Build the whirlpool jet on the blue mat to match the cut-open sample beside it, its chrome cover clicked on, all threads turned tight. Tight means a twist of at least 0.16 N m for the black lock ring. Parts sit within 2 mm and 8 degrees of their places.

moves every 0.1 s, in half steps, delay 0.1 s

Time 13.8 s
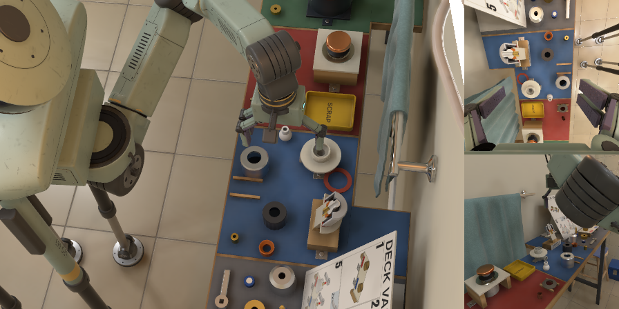C562 R498813421504600493403505522120e452792494

hold
B495500500
B482500500
B465500500
B454500500
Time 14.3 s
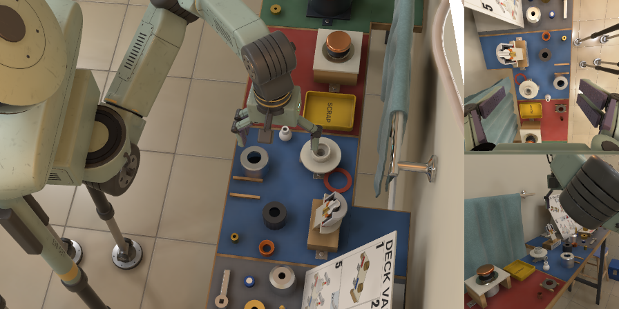C562 R494814422503600493403504522120e450792495

B453500501
B461500501
B478500500
hold
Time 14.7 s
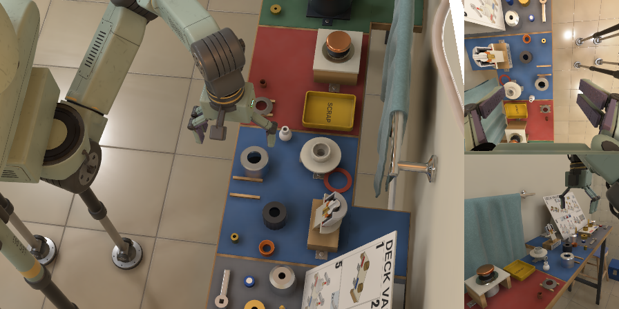C562 R475813424504600493403505522120e431792497

hold
hold
hold
hold
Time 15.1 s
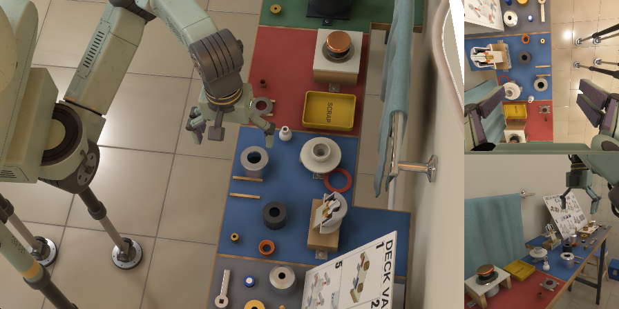C562 R475813424504600493403505522120e430792497

hold
R503482501499478498500
R509464500498456496500
R525458502498438495500
R542466505497428493500e496468482
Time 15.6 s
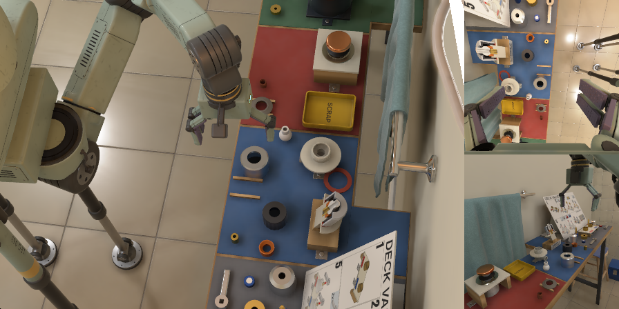C562 R476810424506600493400506507120e427788496

R555486506495422494500e504482485
R562510505492422493500e504488489
R560528506491422491500e510506498
R557536505489422490500e514514502
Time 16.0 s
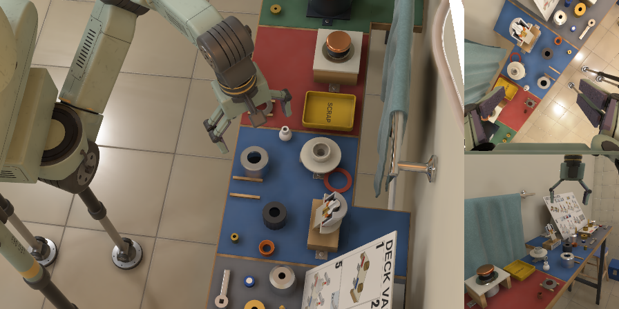C562 R486806425513599495412509453120e427782493

R553542505487424491500e519526507
R550544504485424491500e517526508
R547550503484424490500e520536511
R544552504484424490500e513528509
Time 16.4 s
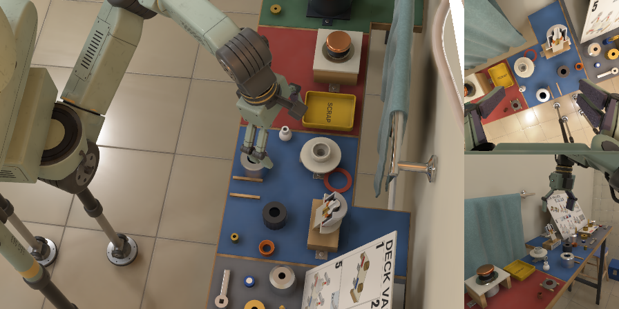C562 R498815426522598496453507412120e430786493

R541552503482426489500e516538510
R539554504480426489500e516540510
R537558503477426488500e507530510
R532556503475428489500e498516510
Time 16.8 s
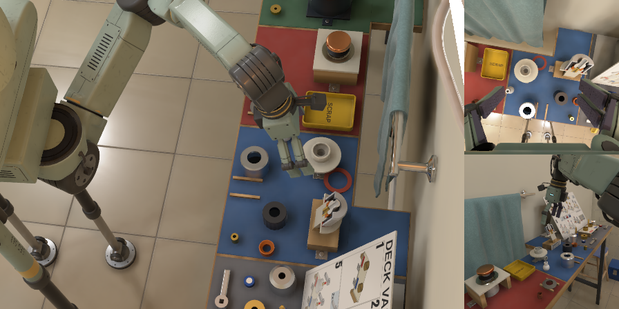C562 R507826427530595498507496400120e434794495

R528560503473426488500e496518511
R526562504473426488500
R521562502473428488500
R516560501471432489500
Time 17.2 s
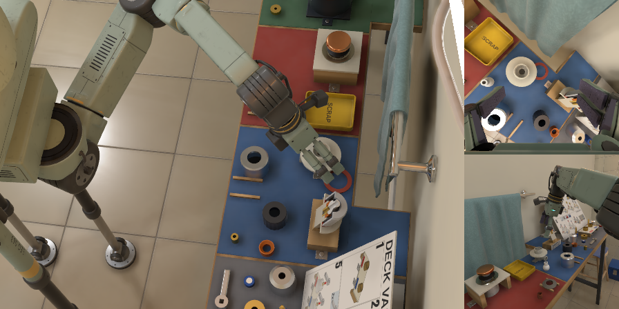C562 R513839427538592499556476420120e434798497

R509552500475444489500
R503540501481458493500
R500520500489476496500
R500506500
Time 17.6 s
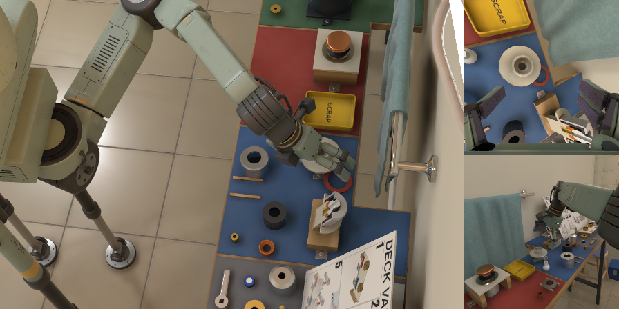C562 R516850427545590501580461455120e434801499

hold
hold
R512500501491482509460
R522502501482460519460
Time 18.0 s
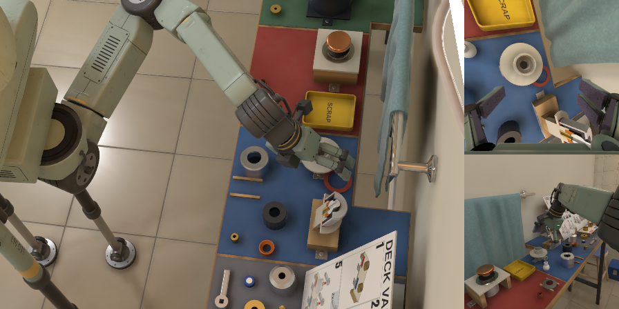C562 R516850427545589501582459459120e434802499

R531508501478444528460
R531514501478438530500
R529522500480434529500
R522530499485432529500
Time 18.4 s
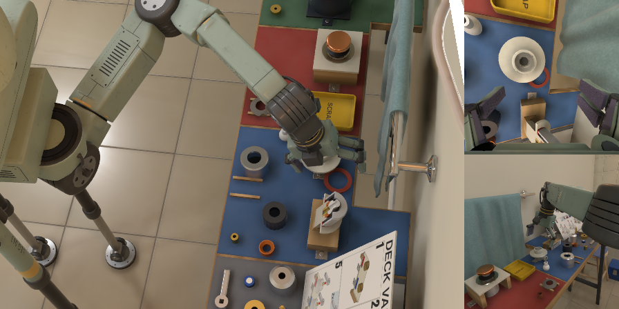C562 R521852428528596501596472497119e442802493

R513536500489432529460
R506536499493436527460
R504534498497450521466
R502528499498468514500
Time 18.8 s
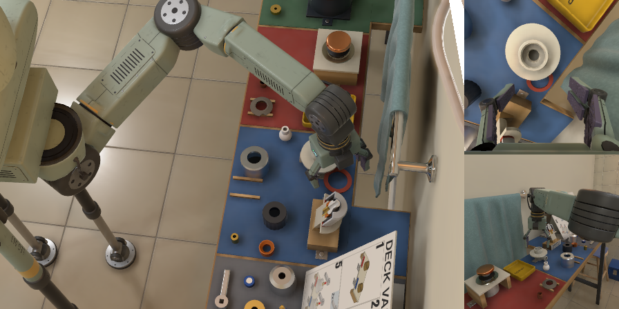C562 R525859428506600500589494546090e451803485

R500514500
R498504501501496502500
R500500500
hold
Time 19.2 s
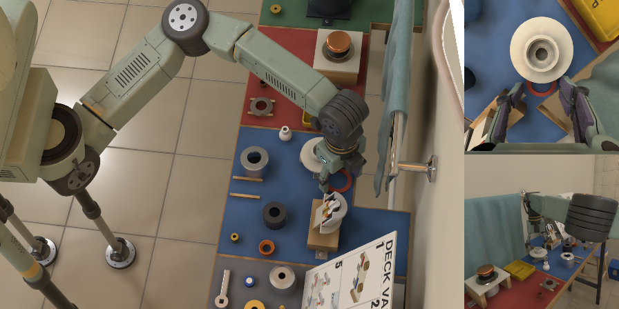C562 R525863427500600500581500558065e454805483

hold
hold
R500502500
R500508500499500498500
R500512500
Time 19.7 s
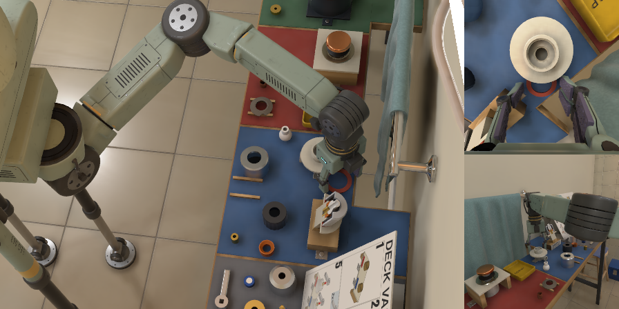C562 R525863427500600500581500558065e454805483

R500512500
R500510500e502514504
R500510500e502514504
R500508500e499506503
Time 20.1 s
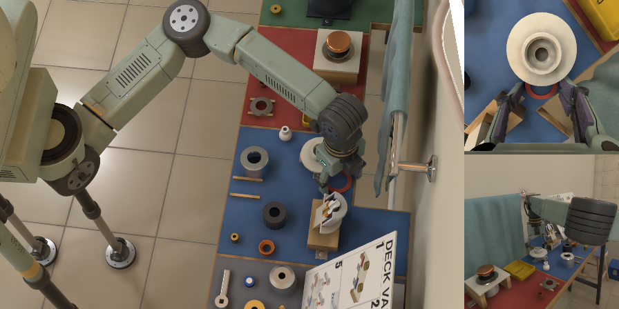C562 R525866427500600500581500558065e454807484

hold
hold
hold
R498502501500500500490
R498500501
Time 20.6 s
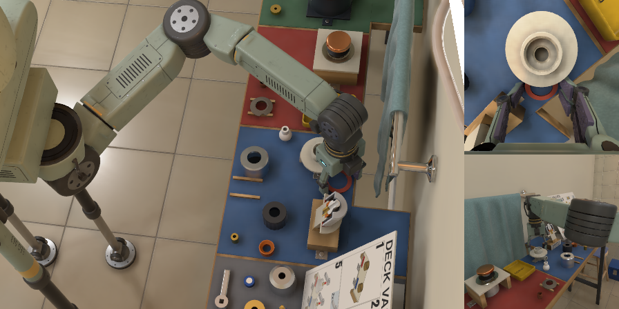C562 R525866427500600500581500558065e454807484

hold
hold
hold
hold
R500502500501500502496
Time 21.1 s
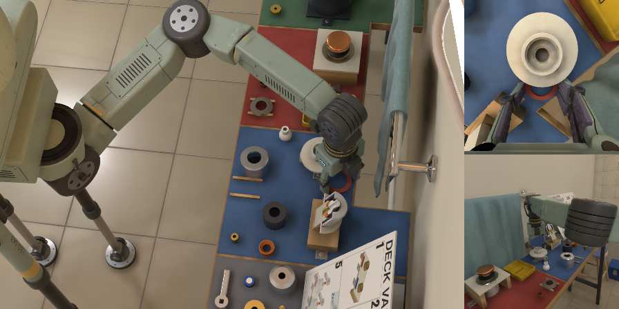C562 R525866427500600500581500558058e454807484

hold
hold
R511492495
R520482491
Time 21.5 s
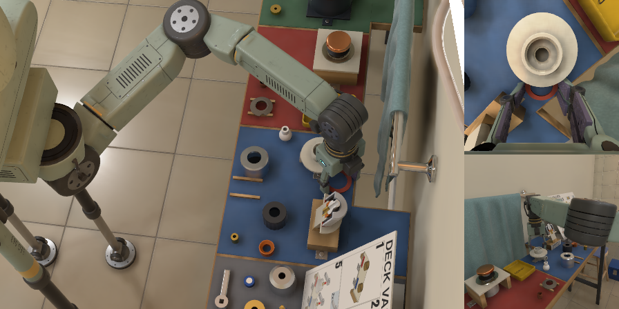C562 R525866427500600500581500558057e454807484

R524472485
R524466485499502498500
R515456489501520497500
R502448499502540499500
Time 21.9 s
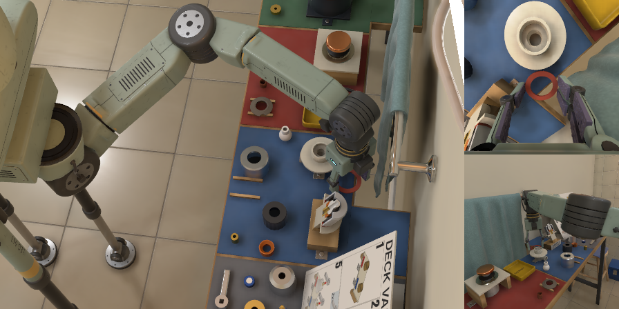C562 R530859425500600500583500556057e457805479

R486448517500558500500
R473456532500570500500
R463466543500578500500
R457478546500578500500
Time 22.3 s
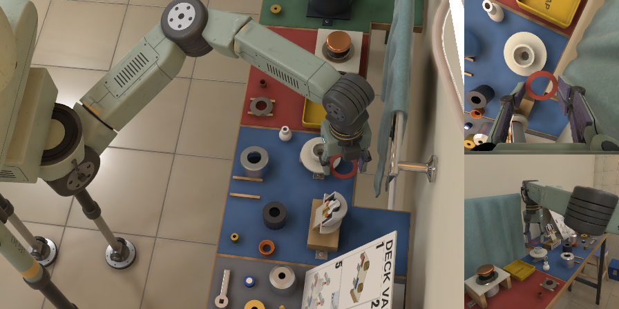C562 R526849429501600500599499515057e454802481

R457492546501580502500
R464502541501576502500e471524537
R474514529501566502500
R484522518501550502500
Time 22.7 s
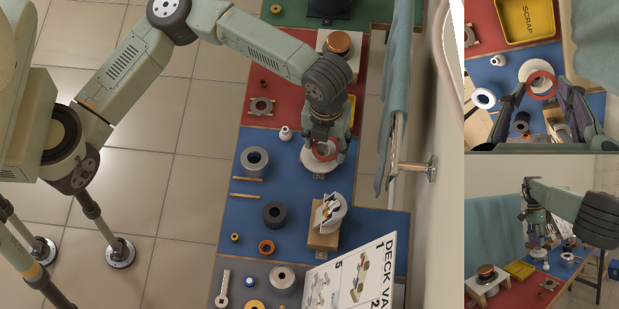C562 R518848438501600500591499459057e447804490

R493518508501528502500
hold
hold
hold
R499500498497500499500
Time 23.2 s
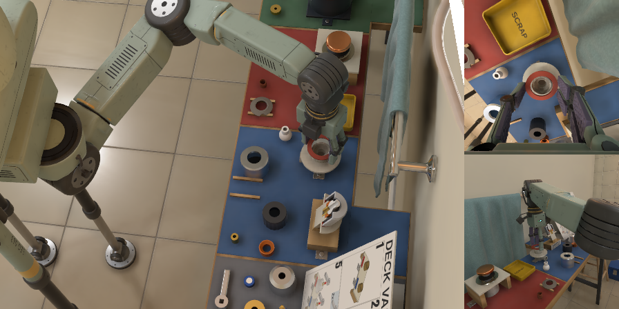C562 R516851440500600500583500444057e445807492

R498500496491500495500
R497502497491500495500
R497504499
R500506500
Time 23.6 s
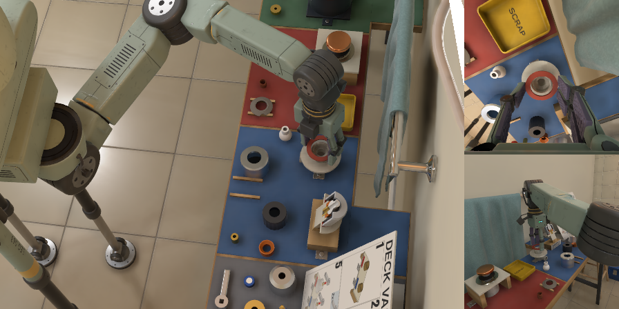C562 R516851439503600496583496444057e443809494

R500508500
R500510500
R500512500499500498500
R500512500
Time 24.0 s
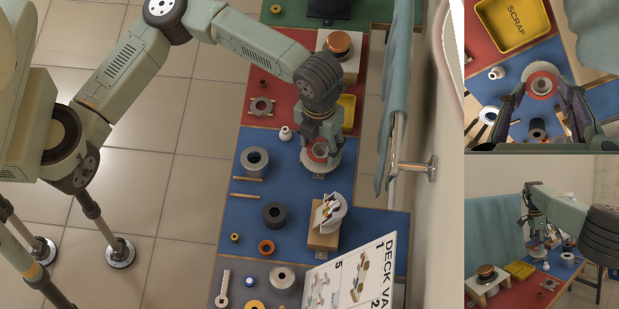C562 R516853439503600496583495444057e443810495

R500512500
R500512500
R500512500
R500512500
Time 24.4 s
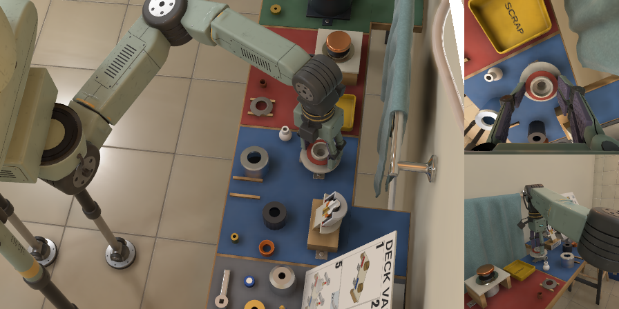C562 R516855439503600495583495444057e443811495

hold
hold
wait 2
R500502500500500500510
hold
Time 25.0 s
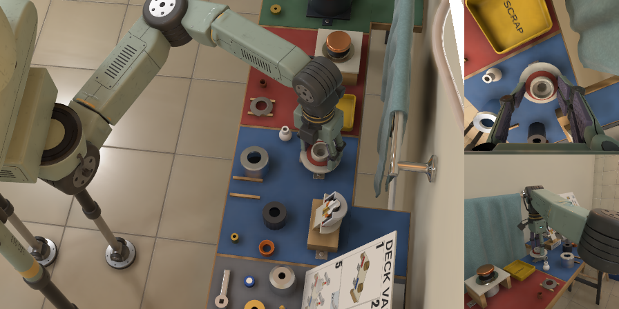C562 R516856439503600496583495444057e443812495

hold
R500500500
R493498494499506498500
R478496481500518496500
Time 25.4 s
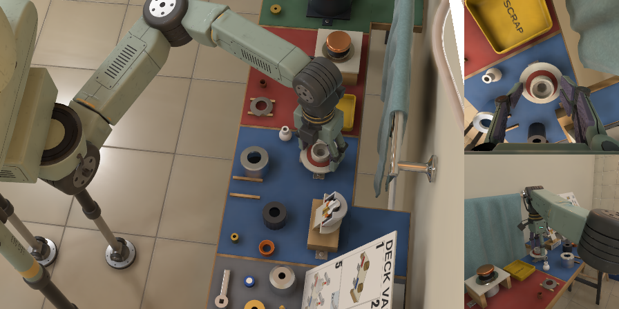C562 R516857439503600496583495444068e443812495

R464494468501528493500
R458492460500534491500
R455494459500536491464
R452494458500538491500
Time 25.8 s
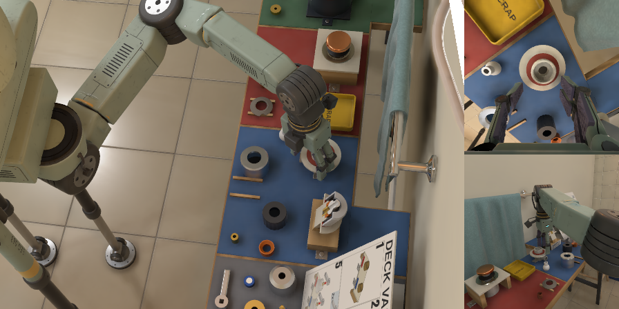C562 R509855433507600495571491430068e440812497

R452494458500538491500
R452494458500536491500
R453496460503536492500
R455494459505536491500
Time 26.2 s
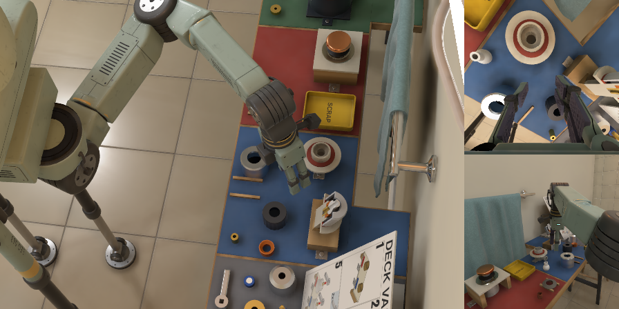C562 R499854424513599493549488414045e438812499

R454494457505538491500
R454496457503536492500e507508497
R452498458502536490500
R452498458504536489500
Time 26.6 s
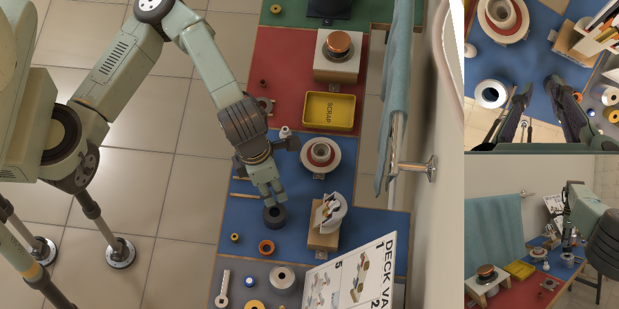C562 R489853415518598493523489403032e438812499

R452496458507536490500
R455498459507536490500
R454500457507536490500
R455502459507536490500
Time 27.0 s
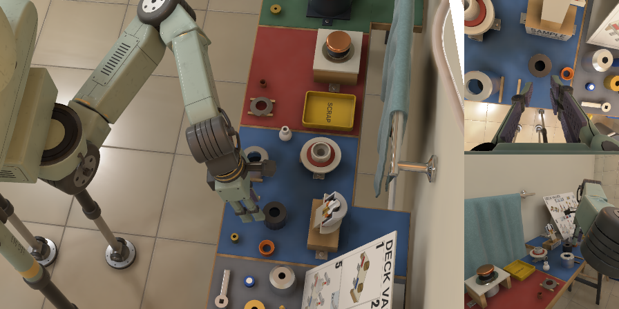C562 R479852406524597491495492400032e441811497

R456506461507534490500
R463514466507530490500
R475514478506522493500
R489508490
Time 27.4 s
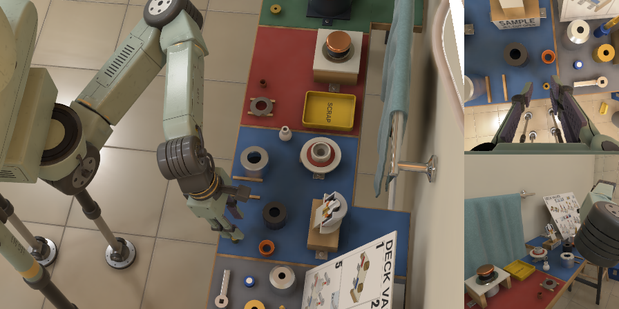C562 R470854398529595490471499404032e445810494

hold
R500500500
hold
R502502499501500506500
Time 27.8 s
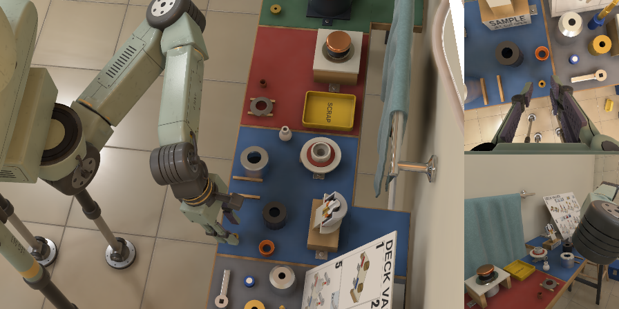C562 R469855397530595490467500406032e446809493

R505506498505500515500
R509510496509502524500
R506512495511502528500
R505514498511500528500
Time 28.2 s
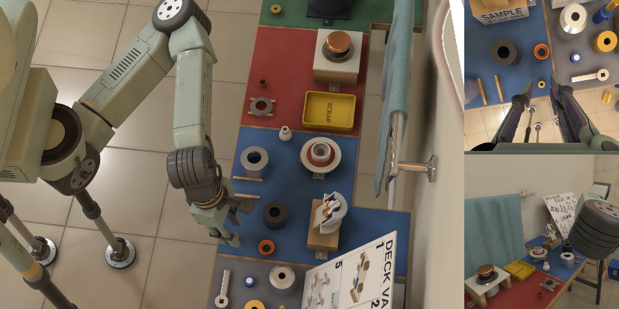C562 R470856396517598494466500406032e449809490

R504516498510500526500
R502518499507500521490
R500522500
R500520500
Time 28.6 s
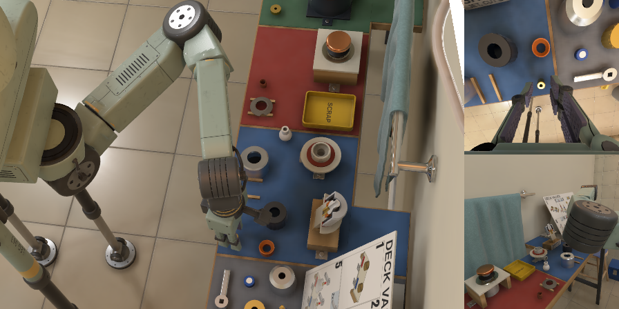C562 R470860396500600500466500406029e454810485

R498510501500500500500
hold
R500500500
hold
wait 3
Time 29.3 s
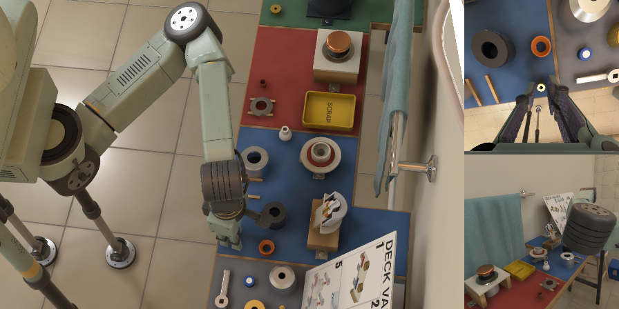C562 R470862396500600500466500406022e455811485

R500500500500500500489
hold
hold
hold
R501498502
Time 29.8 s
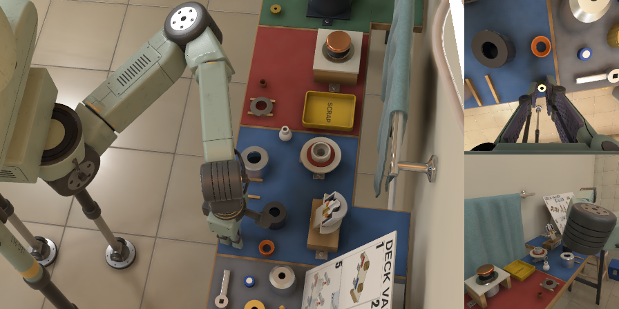C562 R470862396500600500466500406014e455811485

R507480506500496500500e497498503
R516458515500492500500
R535448534500486500500
R557452553500482500500e465470525
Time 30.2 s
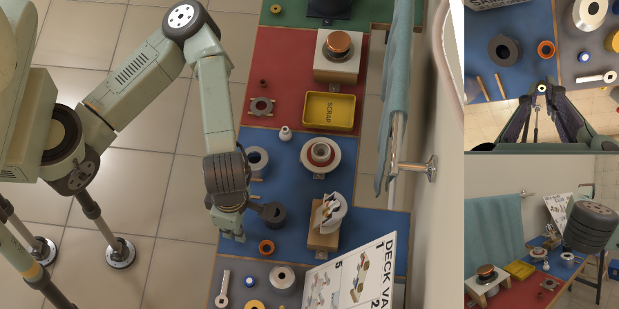C562 R473856398500600500470500405014e454810485

R572462566500480500500e457460526
R576474571500478500500e462470524
R578480574502478499500e475488518
R578486574502480499500
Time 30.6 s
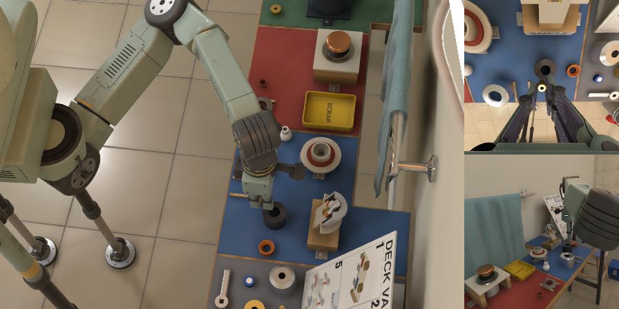C562 R488849412499600499485499401014e446804490

R579492576502478499500
R580496575501478497500
R579498572501480497500
R574502570501480497500
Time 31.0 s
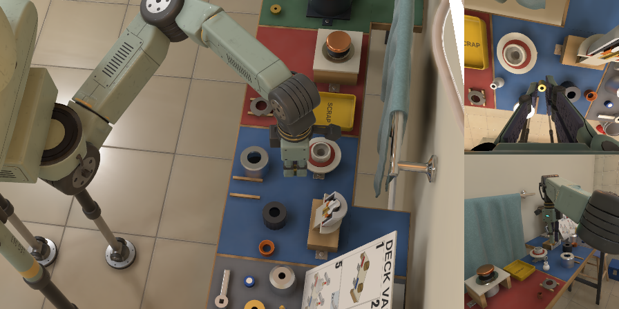C562 R505847428499600499500499400014e444804493

R559508557502484499500
R542514540502488499500
R524510518
hold
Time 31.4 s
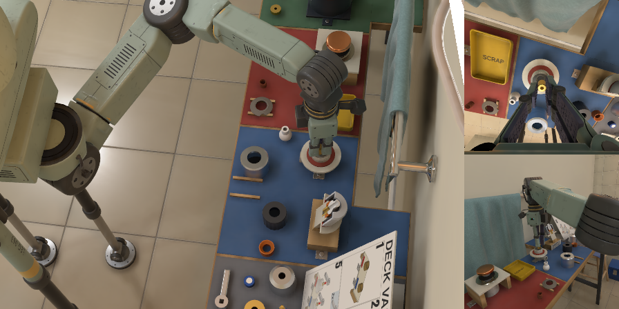C562 R516849439499600500511500401014e445805492

hold
hold
hold
R497502499
R497504499
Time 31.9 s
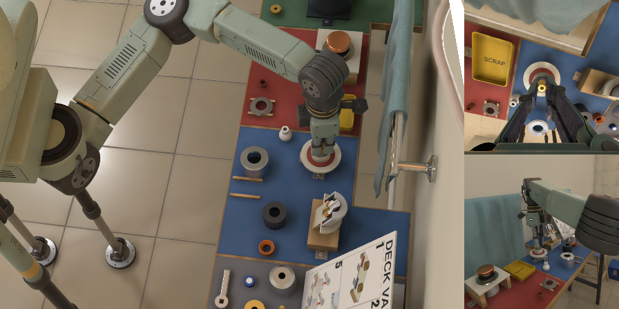C562 R516849439500600500511500401014e445805492

R500508500
R500512500
R499512498
R499510498
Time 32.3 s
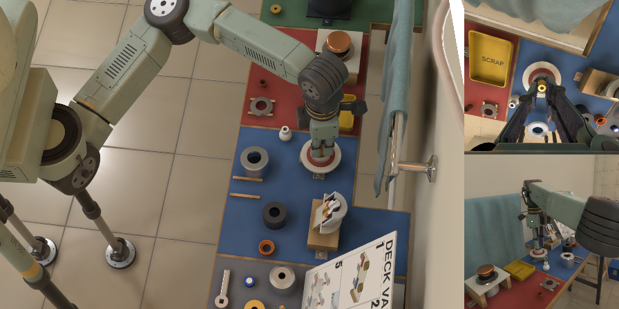C562 R516851439500600500511500401014e445806492

hold
R500502500498500501500
hold
hold
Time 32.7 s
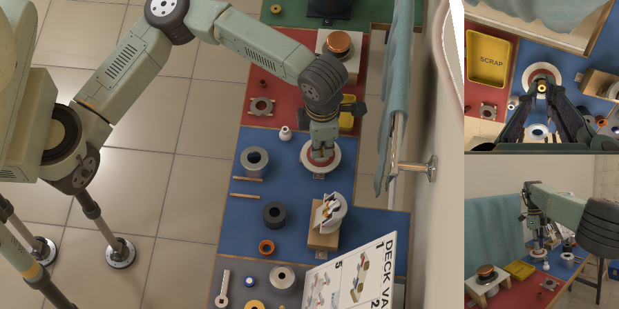C562 R516852439500600499511499401014e445807493

R499500498500500500510
R499500498500500500509
hold
hold
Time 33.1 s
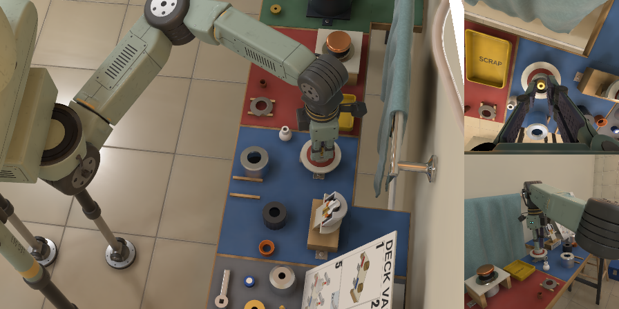C562 R516852439500600499511499401023e445807493

R497492497499502498500
R490474487499506494500
R478466466498512490524
R463472442496516486500
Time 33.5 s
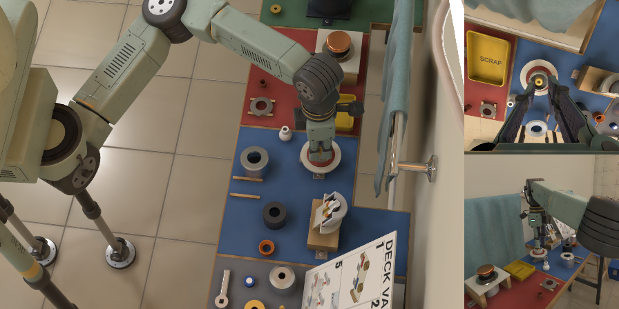C562 R514848437503600499508499400023e444806493

R452486428495520485500
R446498421497520484500
R446506419497520484500
R445512417496522482500e504510500
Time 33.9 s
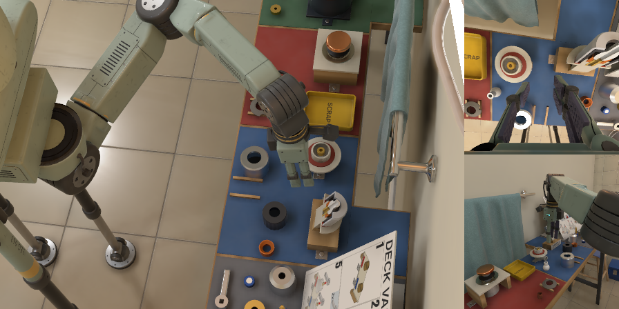C562 R504846422514599496494496400047e441804494

R446514421496520482500
R447518418497520484500
R447520418499520483500
R449520422499520483500
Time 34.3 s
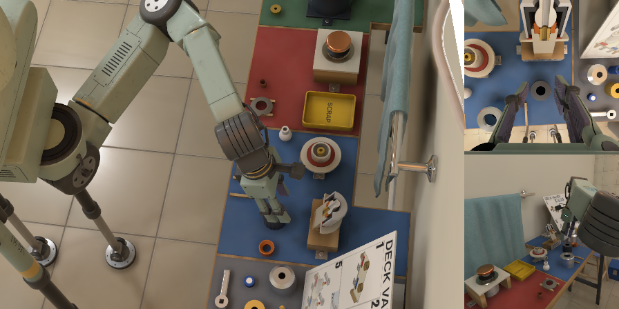C562 R493849404526596491478497402047e443805493

R455518435500518485500
R467514451499512489500
R480510472499508494500
R492504488
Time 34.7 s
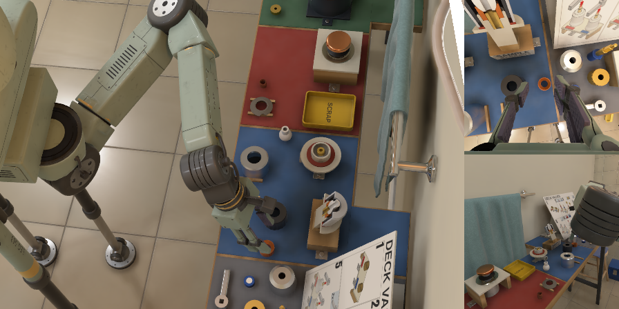C562 R484853392535593488468500405047e448803489

hold
hold
R500500500
R502508499500496500500
R505524498501492502500
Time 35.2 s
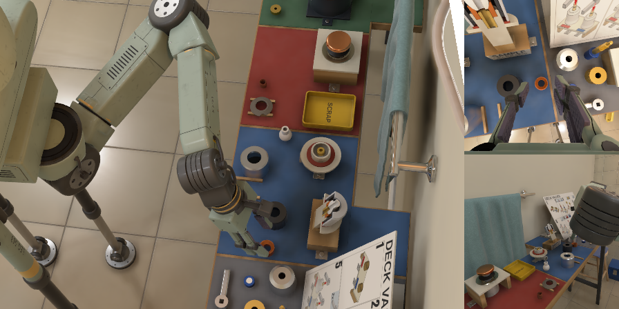C562 R484853391535593488467500406047e448803488

R507534497501488502500
R505538498500488500500
R502534499500492500490
R500528500
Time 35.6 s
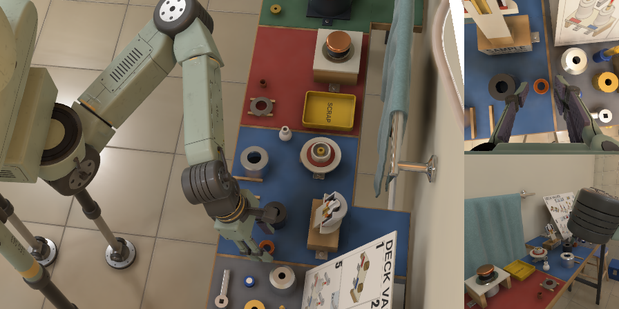C562 R485860391535593491475500403047e451803486

R500518500
hold
hold
hold
hold
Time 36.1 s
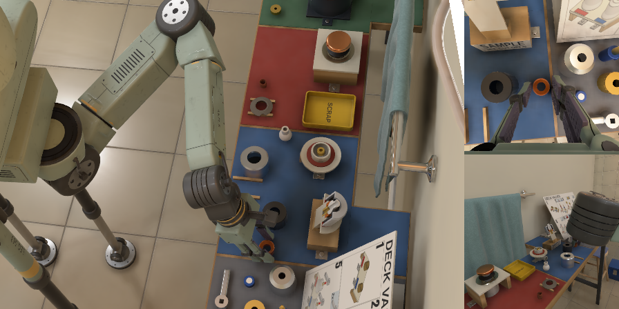C562 R485863391535593491475500403037e451805486

hold
R500500500500500500489
hold
hold
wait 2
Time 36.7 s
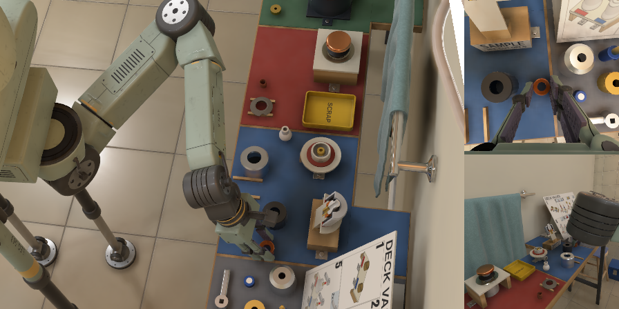C562 R485863391535593491475500403030e451805486

hold
R501488502500500500495
R501462502
R510442517500494500500
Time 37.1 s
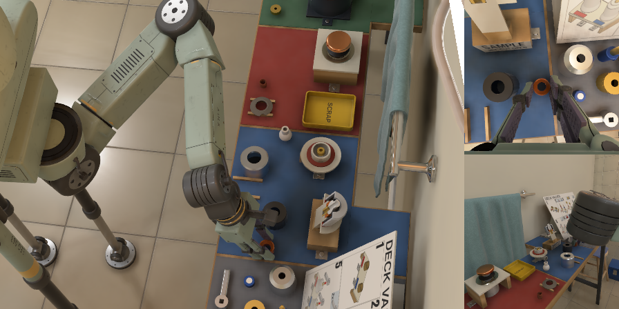C562 R485861391535593491475500403029e451804486

R525434541500488500500e472488521
R541440565498484501500e460496533
R547456580501482502500e457500537
R553470588503482501500
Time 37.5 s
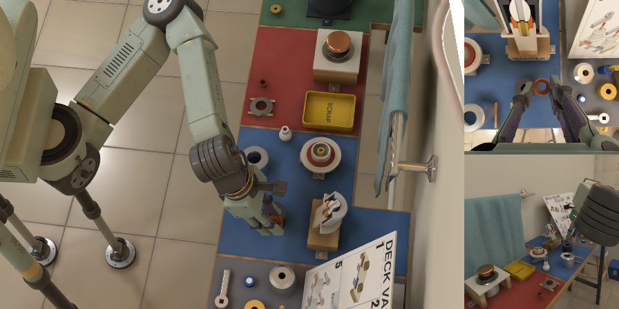C562 R491849401535593493484499401029e445802490

R553480588502482499500
R557486591500482500500
R556492593500482500500
R554500590501482497500
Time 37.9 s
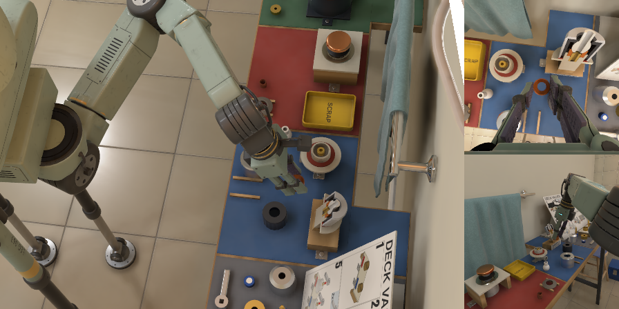C562 R503844420535594498497499400029e437803497

R553506588501482497500
R545514574502484499500
R533522553502488499500
R518520529
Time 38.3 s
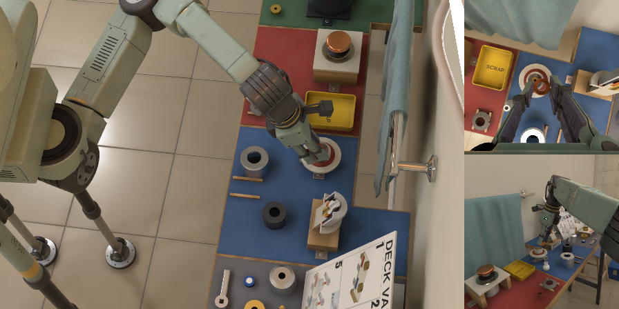C562 R513846437535593503509499400029e432805501

R507510510501498497500
hold
hold
R500500500
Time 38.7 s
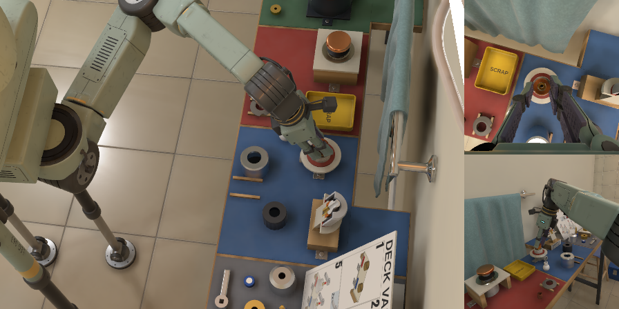C562 R515848439536593504511500401029e431807502

R500502500
R500504500499500503500
R499506498
R501510497
R500512500
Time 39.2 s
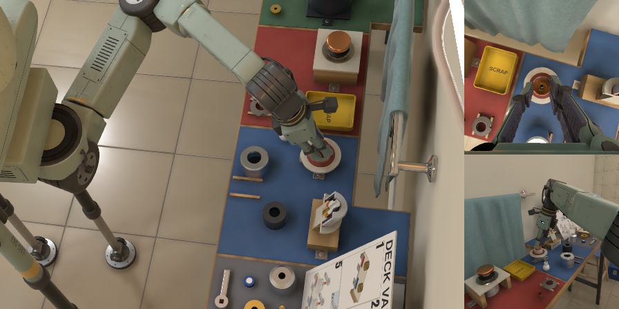C562 R515849439535593503511500401029e432807502

R500510500
R500508500
hold
R500500500
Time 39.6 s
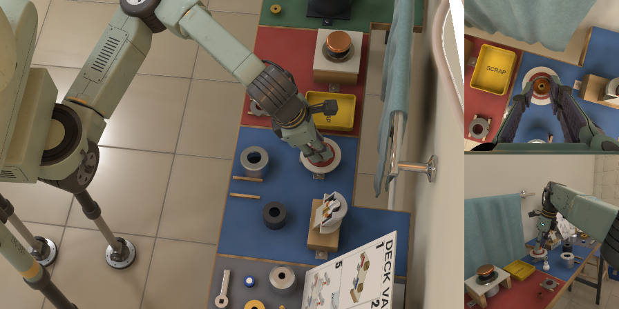C562 R515851439535593503511499401029e432808502

hold
R500500500500500500511
hold
hold
hold
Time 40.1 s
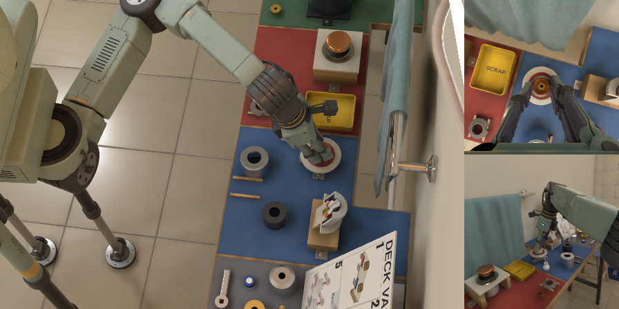C562 R515851439535593503511499401037e432808502

R500498500
R495482504502498499500
R489464509501496497500
R466472527500490496500
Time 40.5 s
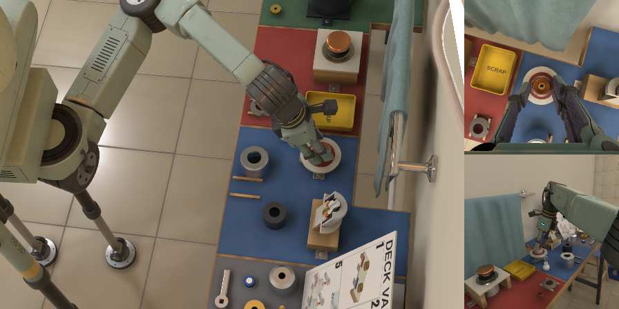C562 R514850439536593504511500401041e431807502

R442496546502486495491
R431514556501484493500
R432524553501484493500
R445524543502488495500e433522526
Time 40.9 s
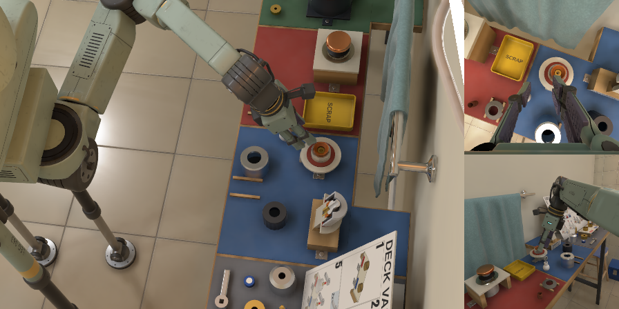C562 R504847448539592508520500402037e419806507

R461518531501492497500
R479510516
R492506506
hold
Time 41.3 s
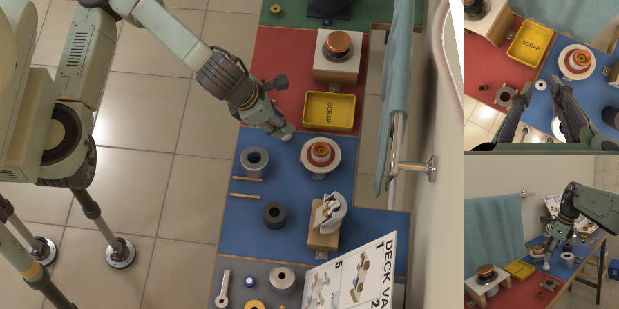C562 R495851455542590511527500404032e407810512

hold
R507516501501498502500
R512532503501498502490
R512538501
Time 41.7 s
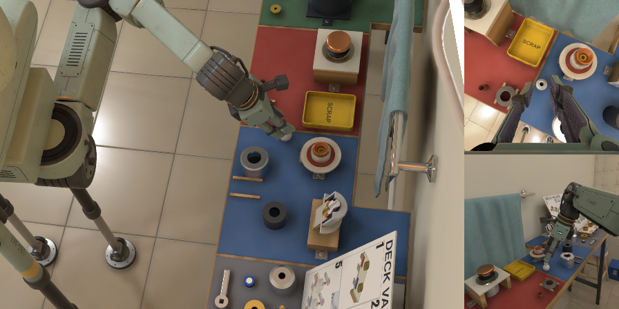C562 R495853455541591512527500404032e408811512

R503530503
R500518500
R500506500
hold
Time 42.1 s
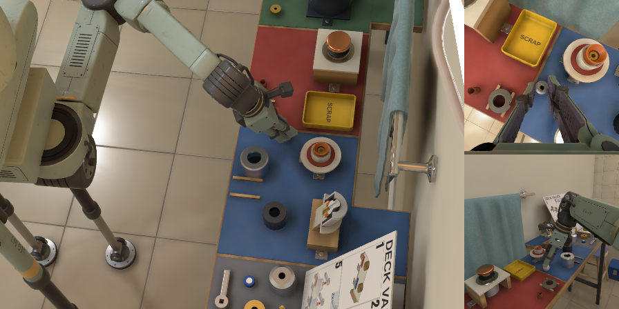C562 R497859455540591512527500404022e409813512

hold
hold
R500500500500500500489
hold
hold
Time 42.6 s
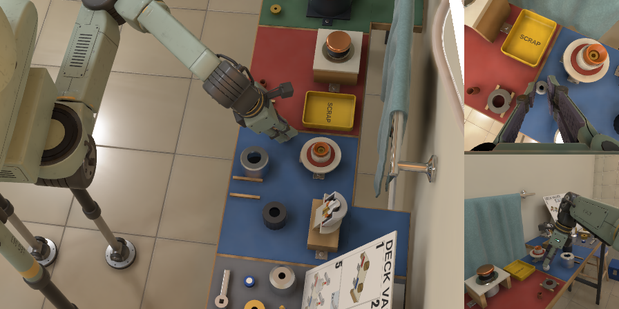C562 R497859455541591512527500404018e409813512

hold
hold
R500500500500500500495
R502496499
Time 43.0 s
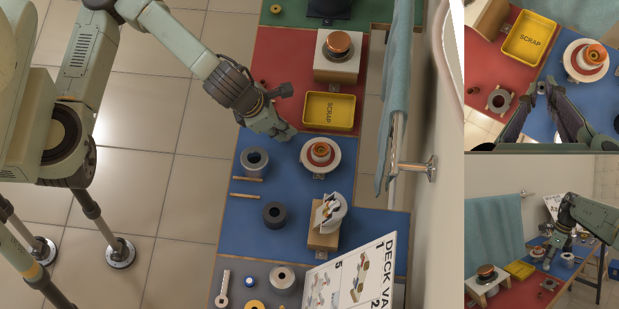C562 R497859455541591512527500404014e409813512

R506478495500504500500
R516456486500506500500
R534440469500510500500
R551438453500514500500
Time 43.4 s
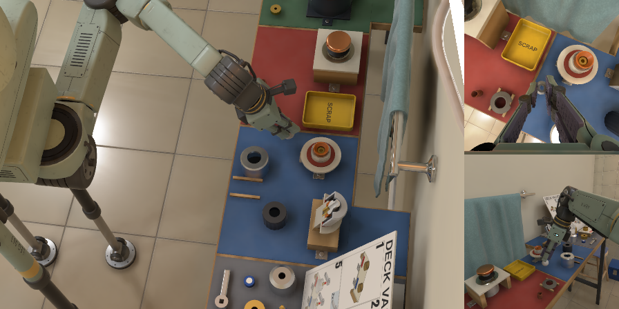C562 R499853453541591511524500403014e410811511

R561446446502516499500
R563454445501516497500
R550478455499512498500
R534498469499508498500
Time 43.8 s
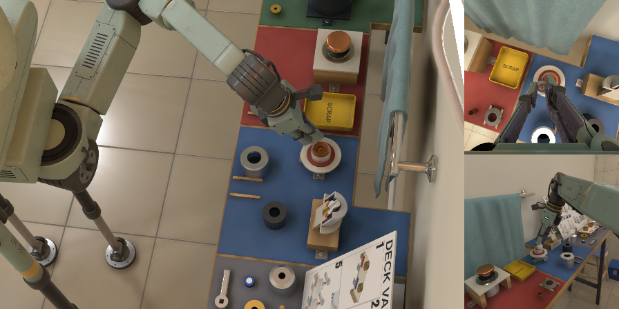C562 R512842442542591506513501401014e425804504

R516506486
hold
hold
hold
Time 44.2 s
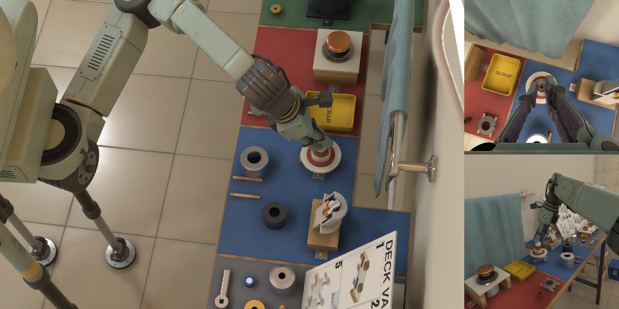C562 R515843439543590505511501401014e430804502

R501502502
R501506502498500501500
R499510503
R498512501
R500510500
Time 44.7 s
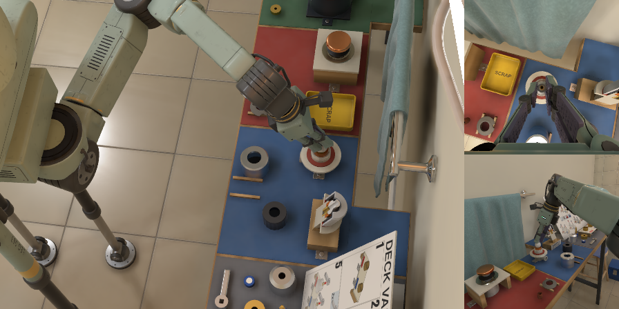C562 R515844439542591505511500401014e429805502

hold
hold
R500502500501500502510
hold
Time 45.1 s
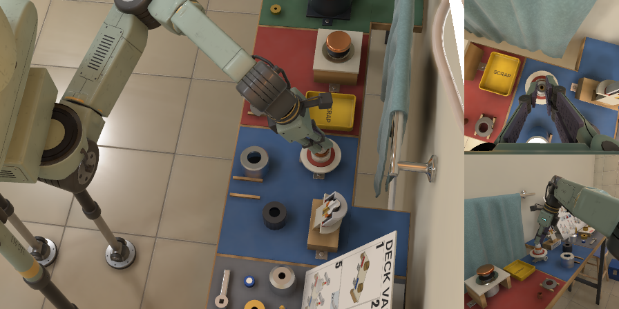C562 R515845439542591505511500401014e429806503

R500500500500500500500
hold
hold
R499484498
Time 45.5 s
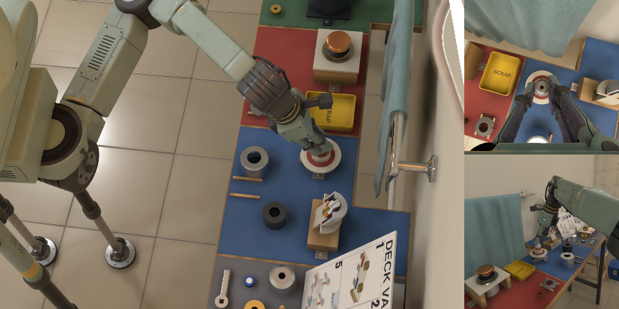C562 R515845439542591505511500401024e429805502

R498464496498498501540
R481462478496496500540
R459474453491496500540
R444496435489494501500
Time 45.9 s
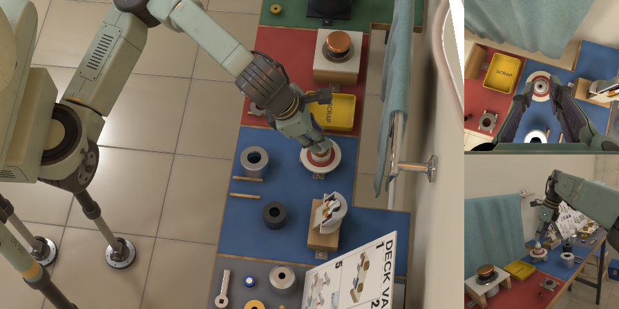C562 R513839438542591504513498401032e429803502

R443518432490494502500
R442534430490494502500
R443540432489494501500e517512494
R443542433489494501500
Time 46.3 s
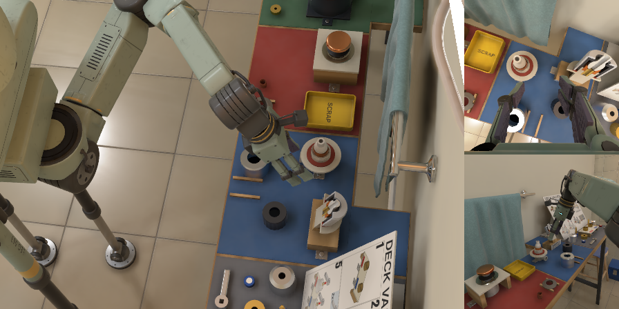C562 R501842423541591499517491402066e430802501

R448540440490494502500
R456536452490494502500
R466528465493496503500
R482516480
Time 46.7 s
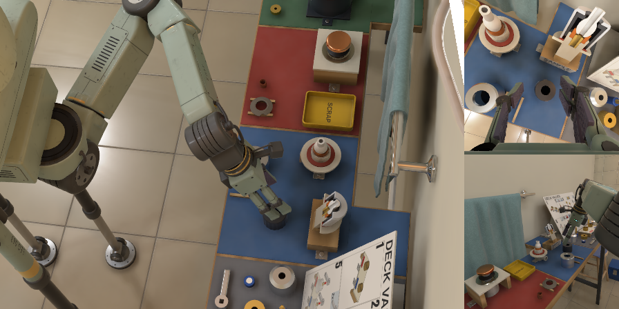C562 R490850411541591495522484404066e435803499

R493506490498500501500
hold
hold
hold
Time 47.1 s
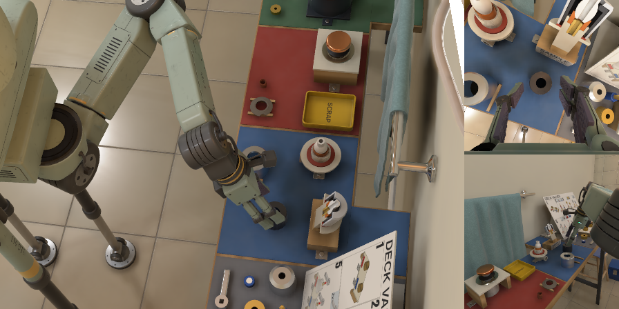C562 R488852408541591493523483404066e436804498

hold
hold
R503500501
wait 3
R505498498502500514500
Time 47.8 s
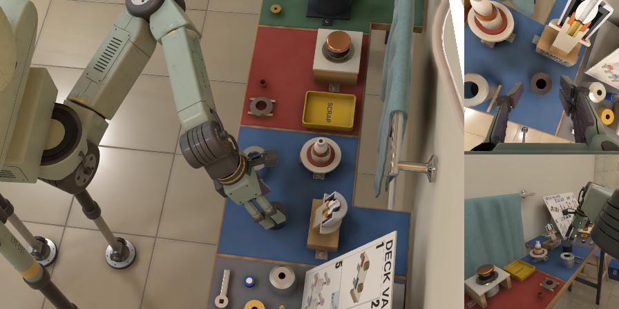C562 R488852408541591493522483404066e436804498

R512496497503500527500
R514500496505500535500
R512508497507500534500
R510514498507500534500
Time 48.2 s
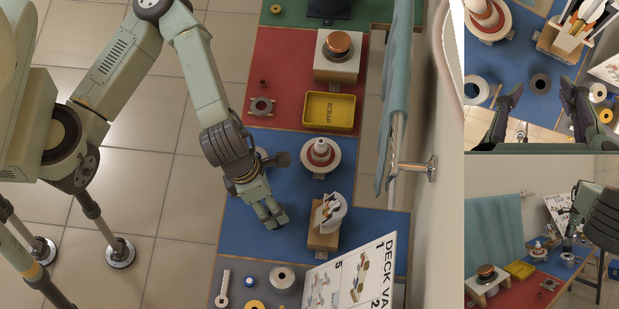C562 R490852408525597495525489404066e441803494

R504520498506500532500
R500526500504500524500
R500532500502500514490
R500534500501500506500
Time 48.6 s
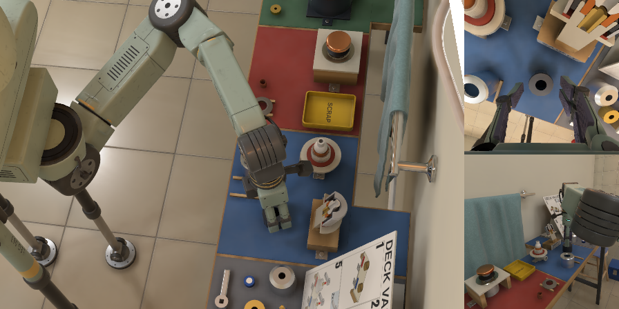C562 R491856407503600499526499403066e449803488

R500530500
R500518500500500500500
hold
hold
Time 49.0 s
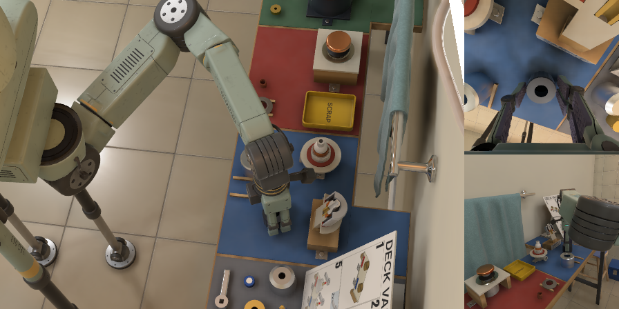C562 R491862407500600500526500403056e450806488

hold
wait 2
R500500500500500500486
hold
hold
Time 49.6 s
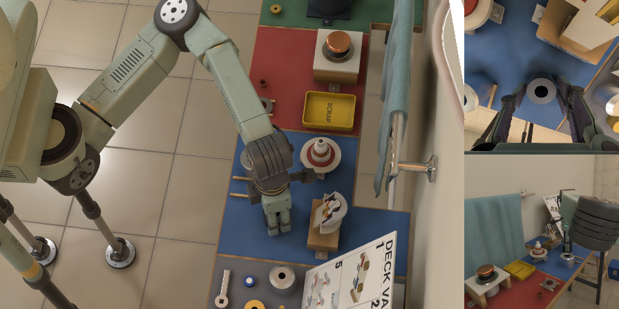C562 R491862407500600500526500403053e450806488

hold
hold
hold
R502488504500496500492
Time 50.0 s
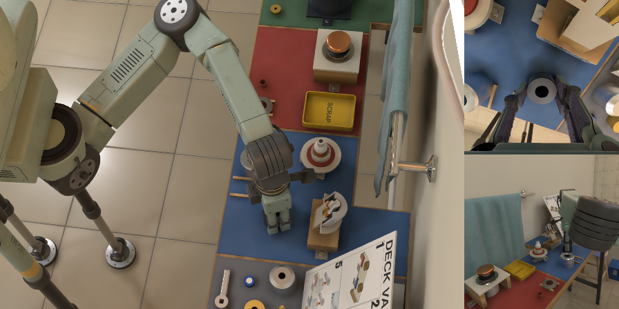C562 R491862407500600500526500403048e450806488

R506470508500486500500
R511454515500476500500
R519448522500470500500
R525448530500466500500
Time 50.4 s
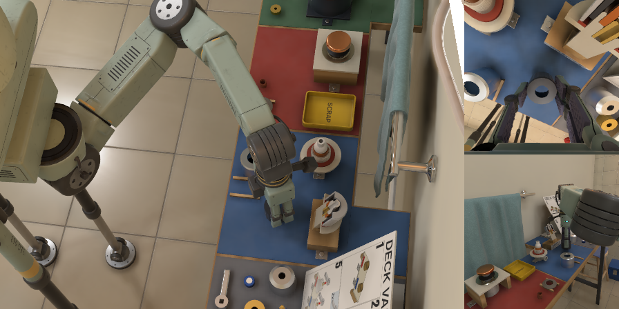C562 R493855410500600500538500407048e449803488

R527452534500464500500
R527452536500464500500e486478502
R527454536500464500500e490480498
R530458537502464499500
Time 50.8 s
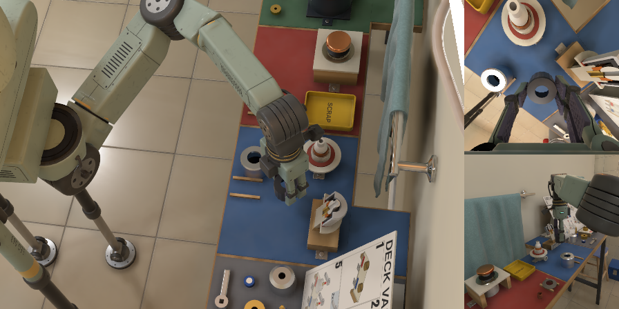C562 R498845417500600499560499420048e445798489

R531460539502464499500
R532462542500464500500
R532464542500466500500
R533470544500466500500
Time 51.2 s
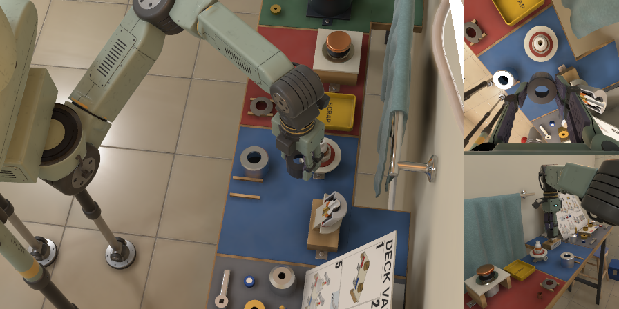C562 R505836425500600499579500439048e442793488

R536476545502464499500
R537490547502464499500
R536508545500464500500
R527532536500466500500
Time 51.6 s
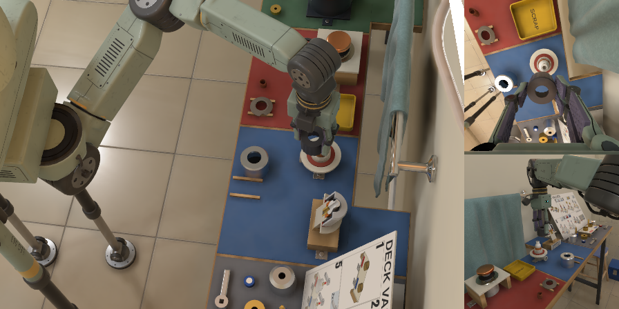C562 R513832435500600500593500462048e441790487

R517550523502466499500
R509554509502474499500
R503550503500486500500
R500534500
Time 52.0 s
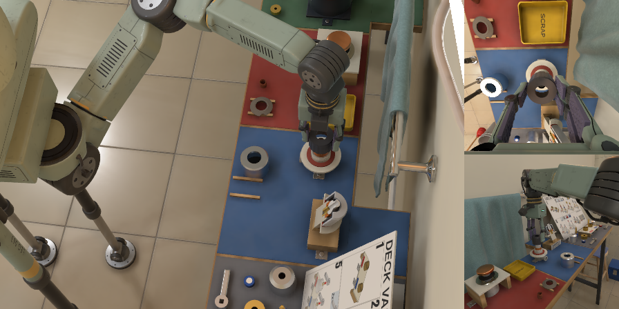C562 R516842439500600500598500482048e442792489

R498516501
hold
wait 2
R502502499
R502504499499500498500
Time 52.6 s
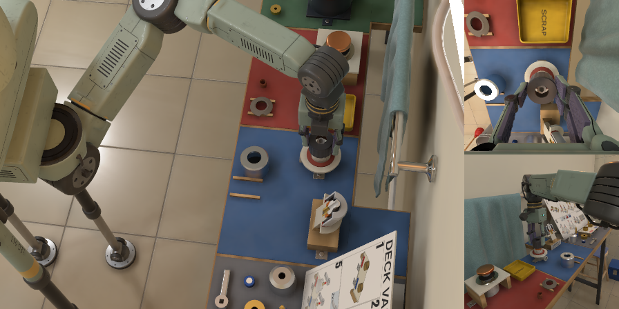C562 R516846439500600500599500483048e442794490

R501506497
R499508498
R500512500
R501512502
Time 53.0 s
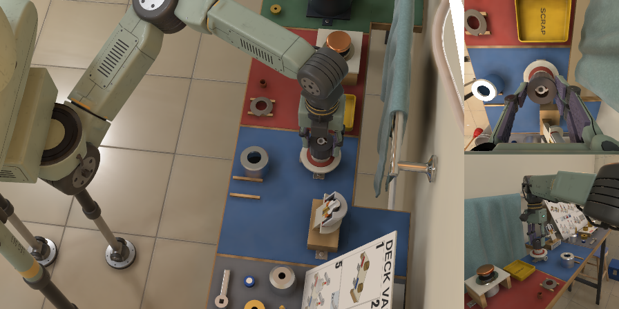C562 R516847439501600500599499483048e442795490

R500512500
R500510500
R500506500
R502504499
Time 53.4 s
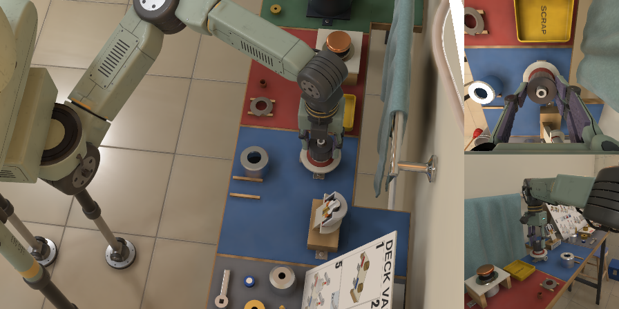C562 R516849439500600499599500483048e442796491

hold
hold
R502504499502520499500
R502504499502558499500
R502504499500586500500
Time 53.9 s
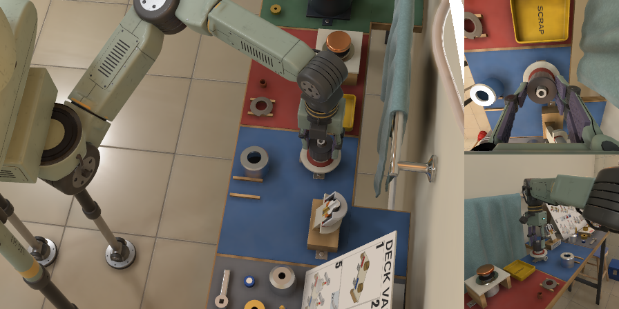C562 R516849439500600500596500473048e442796490

R502504499500596500500
R502502499500598500500
R502502499500596500500
R502502499500594500500
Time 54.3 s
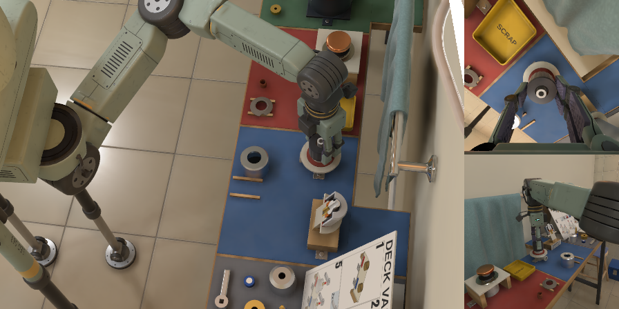C562 R516849439500600500557500418048e443800492

R502502499500596500500
R502502499502596499500
R502502499502596499500
R502504499502596499500
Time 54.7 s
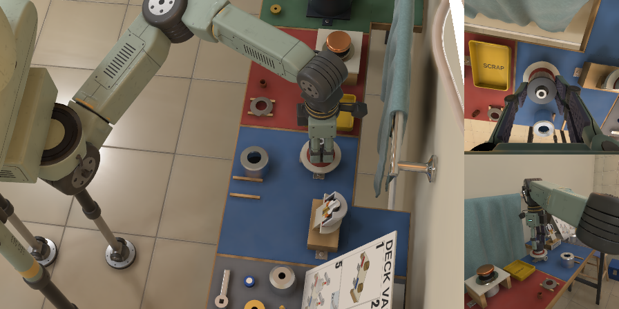C562 R516849439500600500491500400048e444805492

R502502499502596499500
R504502498502596499500
R504502498502596499500
R504502498502596499500
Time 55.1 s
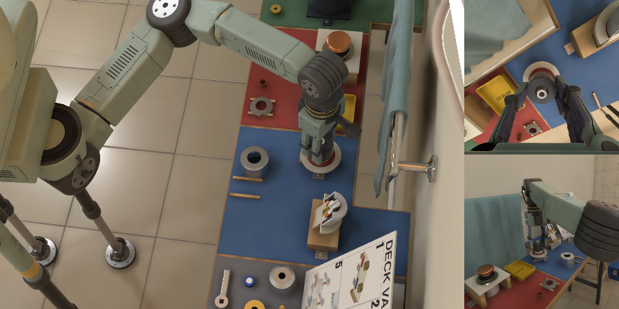C562 R516849439500600500429500429048e446808492

R502502499502596499500
R502502499499596498500
R502502499499598498500
R503502497501598497500
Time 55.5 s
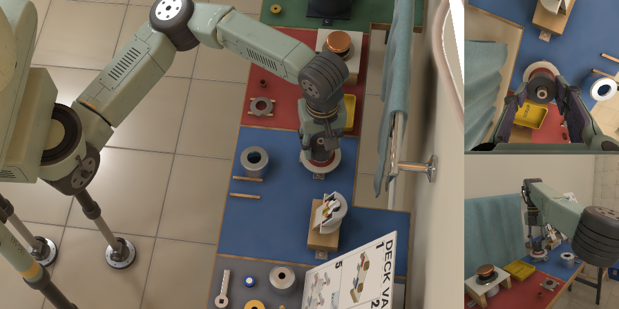C562 R516849439500600500400500491048e447811492

R501502497501596497500
R501502497499594498500
R501502497500596500500
R501504497500598500500
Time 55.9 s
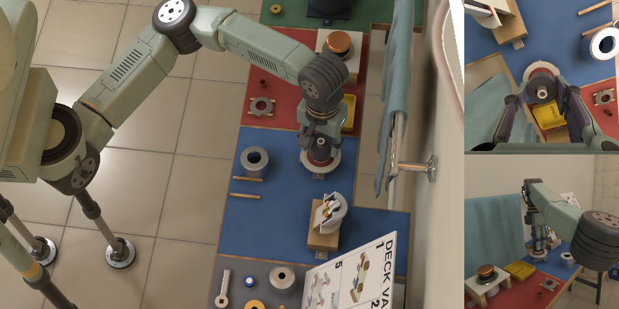C562 R516849439500600500418500557048e448814492

R501502497499596498500
R501502497500596500500
R501502497500598500500
R501504497500596500500
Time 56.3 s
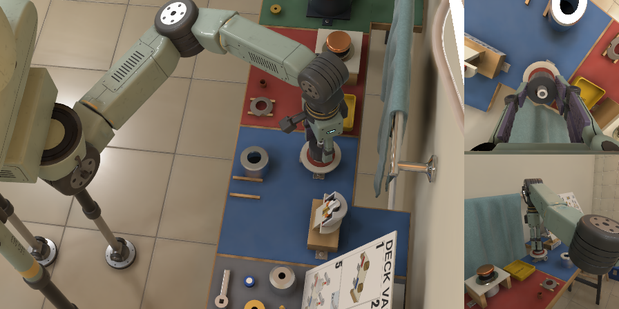C562 R516850439500600500474500597048e448816492

R501504497500592500500
R501502497500560500500
R502502499500524500500
hold
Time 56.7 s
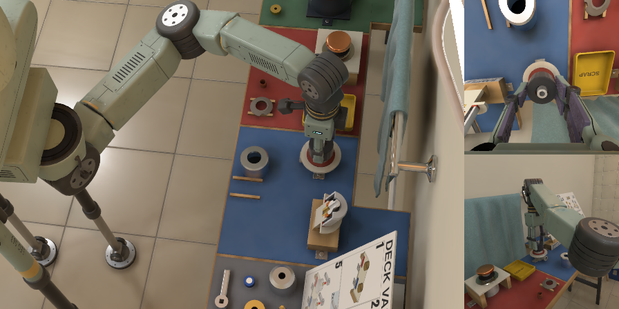C562 R516850439500600500526500596048e449818492

hold
R500502500500500500510
R498502501500494500509e491480504
R498500501500456500500e477430504
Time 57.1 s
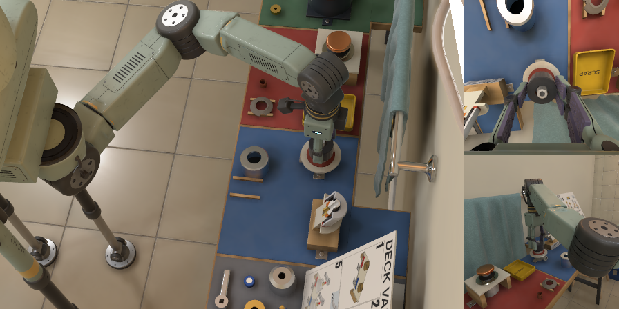C562 R516850439500600500527500596052e449818492

R498498501500416500500e468404502
R498498501499394498500
R500500500497392499500e484462499
R501500502498392501500e492480497
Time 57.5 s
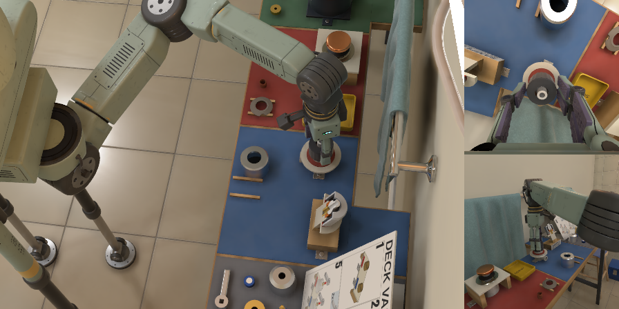C562 R516850439501600500468500595057e444804492

R500498500500392500500
R500500500500392500500
R500500500500392500500
R500500500500390500500
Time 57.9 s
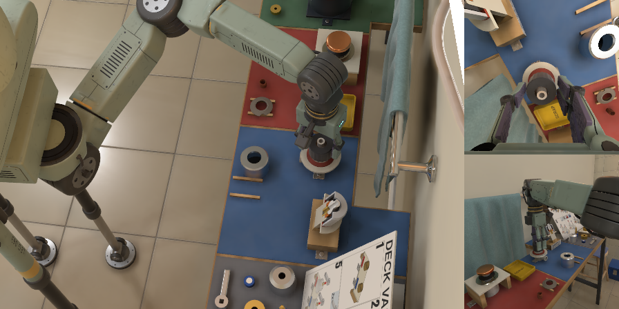C562 R516850439500600500410500543057e443799491

R500500500500392500500e498496501
R500500500499390498500e500508504
R500500500499392498500
R500500500500392500500e501504502
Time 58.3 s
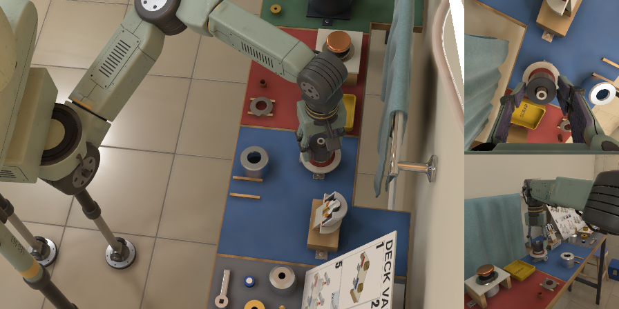C562 R516850439501600500406501466057e442797491

R500498500498392501500
R500502500498392501500e498498501
R500500500500392500500e497492497
R500500500500390500500e503508501
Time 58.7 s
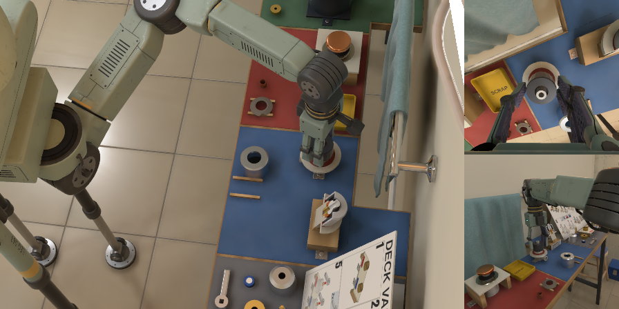C562 R516850439500600500458500409057e442796491

R500500500500392500500e501506502
R500500500500394500500e500498500
R500498500500394500500e501504502
R500500500500392500500
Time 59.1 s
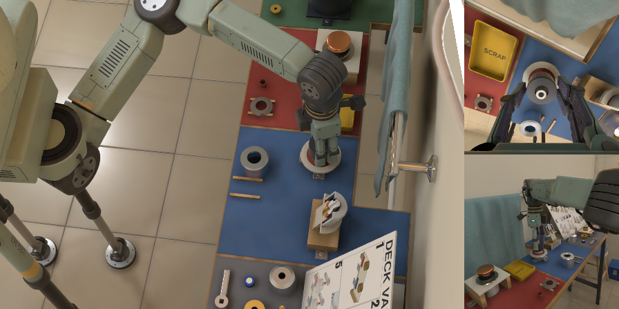C562 R516850439500600500534500406057e442796491

R500502500500390500500e500502500
R500500500500390500500e501506502
R500500500498392501500
R500500500498394501500e499504503
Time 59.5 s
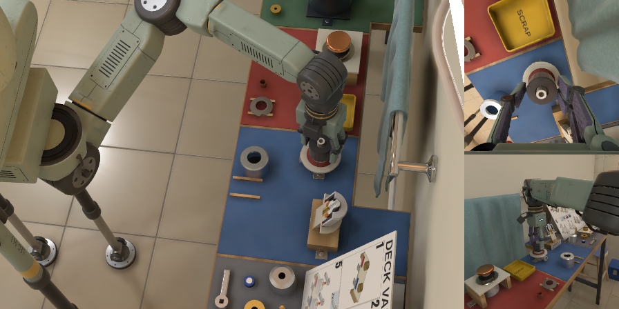C562 R516850439501600500591500460057e442797491

R500498500500400500500e501506502
R500502500500438500500
R500500500500476500500
hold
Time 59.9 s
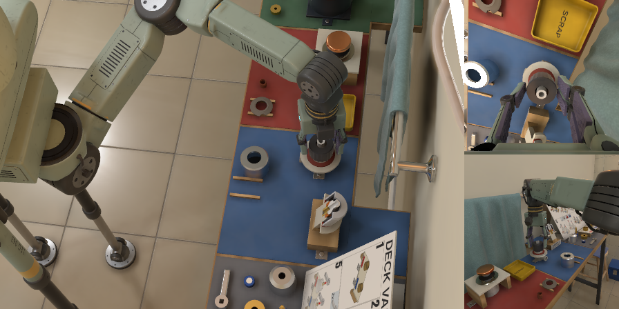C562 R516850439501600500599500516057e442797491

R500500500500500500485
hold
hold
hold
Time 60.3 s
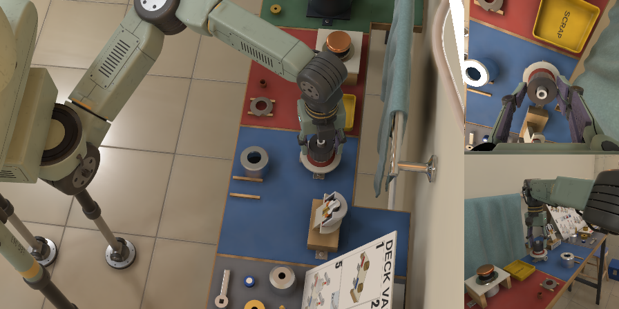C562 R516850439501600500599500517051e442797491

hold
hold
R500500500500508500492
R500500500500548500500
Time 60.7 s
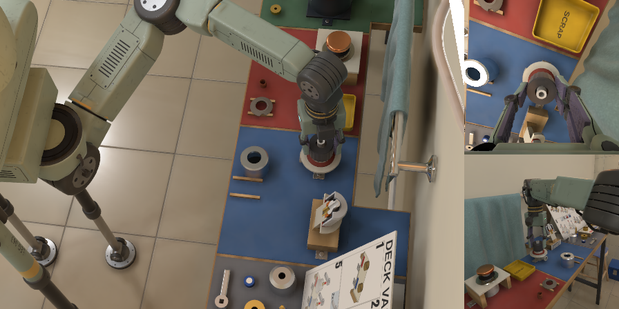C562 R516850439501600500599499516048e442797491

R500500500500590500500
R500500500500610500500
R500500500500612500500
R500500500502612499500
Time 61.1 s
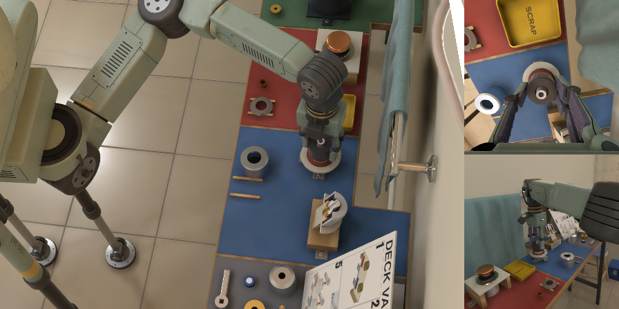C562 R516850439500600499589499454048e443800492

R500500500502614499500
R500500500500612500500
R500500500500616500500
R500500500502612499500e502502499
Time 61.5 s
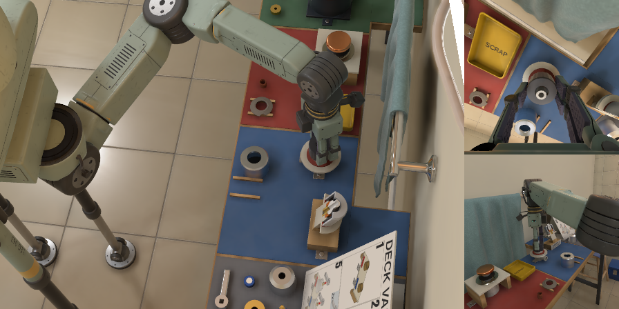C562 R516850439500600500526499403048e444805492

R500500500502614499500
R500500500502614499500
R500500500502614499500e498498501
R500500500502616499500e494486501
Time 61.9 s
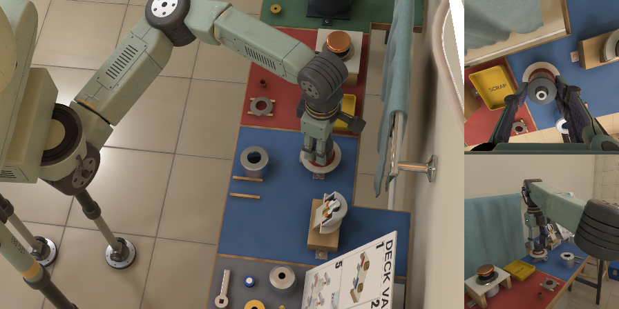C562 R516850439500600499446500416048e445808493

R498500501502614499500
R498500501502616499500
R500500500502614499500e497492499
R498500501502612499500
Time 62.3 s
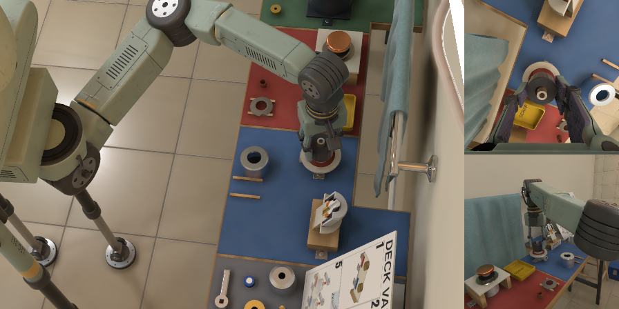C562 R516850439500600500401500484048e445808492

R498500501501614497500
R498500501499614498500e498496501
R498500501499612498500e494486501
R498500501499614498500
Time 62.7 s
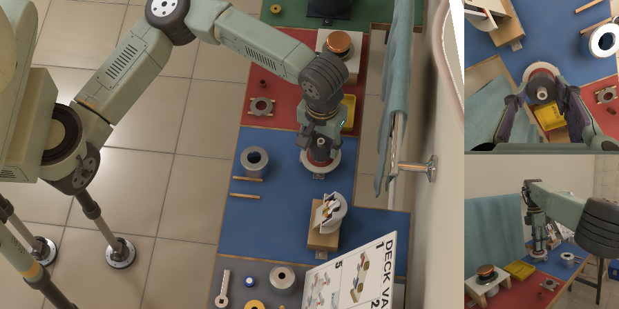C562 R516850439500600500422500562048e445807492

R498500501500614500500
R498500501500612500500e498498501
R498500501500604500500e497488499
R498500501500568500500
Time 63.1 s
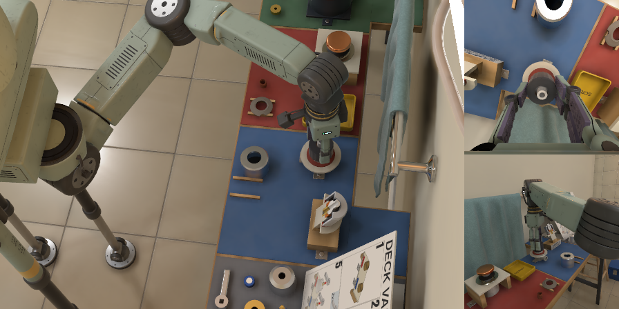C562 R516850439500600500493500600048e445807492

hold
R498500501500504500500
hold
R500500500
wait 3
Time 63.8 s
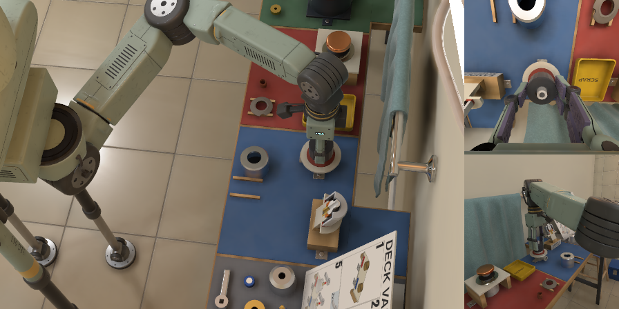C562 R516850439500600500513500599048e445806492

R500500500500500500510
R500500500500492500509
R500500500500454500500
R500500500500414500500
R500498500500394500500
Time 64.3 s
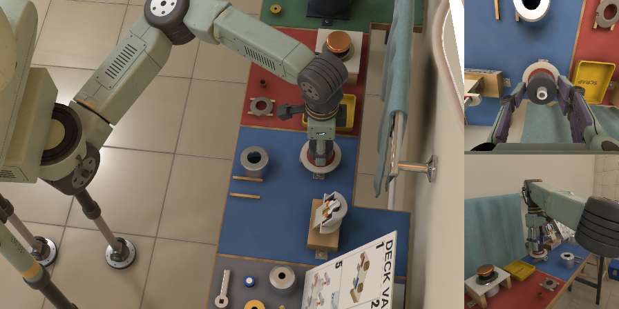C562 R516850439500600500500500600057e445806492

R500500500500392500500
R500500500500392500500
R500500500498388501500
R500500500500392500500
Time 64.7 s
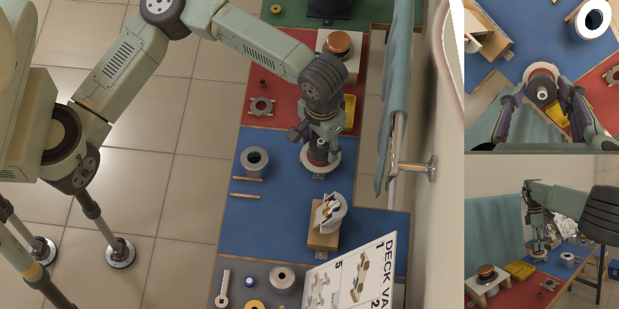C562 R516850439500600500429500570057e443801491

R500500500500392500500
R500500500500392500500e496492500
R500498500500392500500
R500500500500390500500e497492499
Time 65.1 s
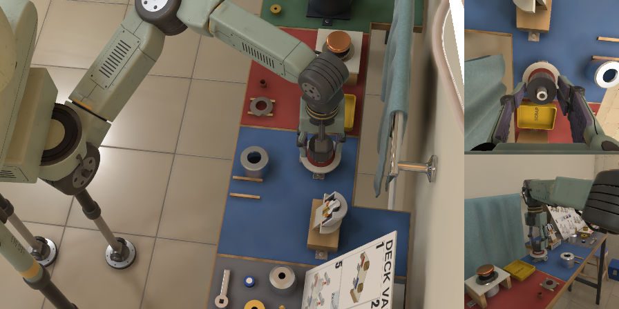C562 R516850439500600500400500498057e442797491

R500500500500392500500e499506503
R501500502500392500500
R501500502500390500500e500502500
R500498500502390499500e501504502
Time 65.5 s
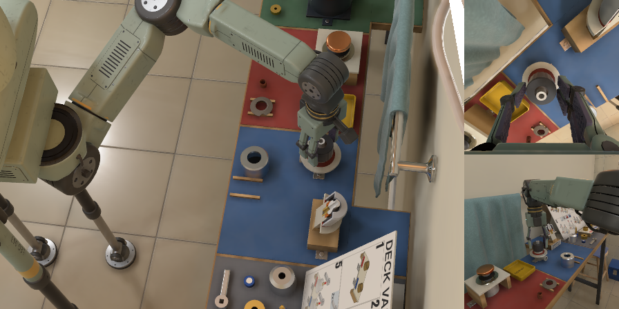C562 R516850439500600500432499427057e442796490

R500502500500390500500e501504502
R500500500500390500500e501504502
R500500500500392500500
R500500500500390500500e497492499
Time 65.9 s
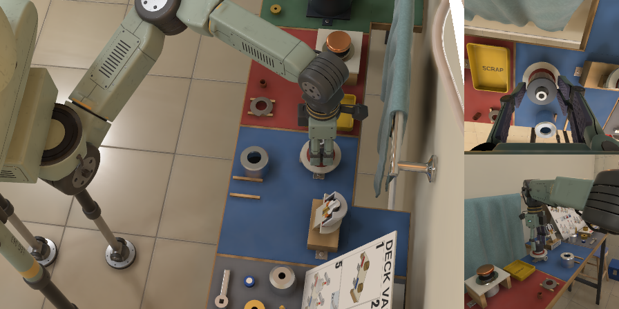C562 R516850439500600500506500400057e442797491

R500500500500388500500e501504502
R500500500500390500500
R500500500500390500500e503508501
R500498500500388500500e503506501
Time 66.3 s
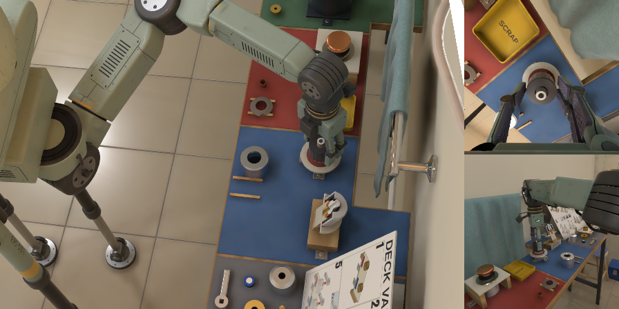C562 R516850439500600500576500435057e442796491

R500502500500396500500
R500500500500436500500
hold
hold
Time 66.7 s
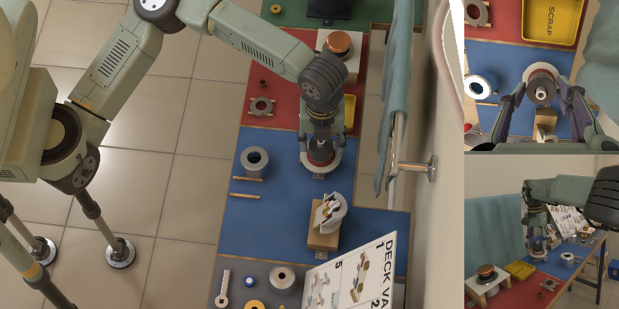C562 R516850439500600500600500497057e442795490

R500500500500500500485
hold
hold
hold
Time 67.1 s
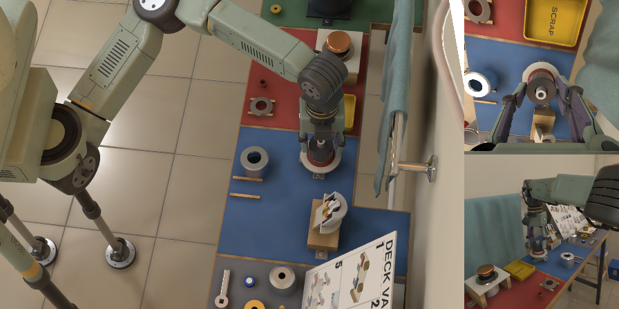C562 R516850439500600500600500499050e442795490

hold
hold
R500500500500508500492
R500500500500546500500
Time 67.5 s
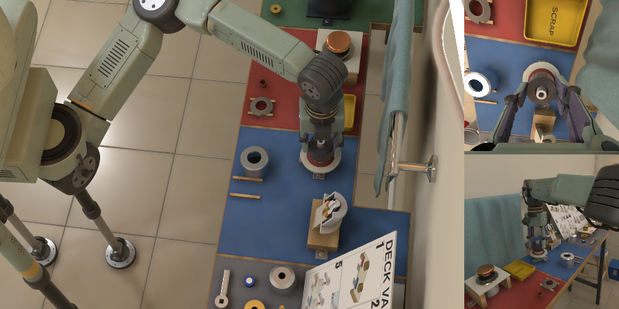C562 R516850439500600500600500499048e442795490

R500500500500588500500
R500500500500610500500
R500500500500614500500
R500500500500612500500
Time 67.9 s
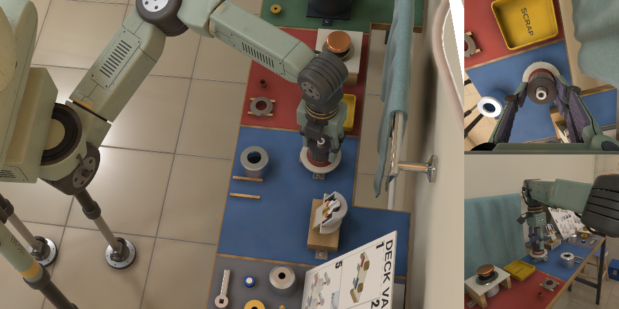C562 R516850439500600500585500447048e443799491

R500500500500616500500
R500500500500614500500
R500500500500614500500e512530501
R500500500500612500500
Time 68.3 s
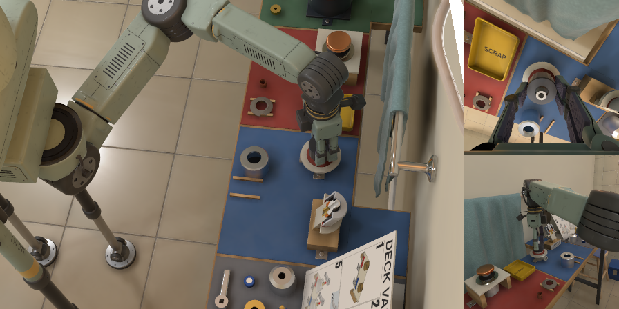C562 R516850439500600500518500402048e444804492

R500500500500616500500e500502500
R500500500500612500500
R500500500500612500500
R500500500500614500500e498496501
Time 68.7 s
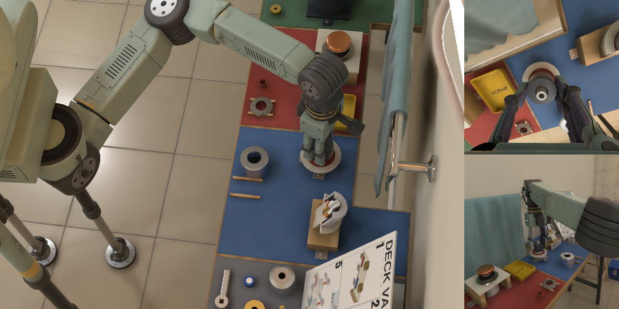C562 R516850439500600500440500420048e445807492

R500500500500614500500e494486501
R500500500500614500500
R500500500500614500500
R500500500500616500500e496496502
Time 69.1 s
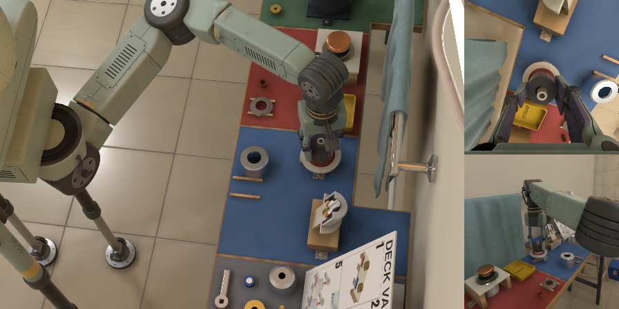C562 R516850439500600500400500490048e445807492

R500500500500614500500
R500500500500614500500e502502499
R500500500500612500500e496498502
R500500500500612500500e496490500
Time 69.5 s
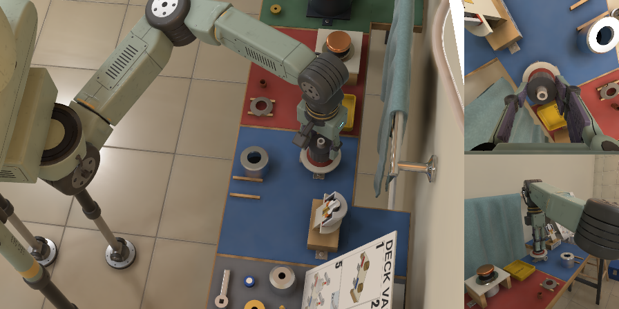C562 R516850439500600500427500568048e445807492

R500500500500604500500
R500500500500568500500
hold
R500500500500504500500
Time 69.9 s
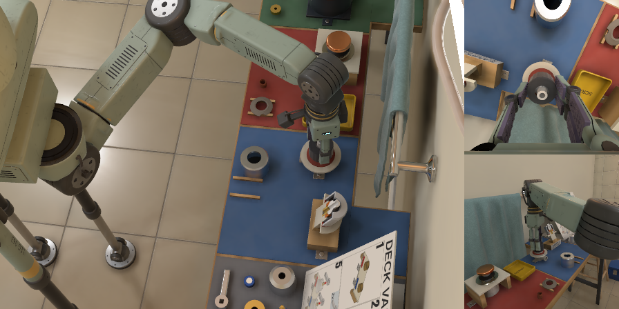C562 R516850439500600500487500599048e445807492

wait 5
R498500501
hold
hold
R498500501500500500510
R498500501500492500509
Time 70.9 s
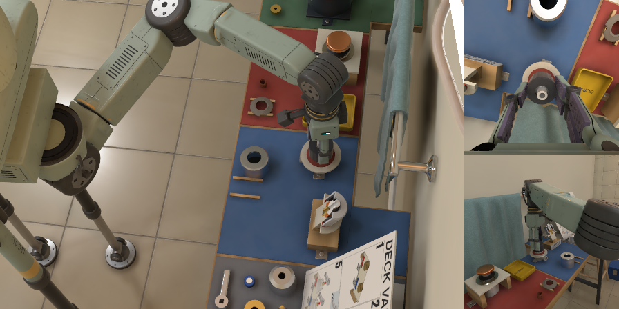C562 R516850439500600500489500599048e445807492

R498500501500456500500
R500500500500418500500
R502500499500400500500
R502500499500396500500
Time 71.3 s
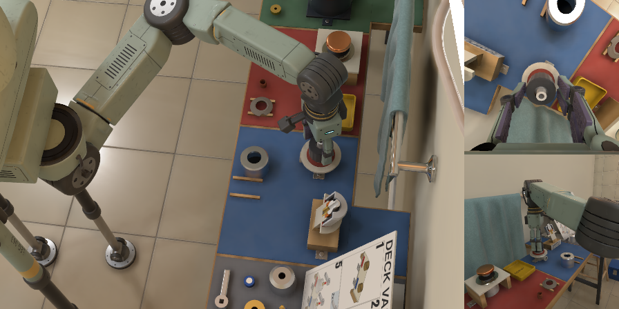C562 R516851439500600500460500592057e445806492

R500500500500394500500
R500500500500394500500
R500500500500394500500e490466493
R500500500500396500500
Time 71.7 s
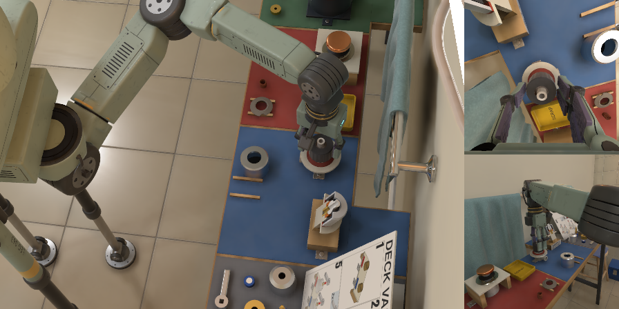C562 R516851439500600500407500537057e443801492

R500498500500396500500e492480497
R500500500500394500500e499504503
R500500500500394500500
R500500500500396500500e496492500
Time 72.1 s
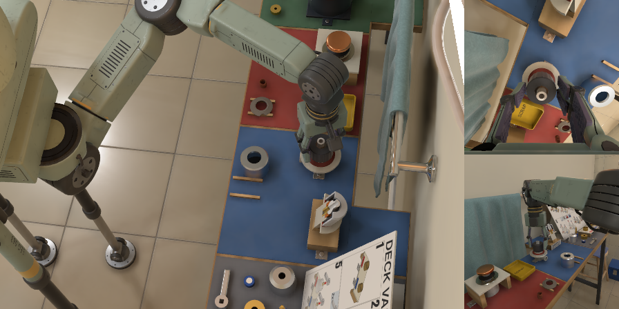C562 R516850439500600500407500463057e442797491

R500500500500394500500e499504503
R500500500500394500500
R500500500500396500500e500502500
R500498500502396499500e501506502
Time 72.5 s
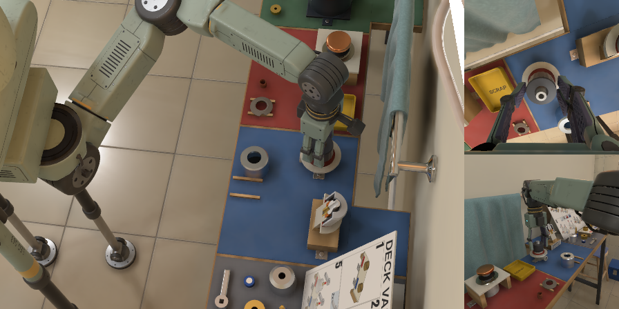C562 R516851439500600500460499408057e442796491

R500502500500396500500
R500500500500394500500e501504502
R498500501500392500500
R500502500500394500500e500498500
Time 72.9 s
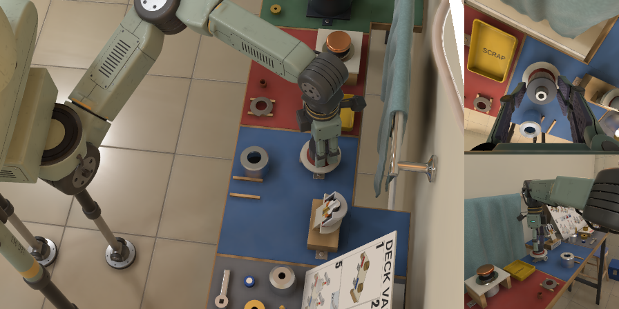C562 R516850439500600500535500406057e442797491

R500500500500394500500e503508501
R500500500500394500500
R500500500500396500500e498490496
R500498500500396500500e503504501
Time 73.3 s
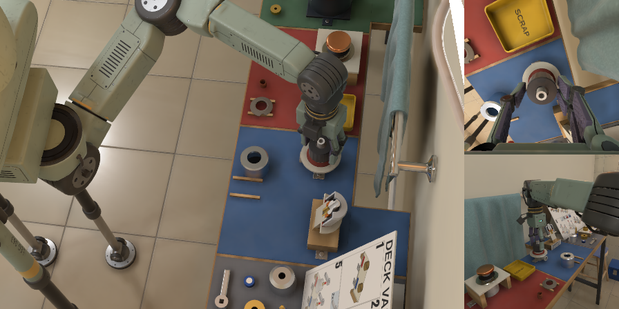C562 R516851439500600500591500457057e442797491

R500500500500394500500
R500502500500402500500
R500498500500436500500
hold
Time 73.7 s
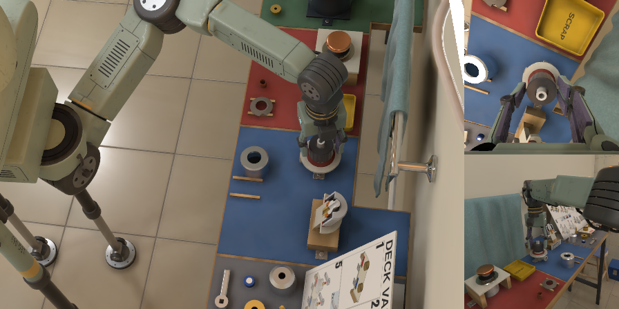C562 R516851439500600500595500531057e441795490

hold
R500500500500500500485
hold
hold
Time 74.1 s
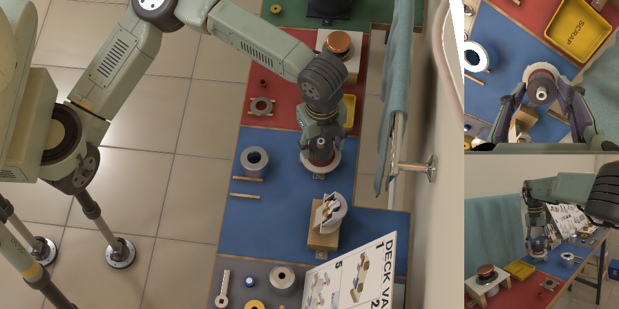C562 R516850439500600500592500540057e441794490

hold
hold
hold
R500502500500508500492
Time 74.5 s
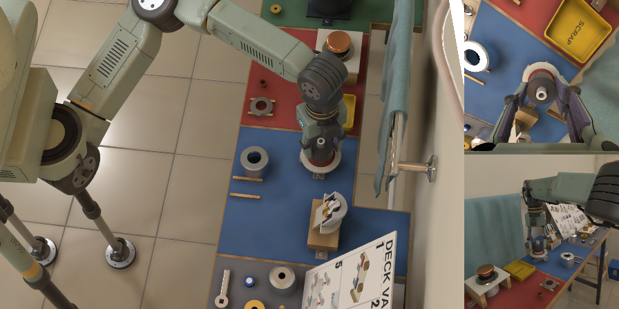C562 R516850439500600500591500540048e441794490

R500502500500544500500
R500502500500584500500e510528507
R500502500500604500500
R500502500500606500500
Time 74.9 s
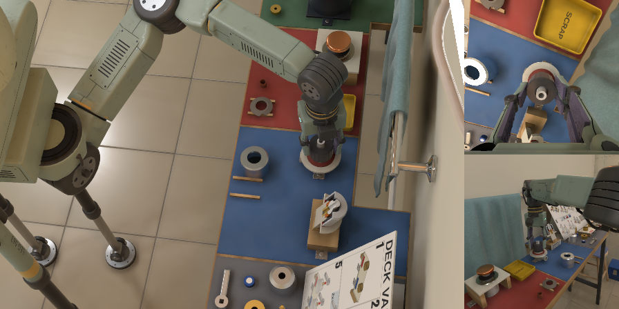C562 R516850439500600500600500510048e442797491

R500502500500606500500
R498502501500606500500
R498502501500608500500
R498502501500606500500
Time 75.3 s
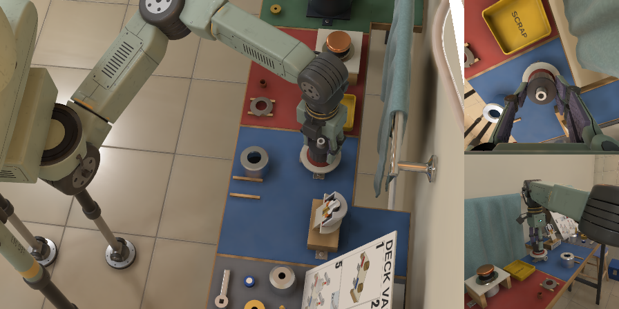C562 R516850439500600500577500437048e443802492

R498502501500608500500e512528501
R498502501500608500500
R498502501500608500500e500500500
R498502501500608500500
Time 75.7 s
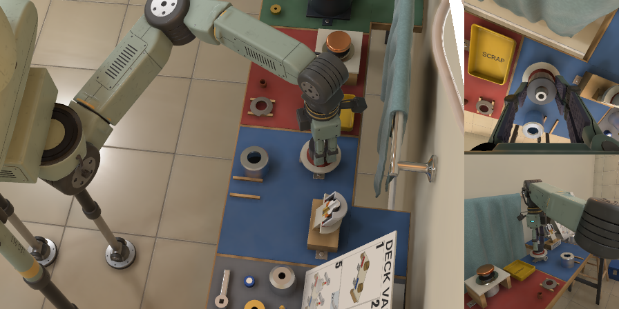C562 R516851439500600500510500401048e445807493

R498502501500608500500
R498502501501606502500e501508502
R498502501500606500500e496488500
R498502501500608500500
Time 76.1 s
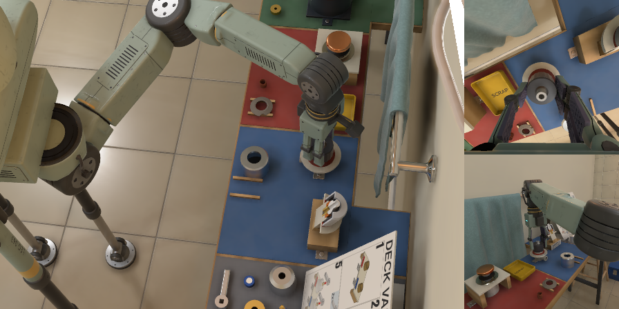C562 R516851439500600500437500422048e445808493

R498502501500606500500
R498502501500608500500e500498500
R498502501500606500500e496488500
R498502501502608499500
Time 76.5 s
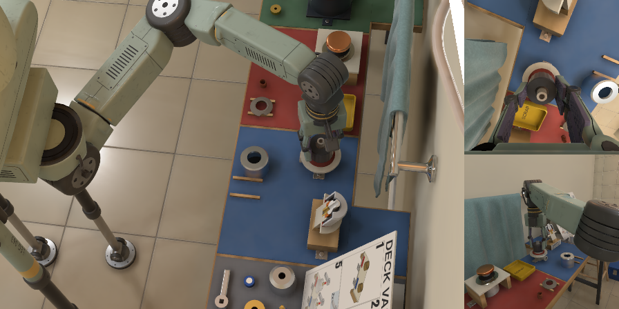C562 R516851439500600499401500490048e445807493

R498502501500606500500
R498502501500604500500e497490499
R498502501500582500500
R501502502500558500500
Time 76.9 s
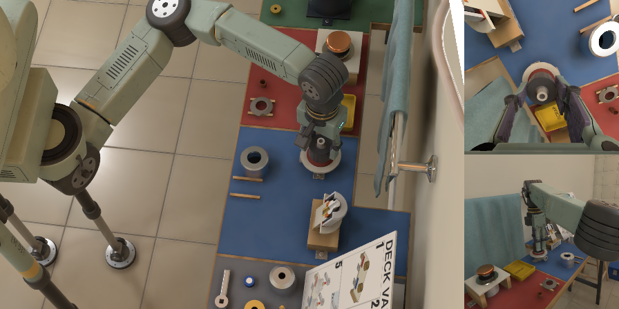C562 R516851439500600500422500563048e445807492

R500500500500532500500
R500500500500514500500
hold
hold
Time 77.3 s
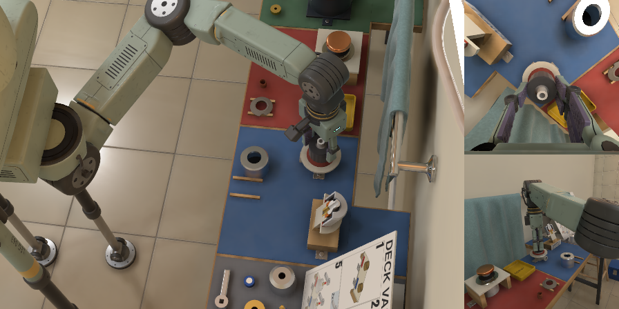C562 R516851439500600500441500581048e445807492

R500500500500500500500
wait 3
R500500500500500500510
R500500500500500500509
hold
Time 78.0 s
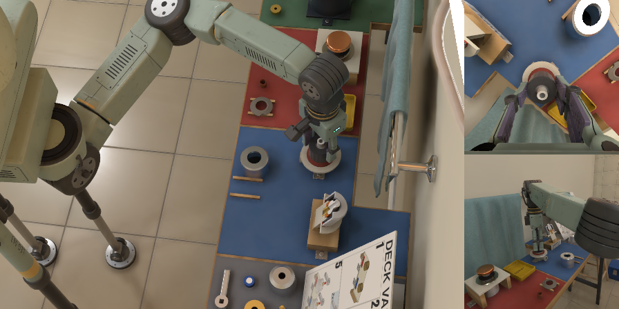C562 R516851439500600500441500581049e445807492

hold
R500498500
R498486501501484497500
R497472499499462494519
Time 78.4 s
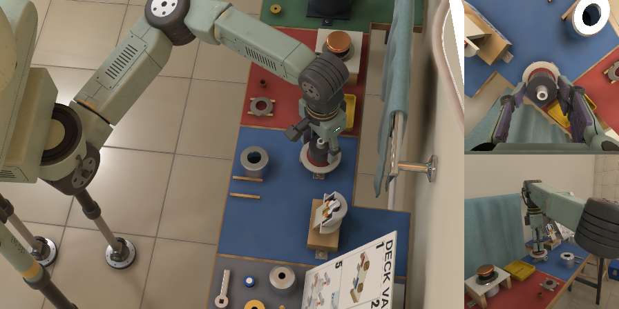C562 R516851439500600500441500581057e445807492

R493456499500442491500
R491450500498430490500
R485448500497424488500
R476452500494422487500
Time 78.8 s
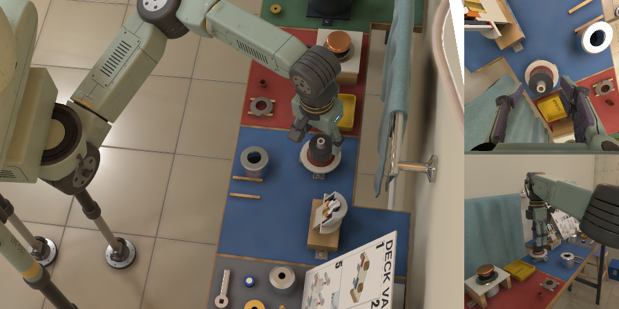C562 R515843439506600501416504553071e442800493

R463464497492422488500
R455476498492424486500e450478521
R448492497490424487500e456504529
R446504498487424486500e452506530
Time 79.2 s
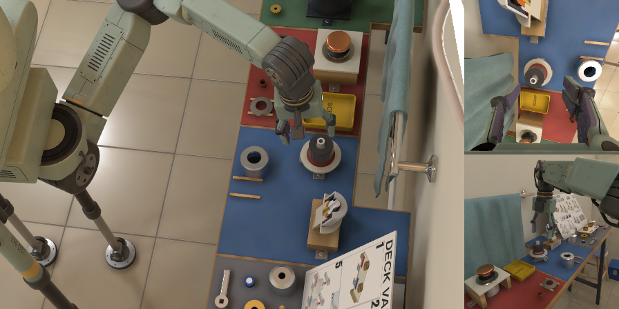C562 R508835439515599502401515499076e432793496

R449514499485424487500e456514529
R449520499483426488500e462526528
R451526498482426489500e459518525
R451528498481424487500
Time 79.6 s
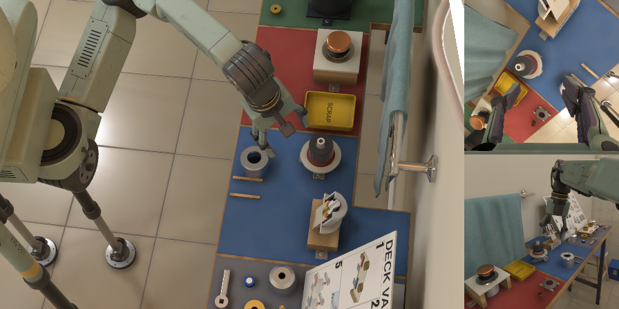C562 R497837439524597503419522446076e423796502

R453528499481426487500
R455530498478426486500
R457534498474426486500
R458534499474428486500
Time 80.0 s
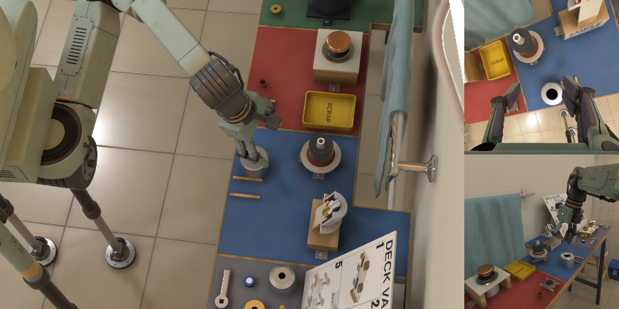C562 R487843438533594504463517409076e411796506

R462530500477438488500
R471524500481452491500
R484514499487472495500
hold
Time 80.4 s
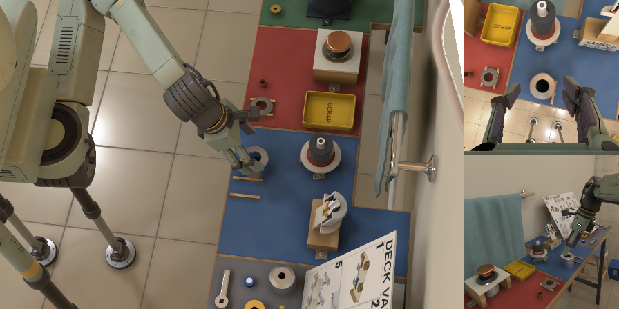C562 R479849438539592505508502400076e402796508

hold
hold
R509516500503500501500
R518530501503498501500
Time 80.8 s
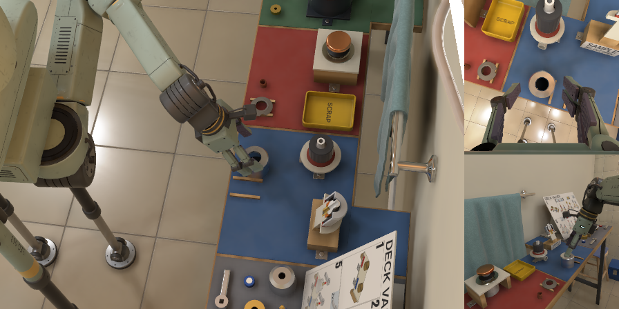C562 R478850438540592505512500401076e401796508

R515538500
R504538500500500500489
R498534501
R498528501
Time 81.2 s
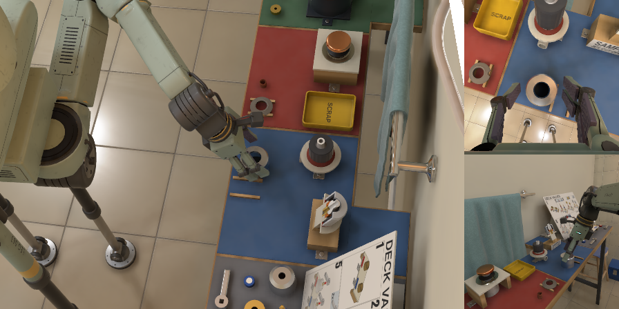C562 R481857438539592506513501401075e405797508

R500516500
hold
hold
R500500500500500500485
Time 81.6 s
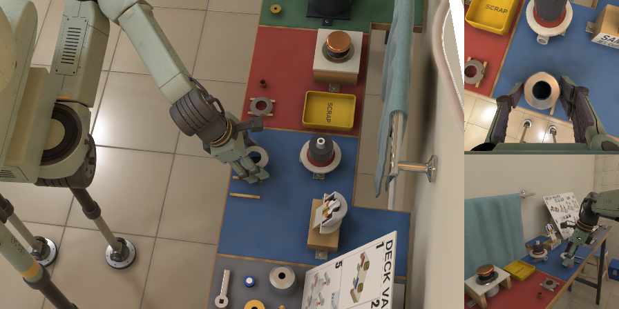C562 R481861438539592506513501401065e406798509

hold
hold
hold
hold
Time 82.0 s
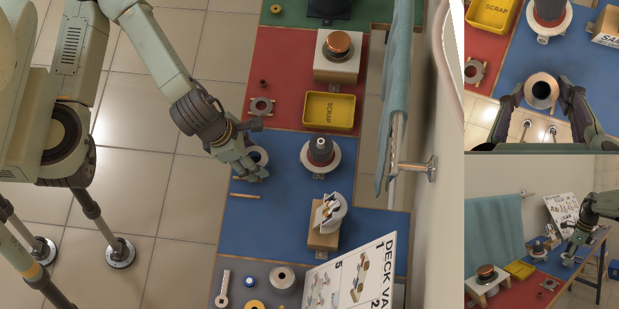C562 R481861438539592506513501401058e406798509

hold
R500496500500500500490
R500476500
R504452500
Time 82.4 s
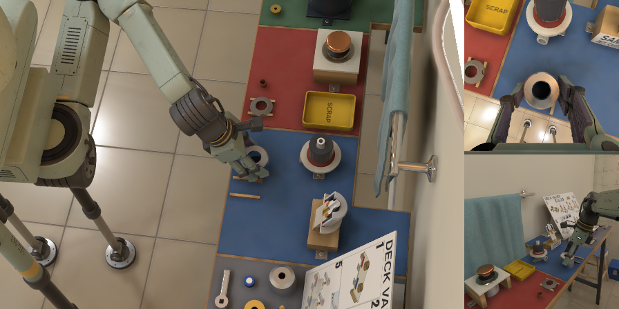C562 R481860438539592506513501401058e405798509

R520432500e508488494
R538420502e533508496
R558424502e548508494
R573436502
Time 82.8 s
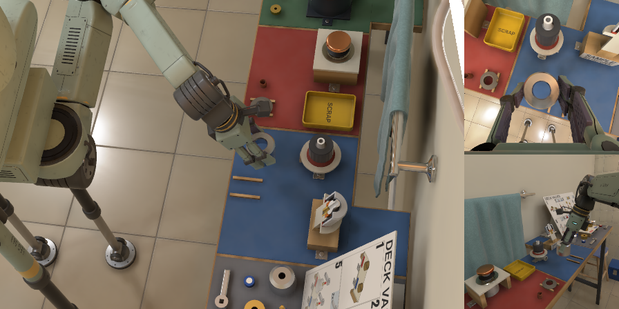C562 R486846438539592506513500401058e408797508

R587446502500502500500
R589458503501502497500e565506479
R592476504e573528482
R588498504e566526481
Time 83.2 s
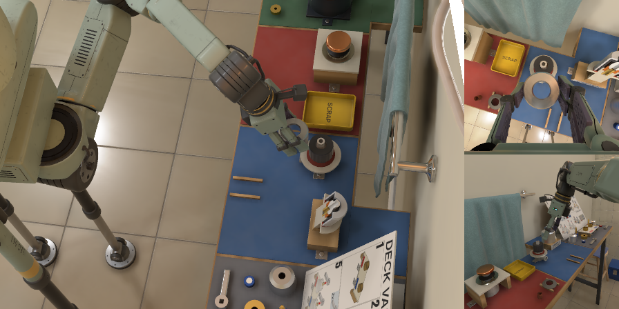C562 R504835439539592505512500401058e420796503

R563520502e541520488
R533530500501502497500e518516496
R513522500
R503510501
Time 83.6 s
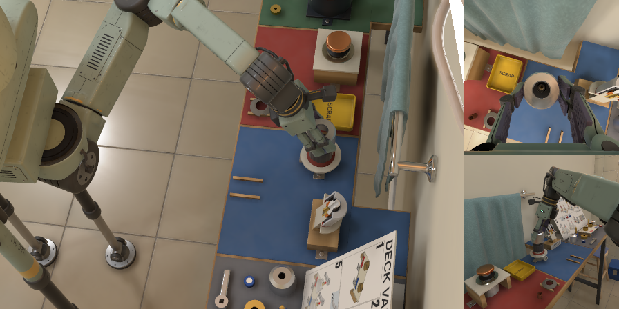C562 R516839439540592505511501401058e430801500

hold
hold
R500502500498500501500
R502506499
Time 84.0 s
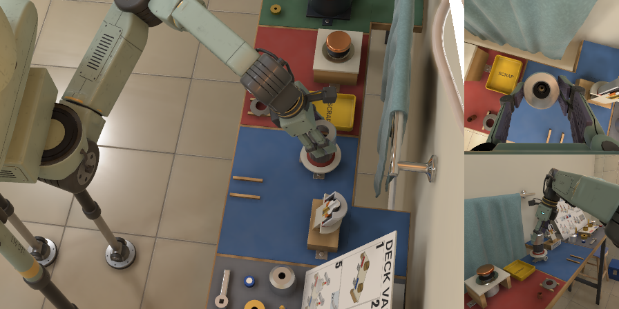C562 R516839439540592505511501401058e430801500

R500514500
R499522498
R500530500
R500536500
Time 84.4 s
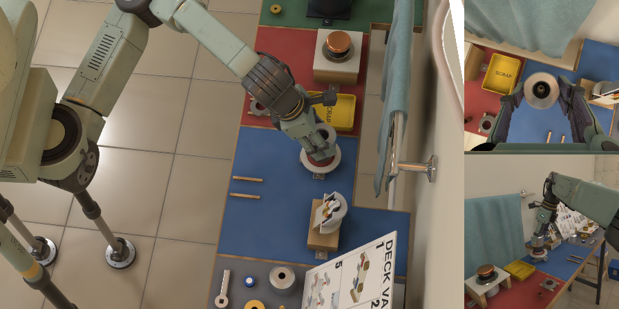C562 R516843439540592505511500401058e430803501

R500538500
R500534500
R500526500
R500522500
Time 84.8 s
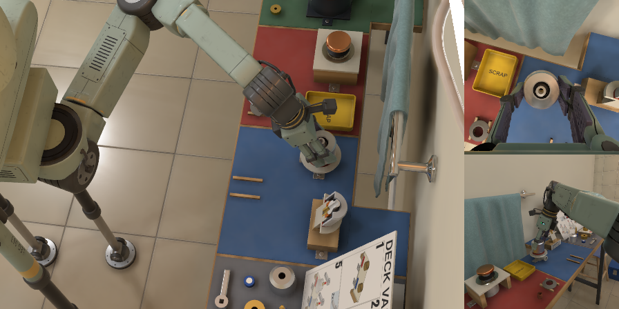C562 R516850439540592505511500401058e431806502

R500518500
R500522500
R500524500
R502524499
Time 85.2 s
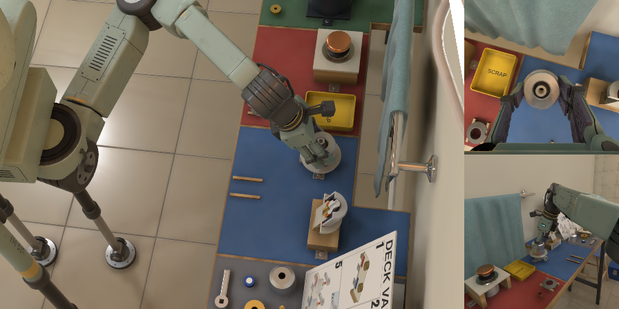C562 R516851439541591505511500401058e430807502

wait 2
R502516499
R502508499
R502500499
R502494499
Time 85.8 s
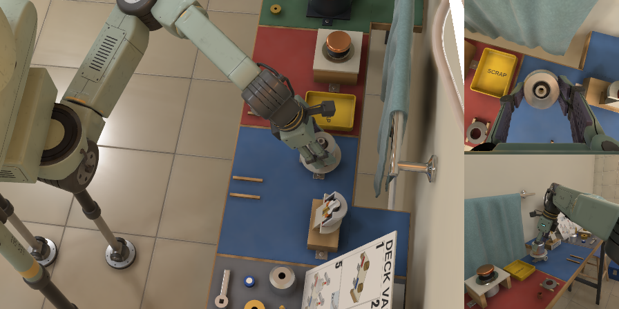C562 R516851439540591505511500401058e430807502

hold
hold
R500498500500500500517
R497498499
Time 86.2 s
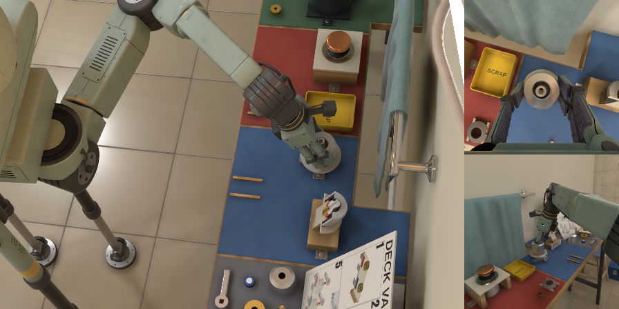C562 R516851439539592505511501401058e431806502

R493484499
R487462500
R475440498
R461430496
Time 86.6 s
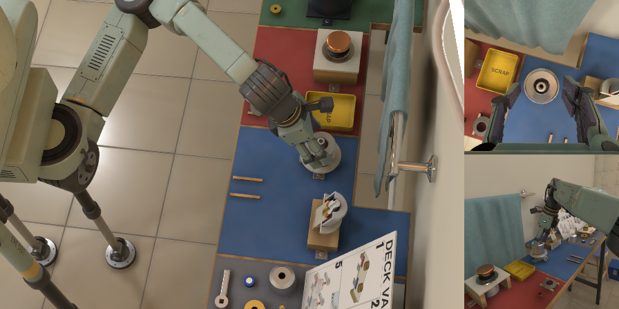C562 R514846439540592505511500401075e430804502

R454430495
R454434495
R463450497500500500500
R474466496
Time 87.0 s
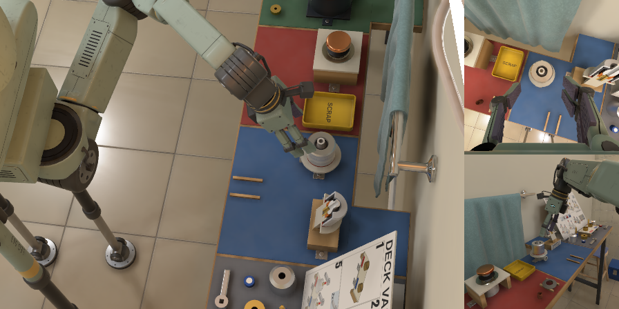C562 R504831438540591505511500401075e424797502

R487482500
R496494500
hold
hold
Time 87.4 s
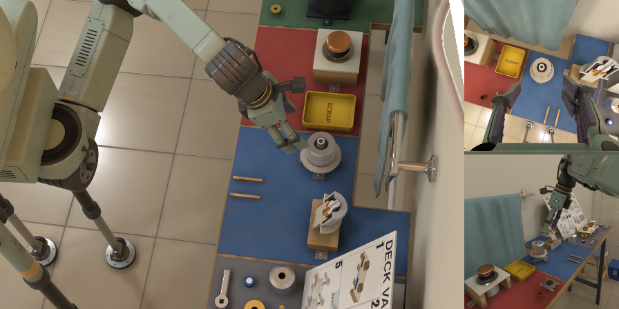C562 R502828438540592505511500401075e422795502

hold
hold
hold
hold
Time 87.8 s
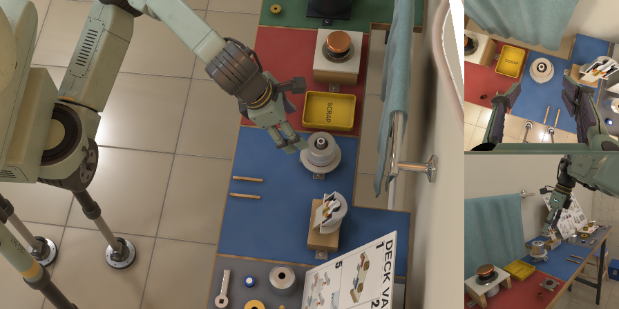C562 R502828438540592505511500401075e422795502

hold
hold
hold
hold
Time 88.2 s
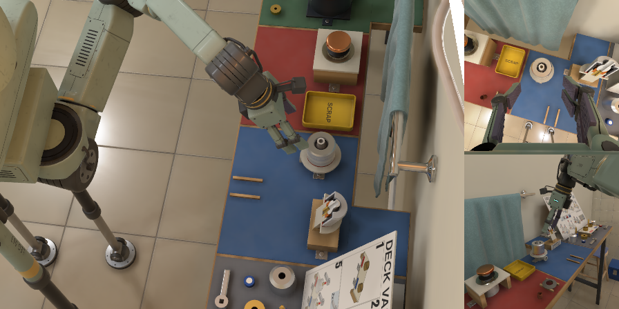C562 R502828438540592505511500401075e422795502

done
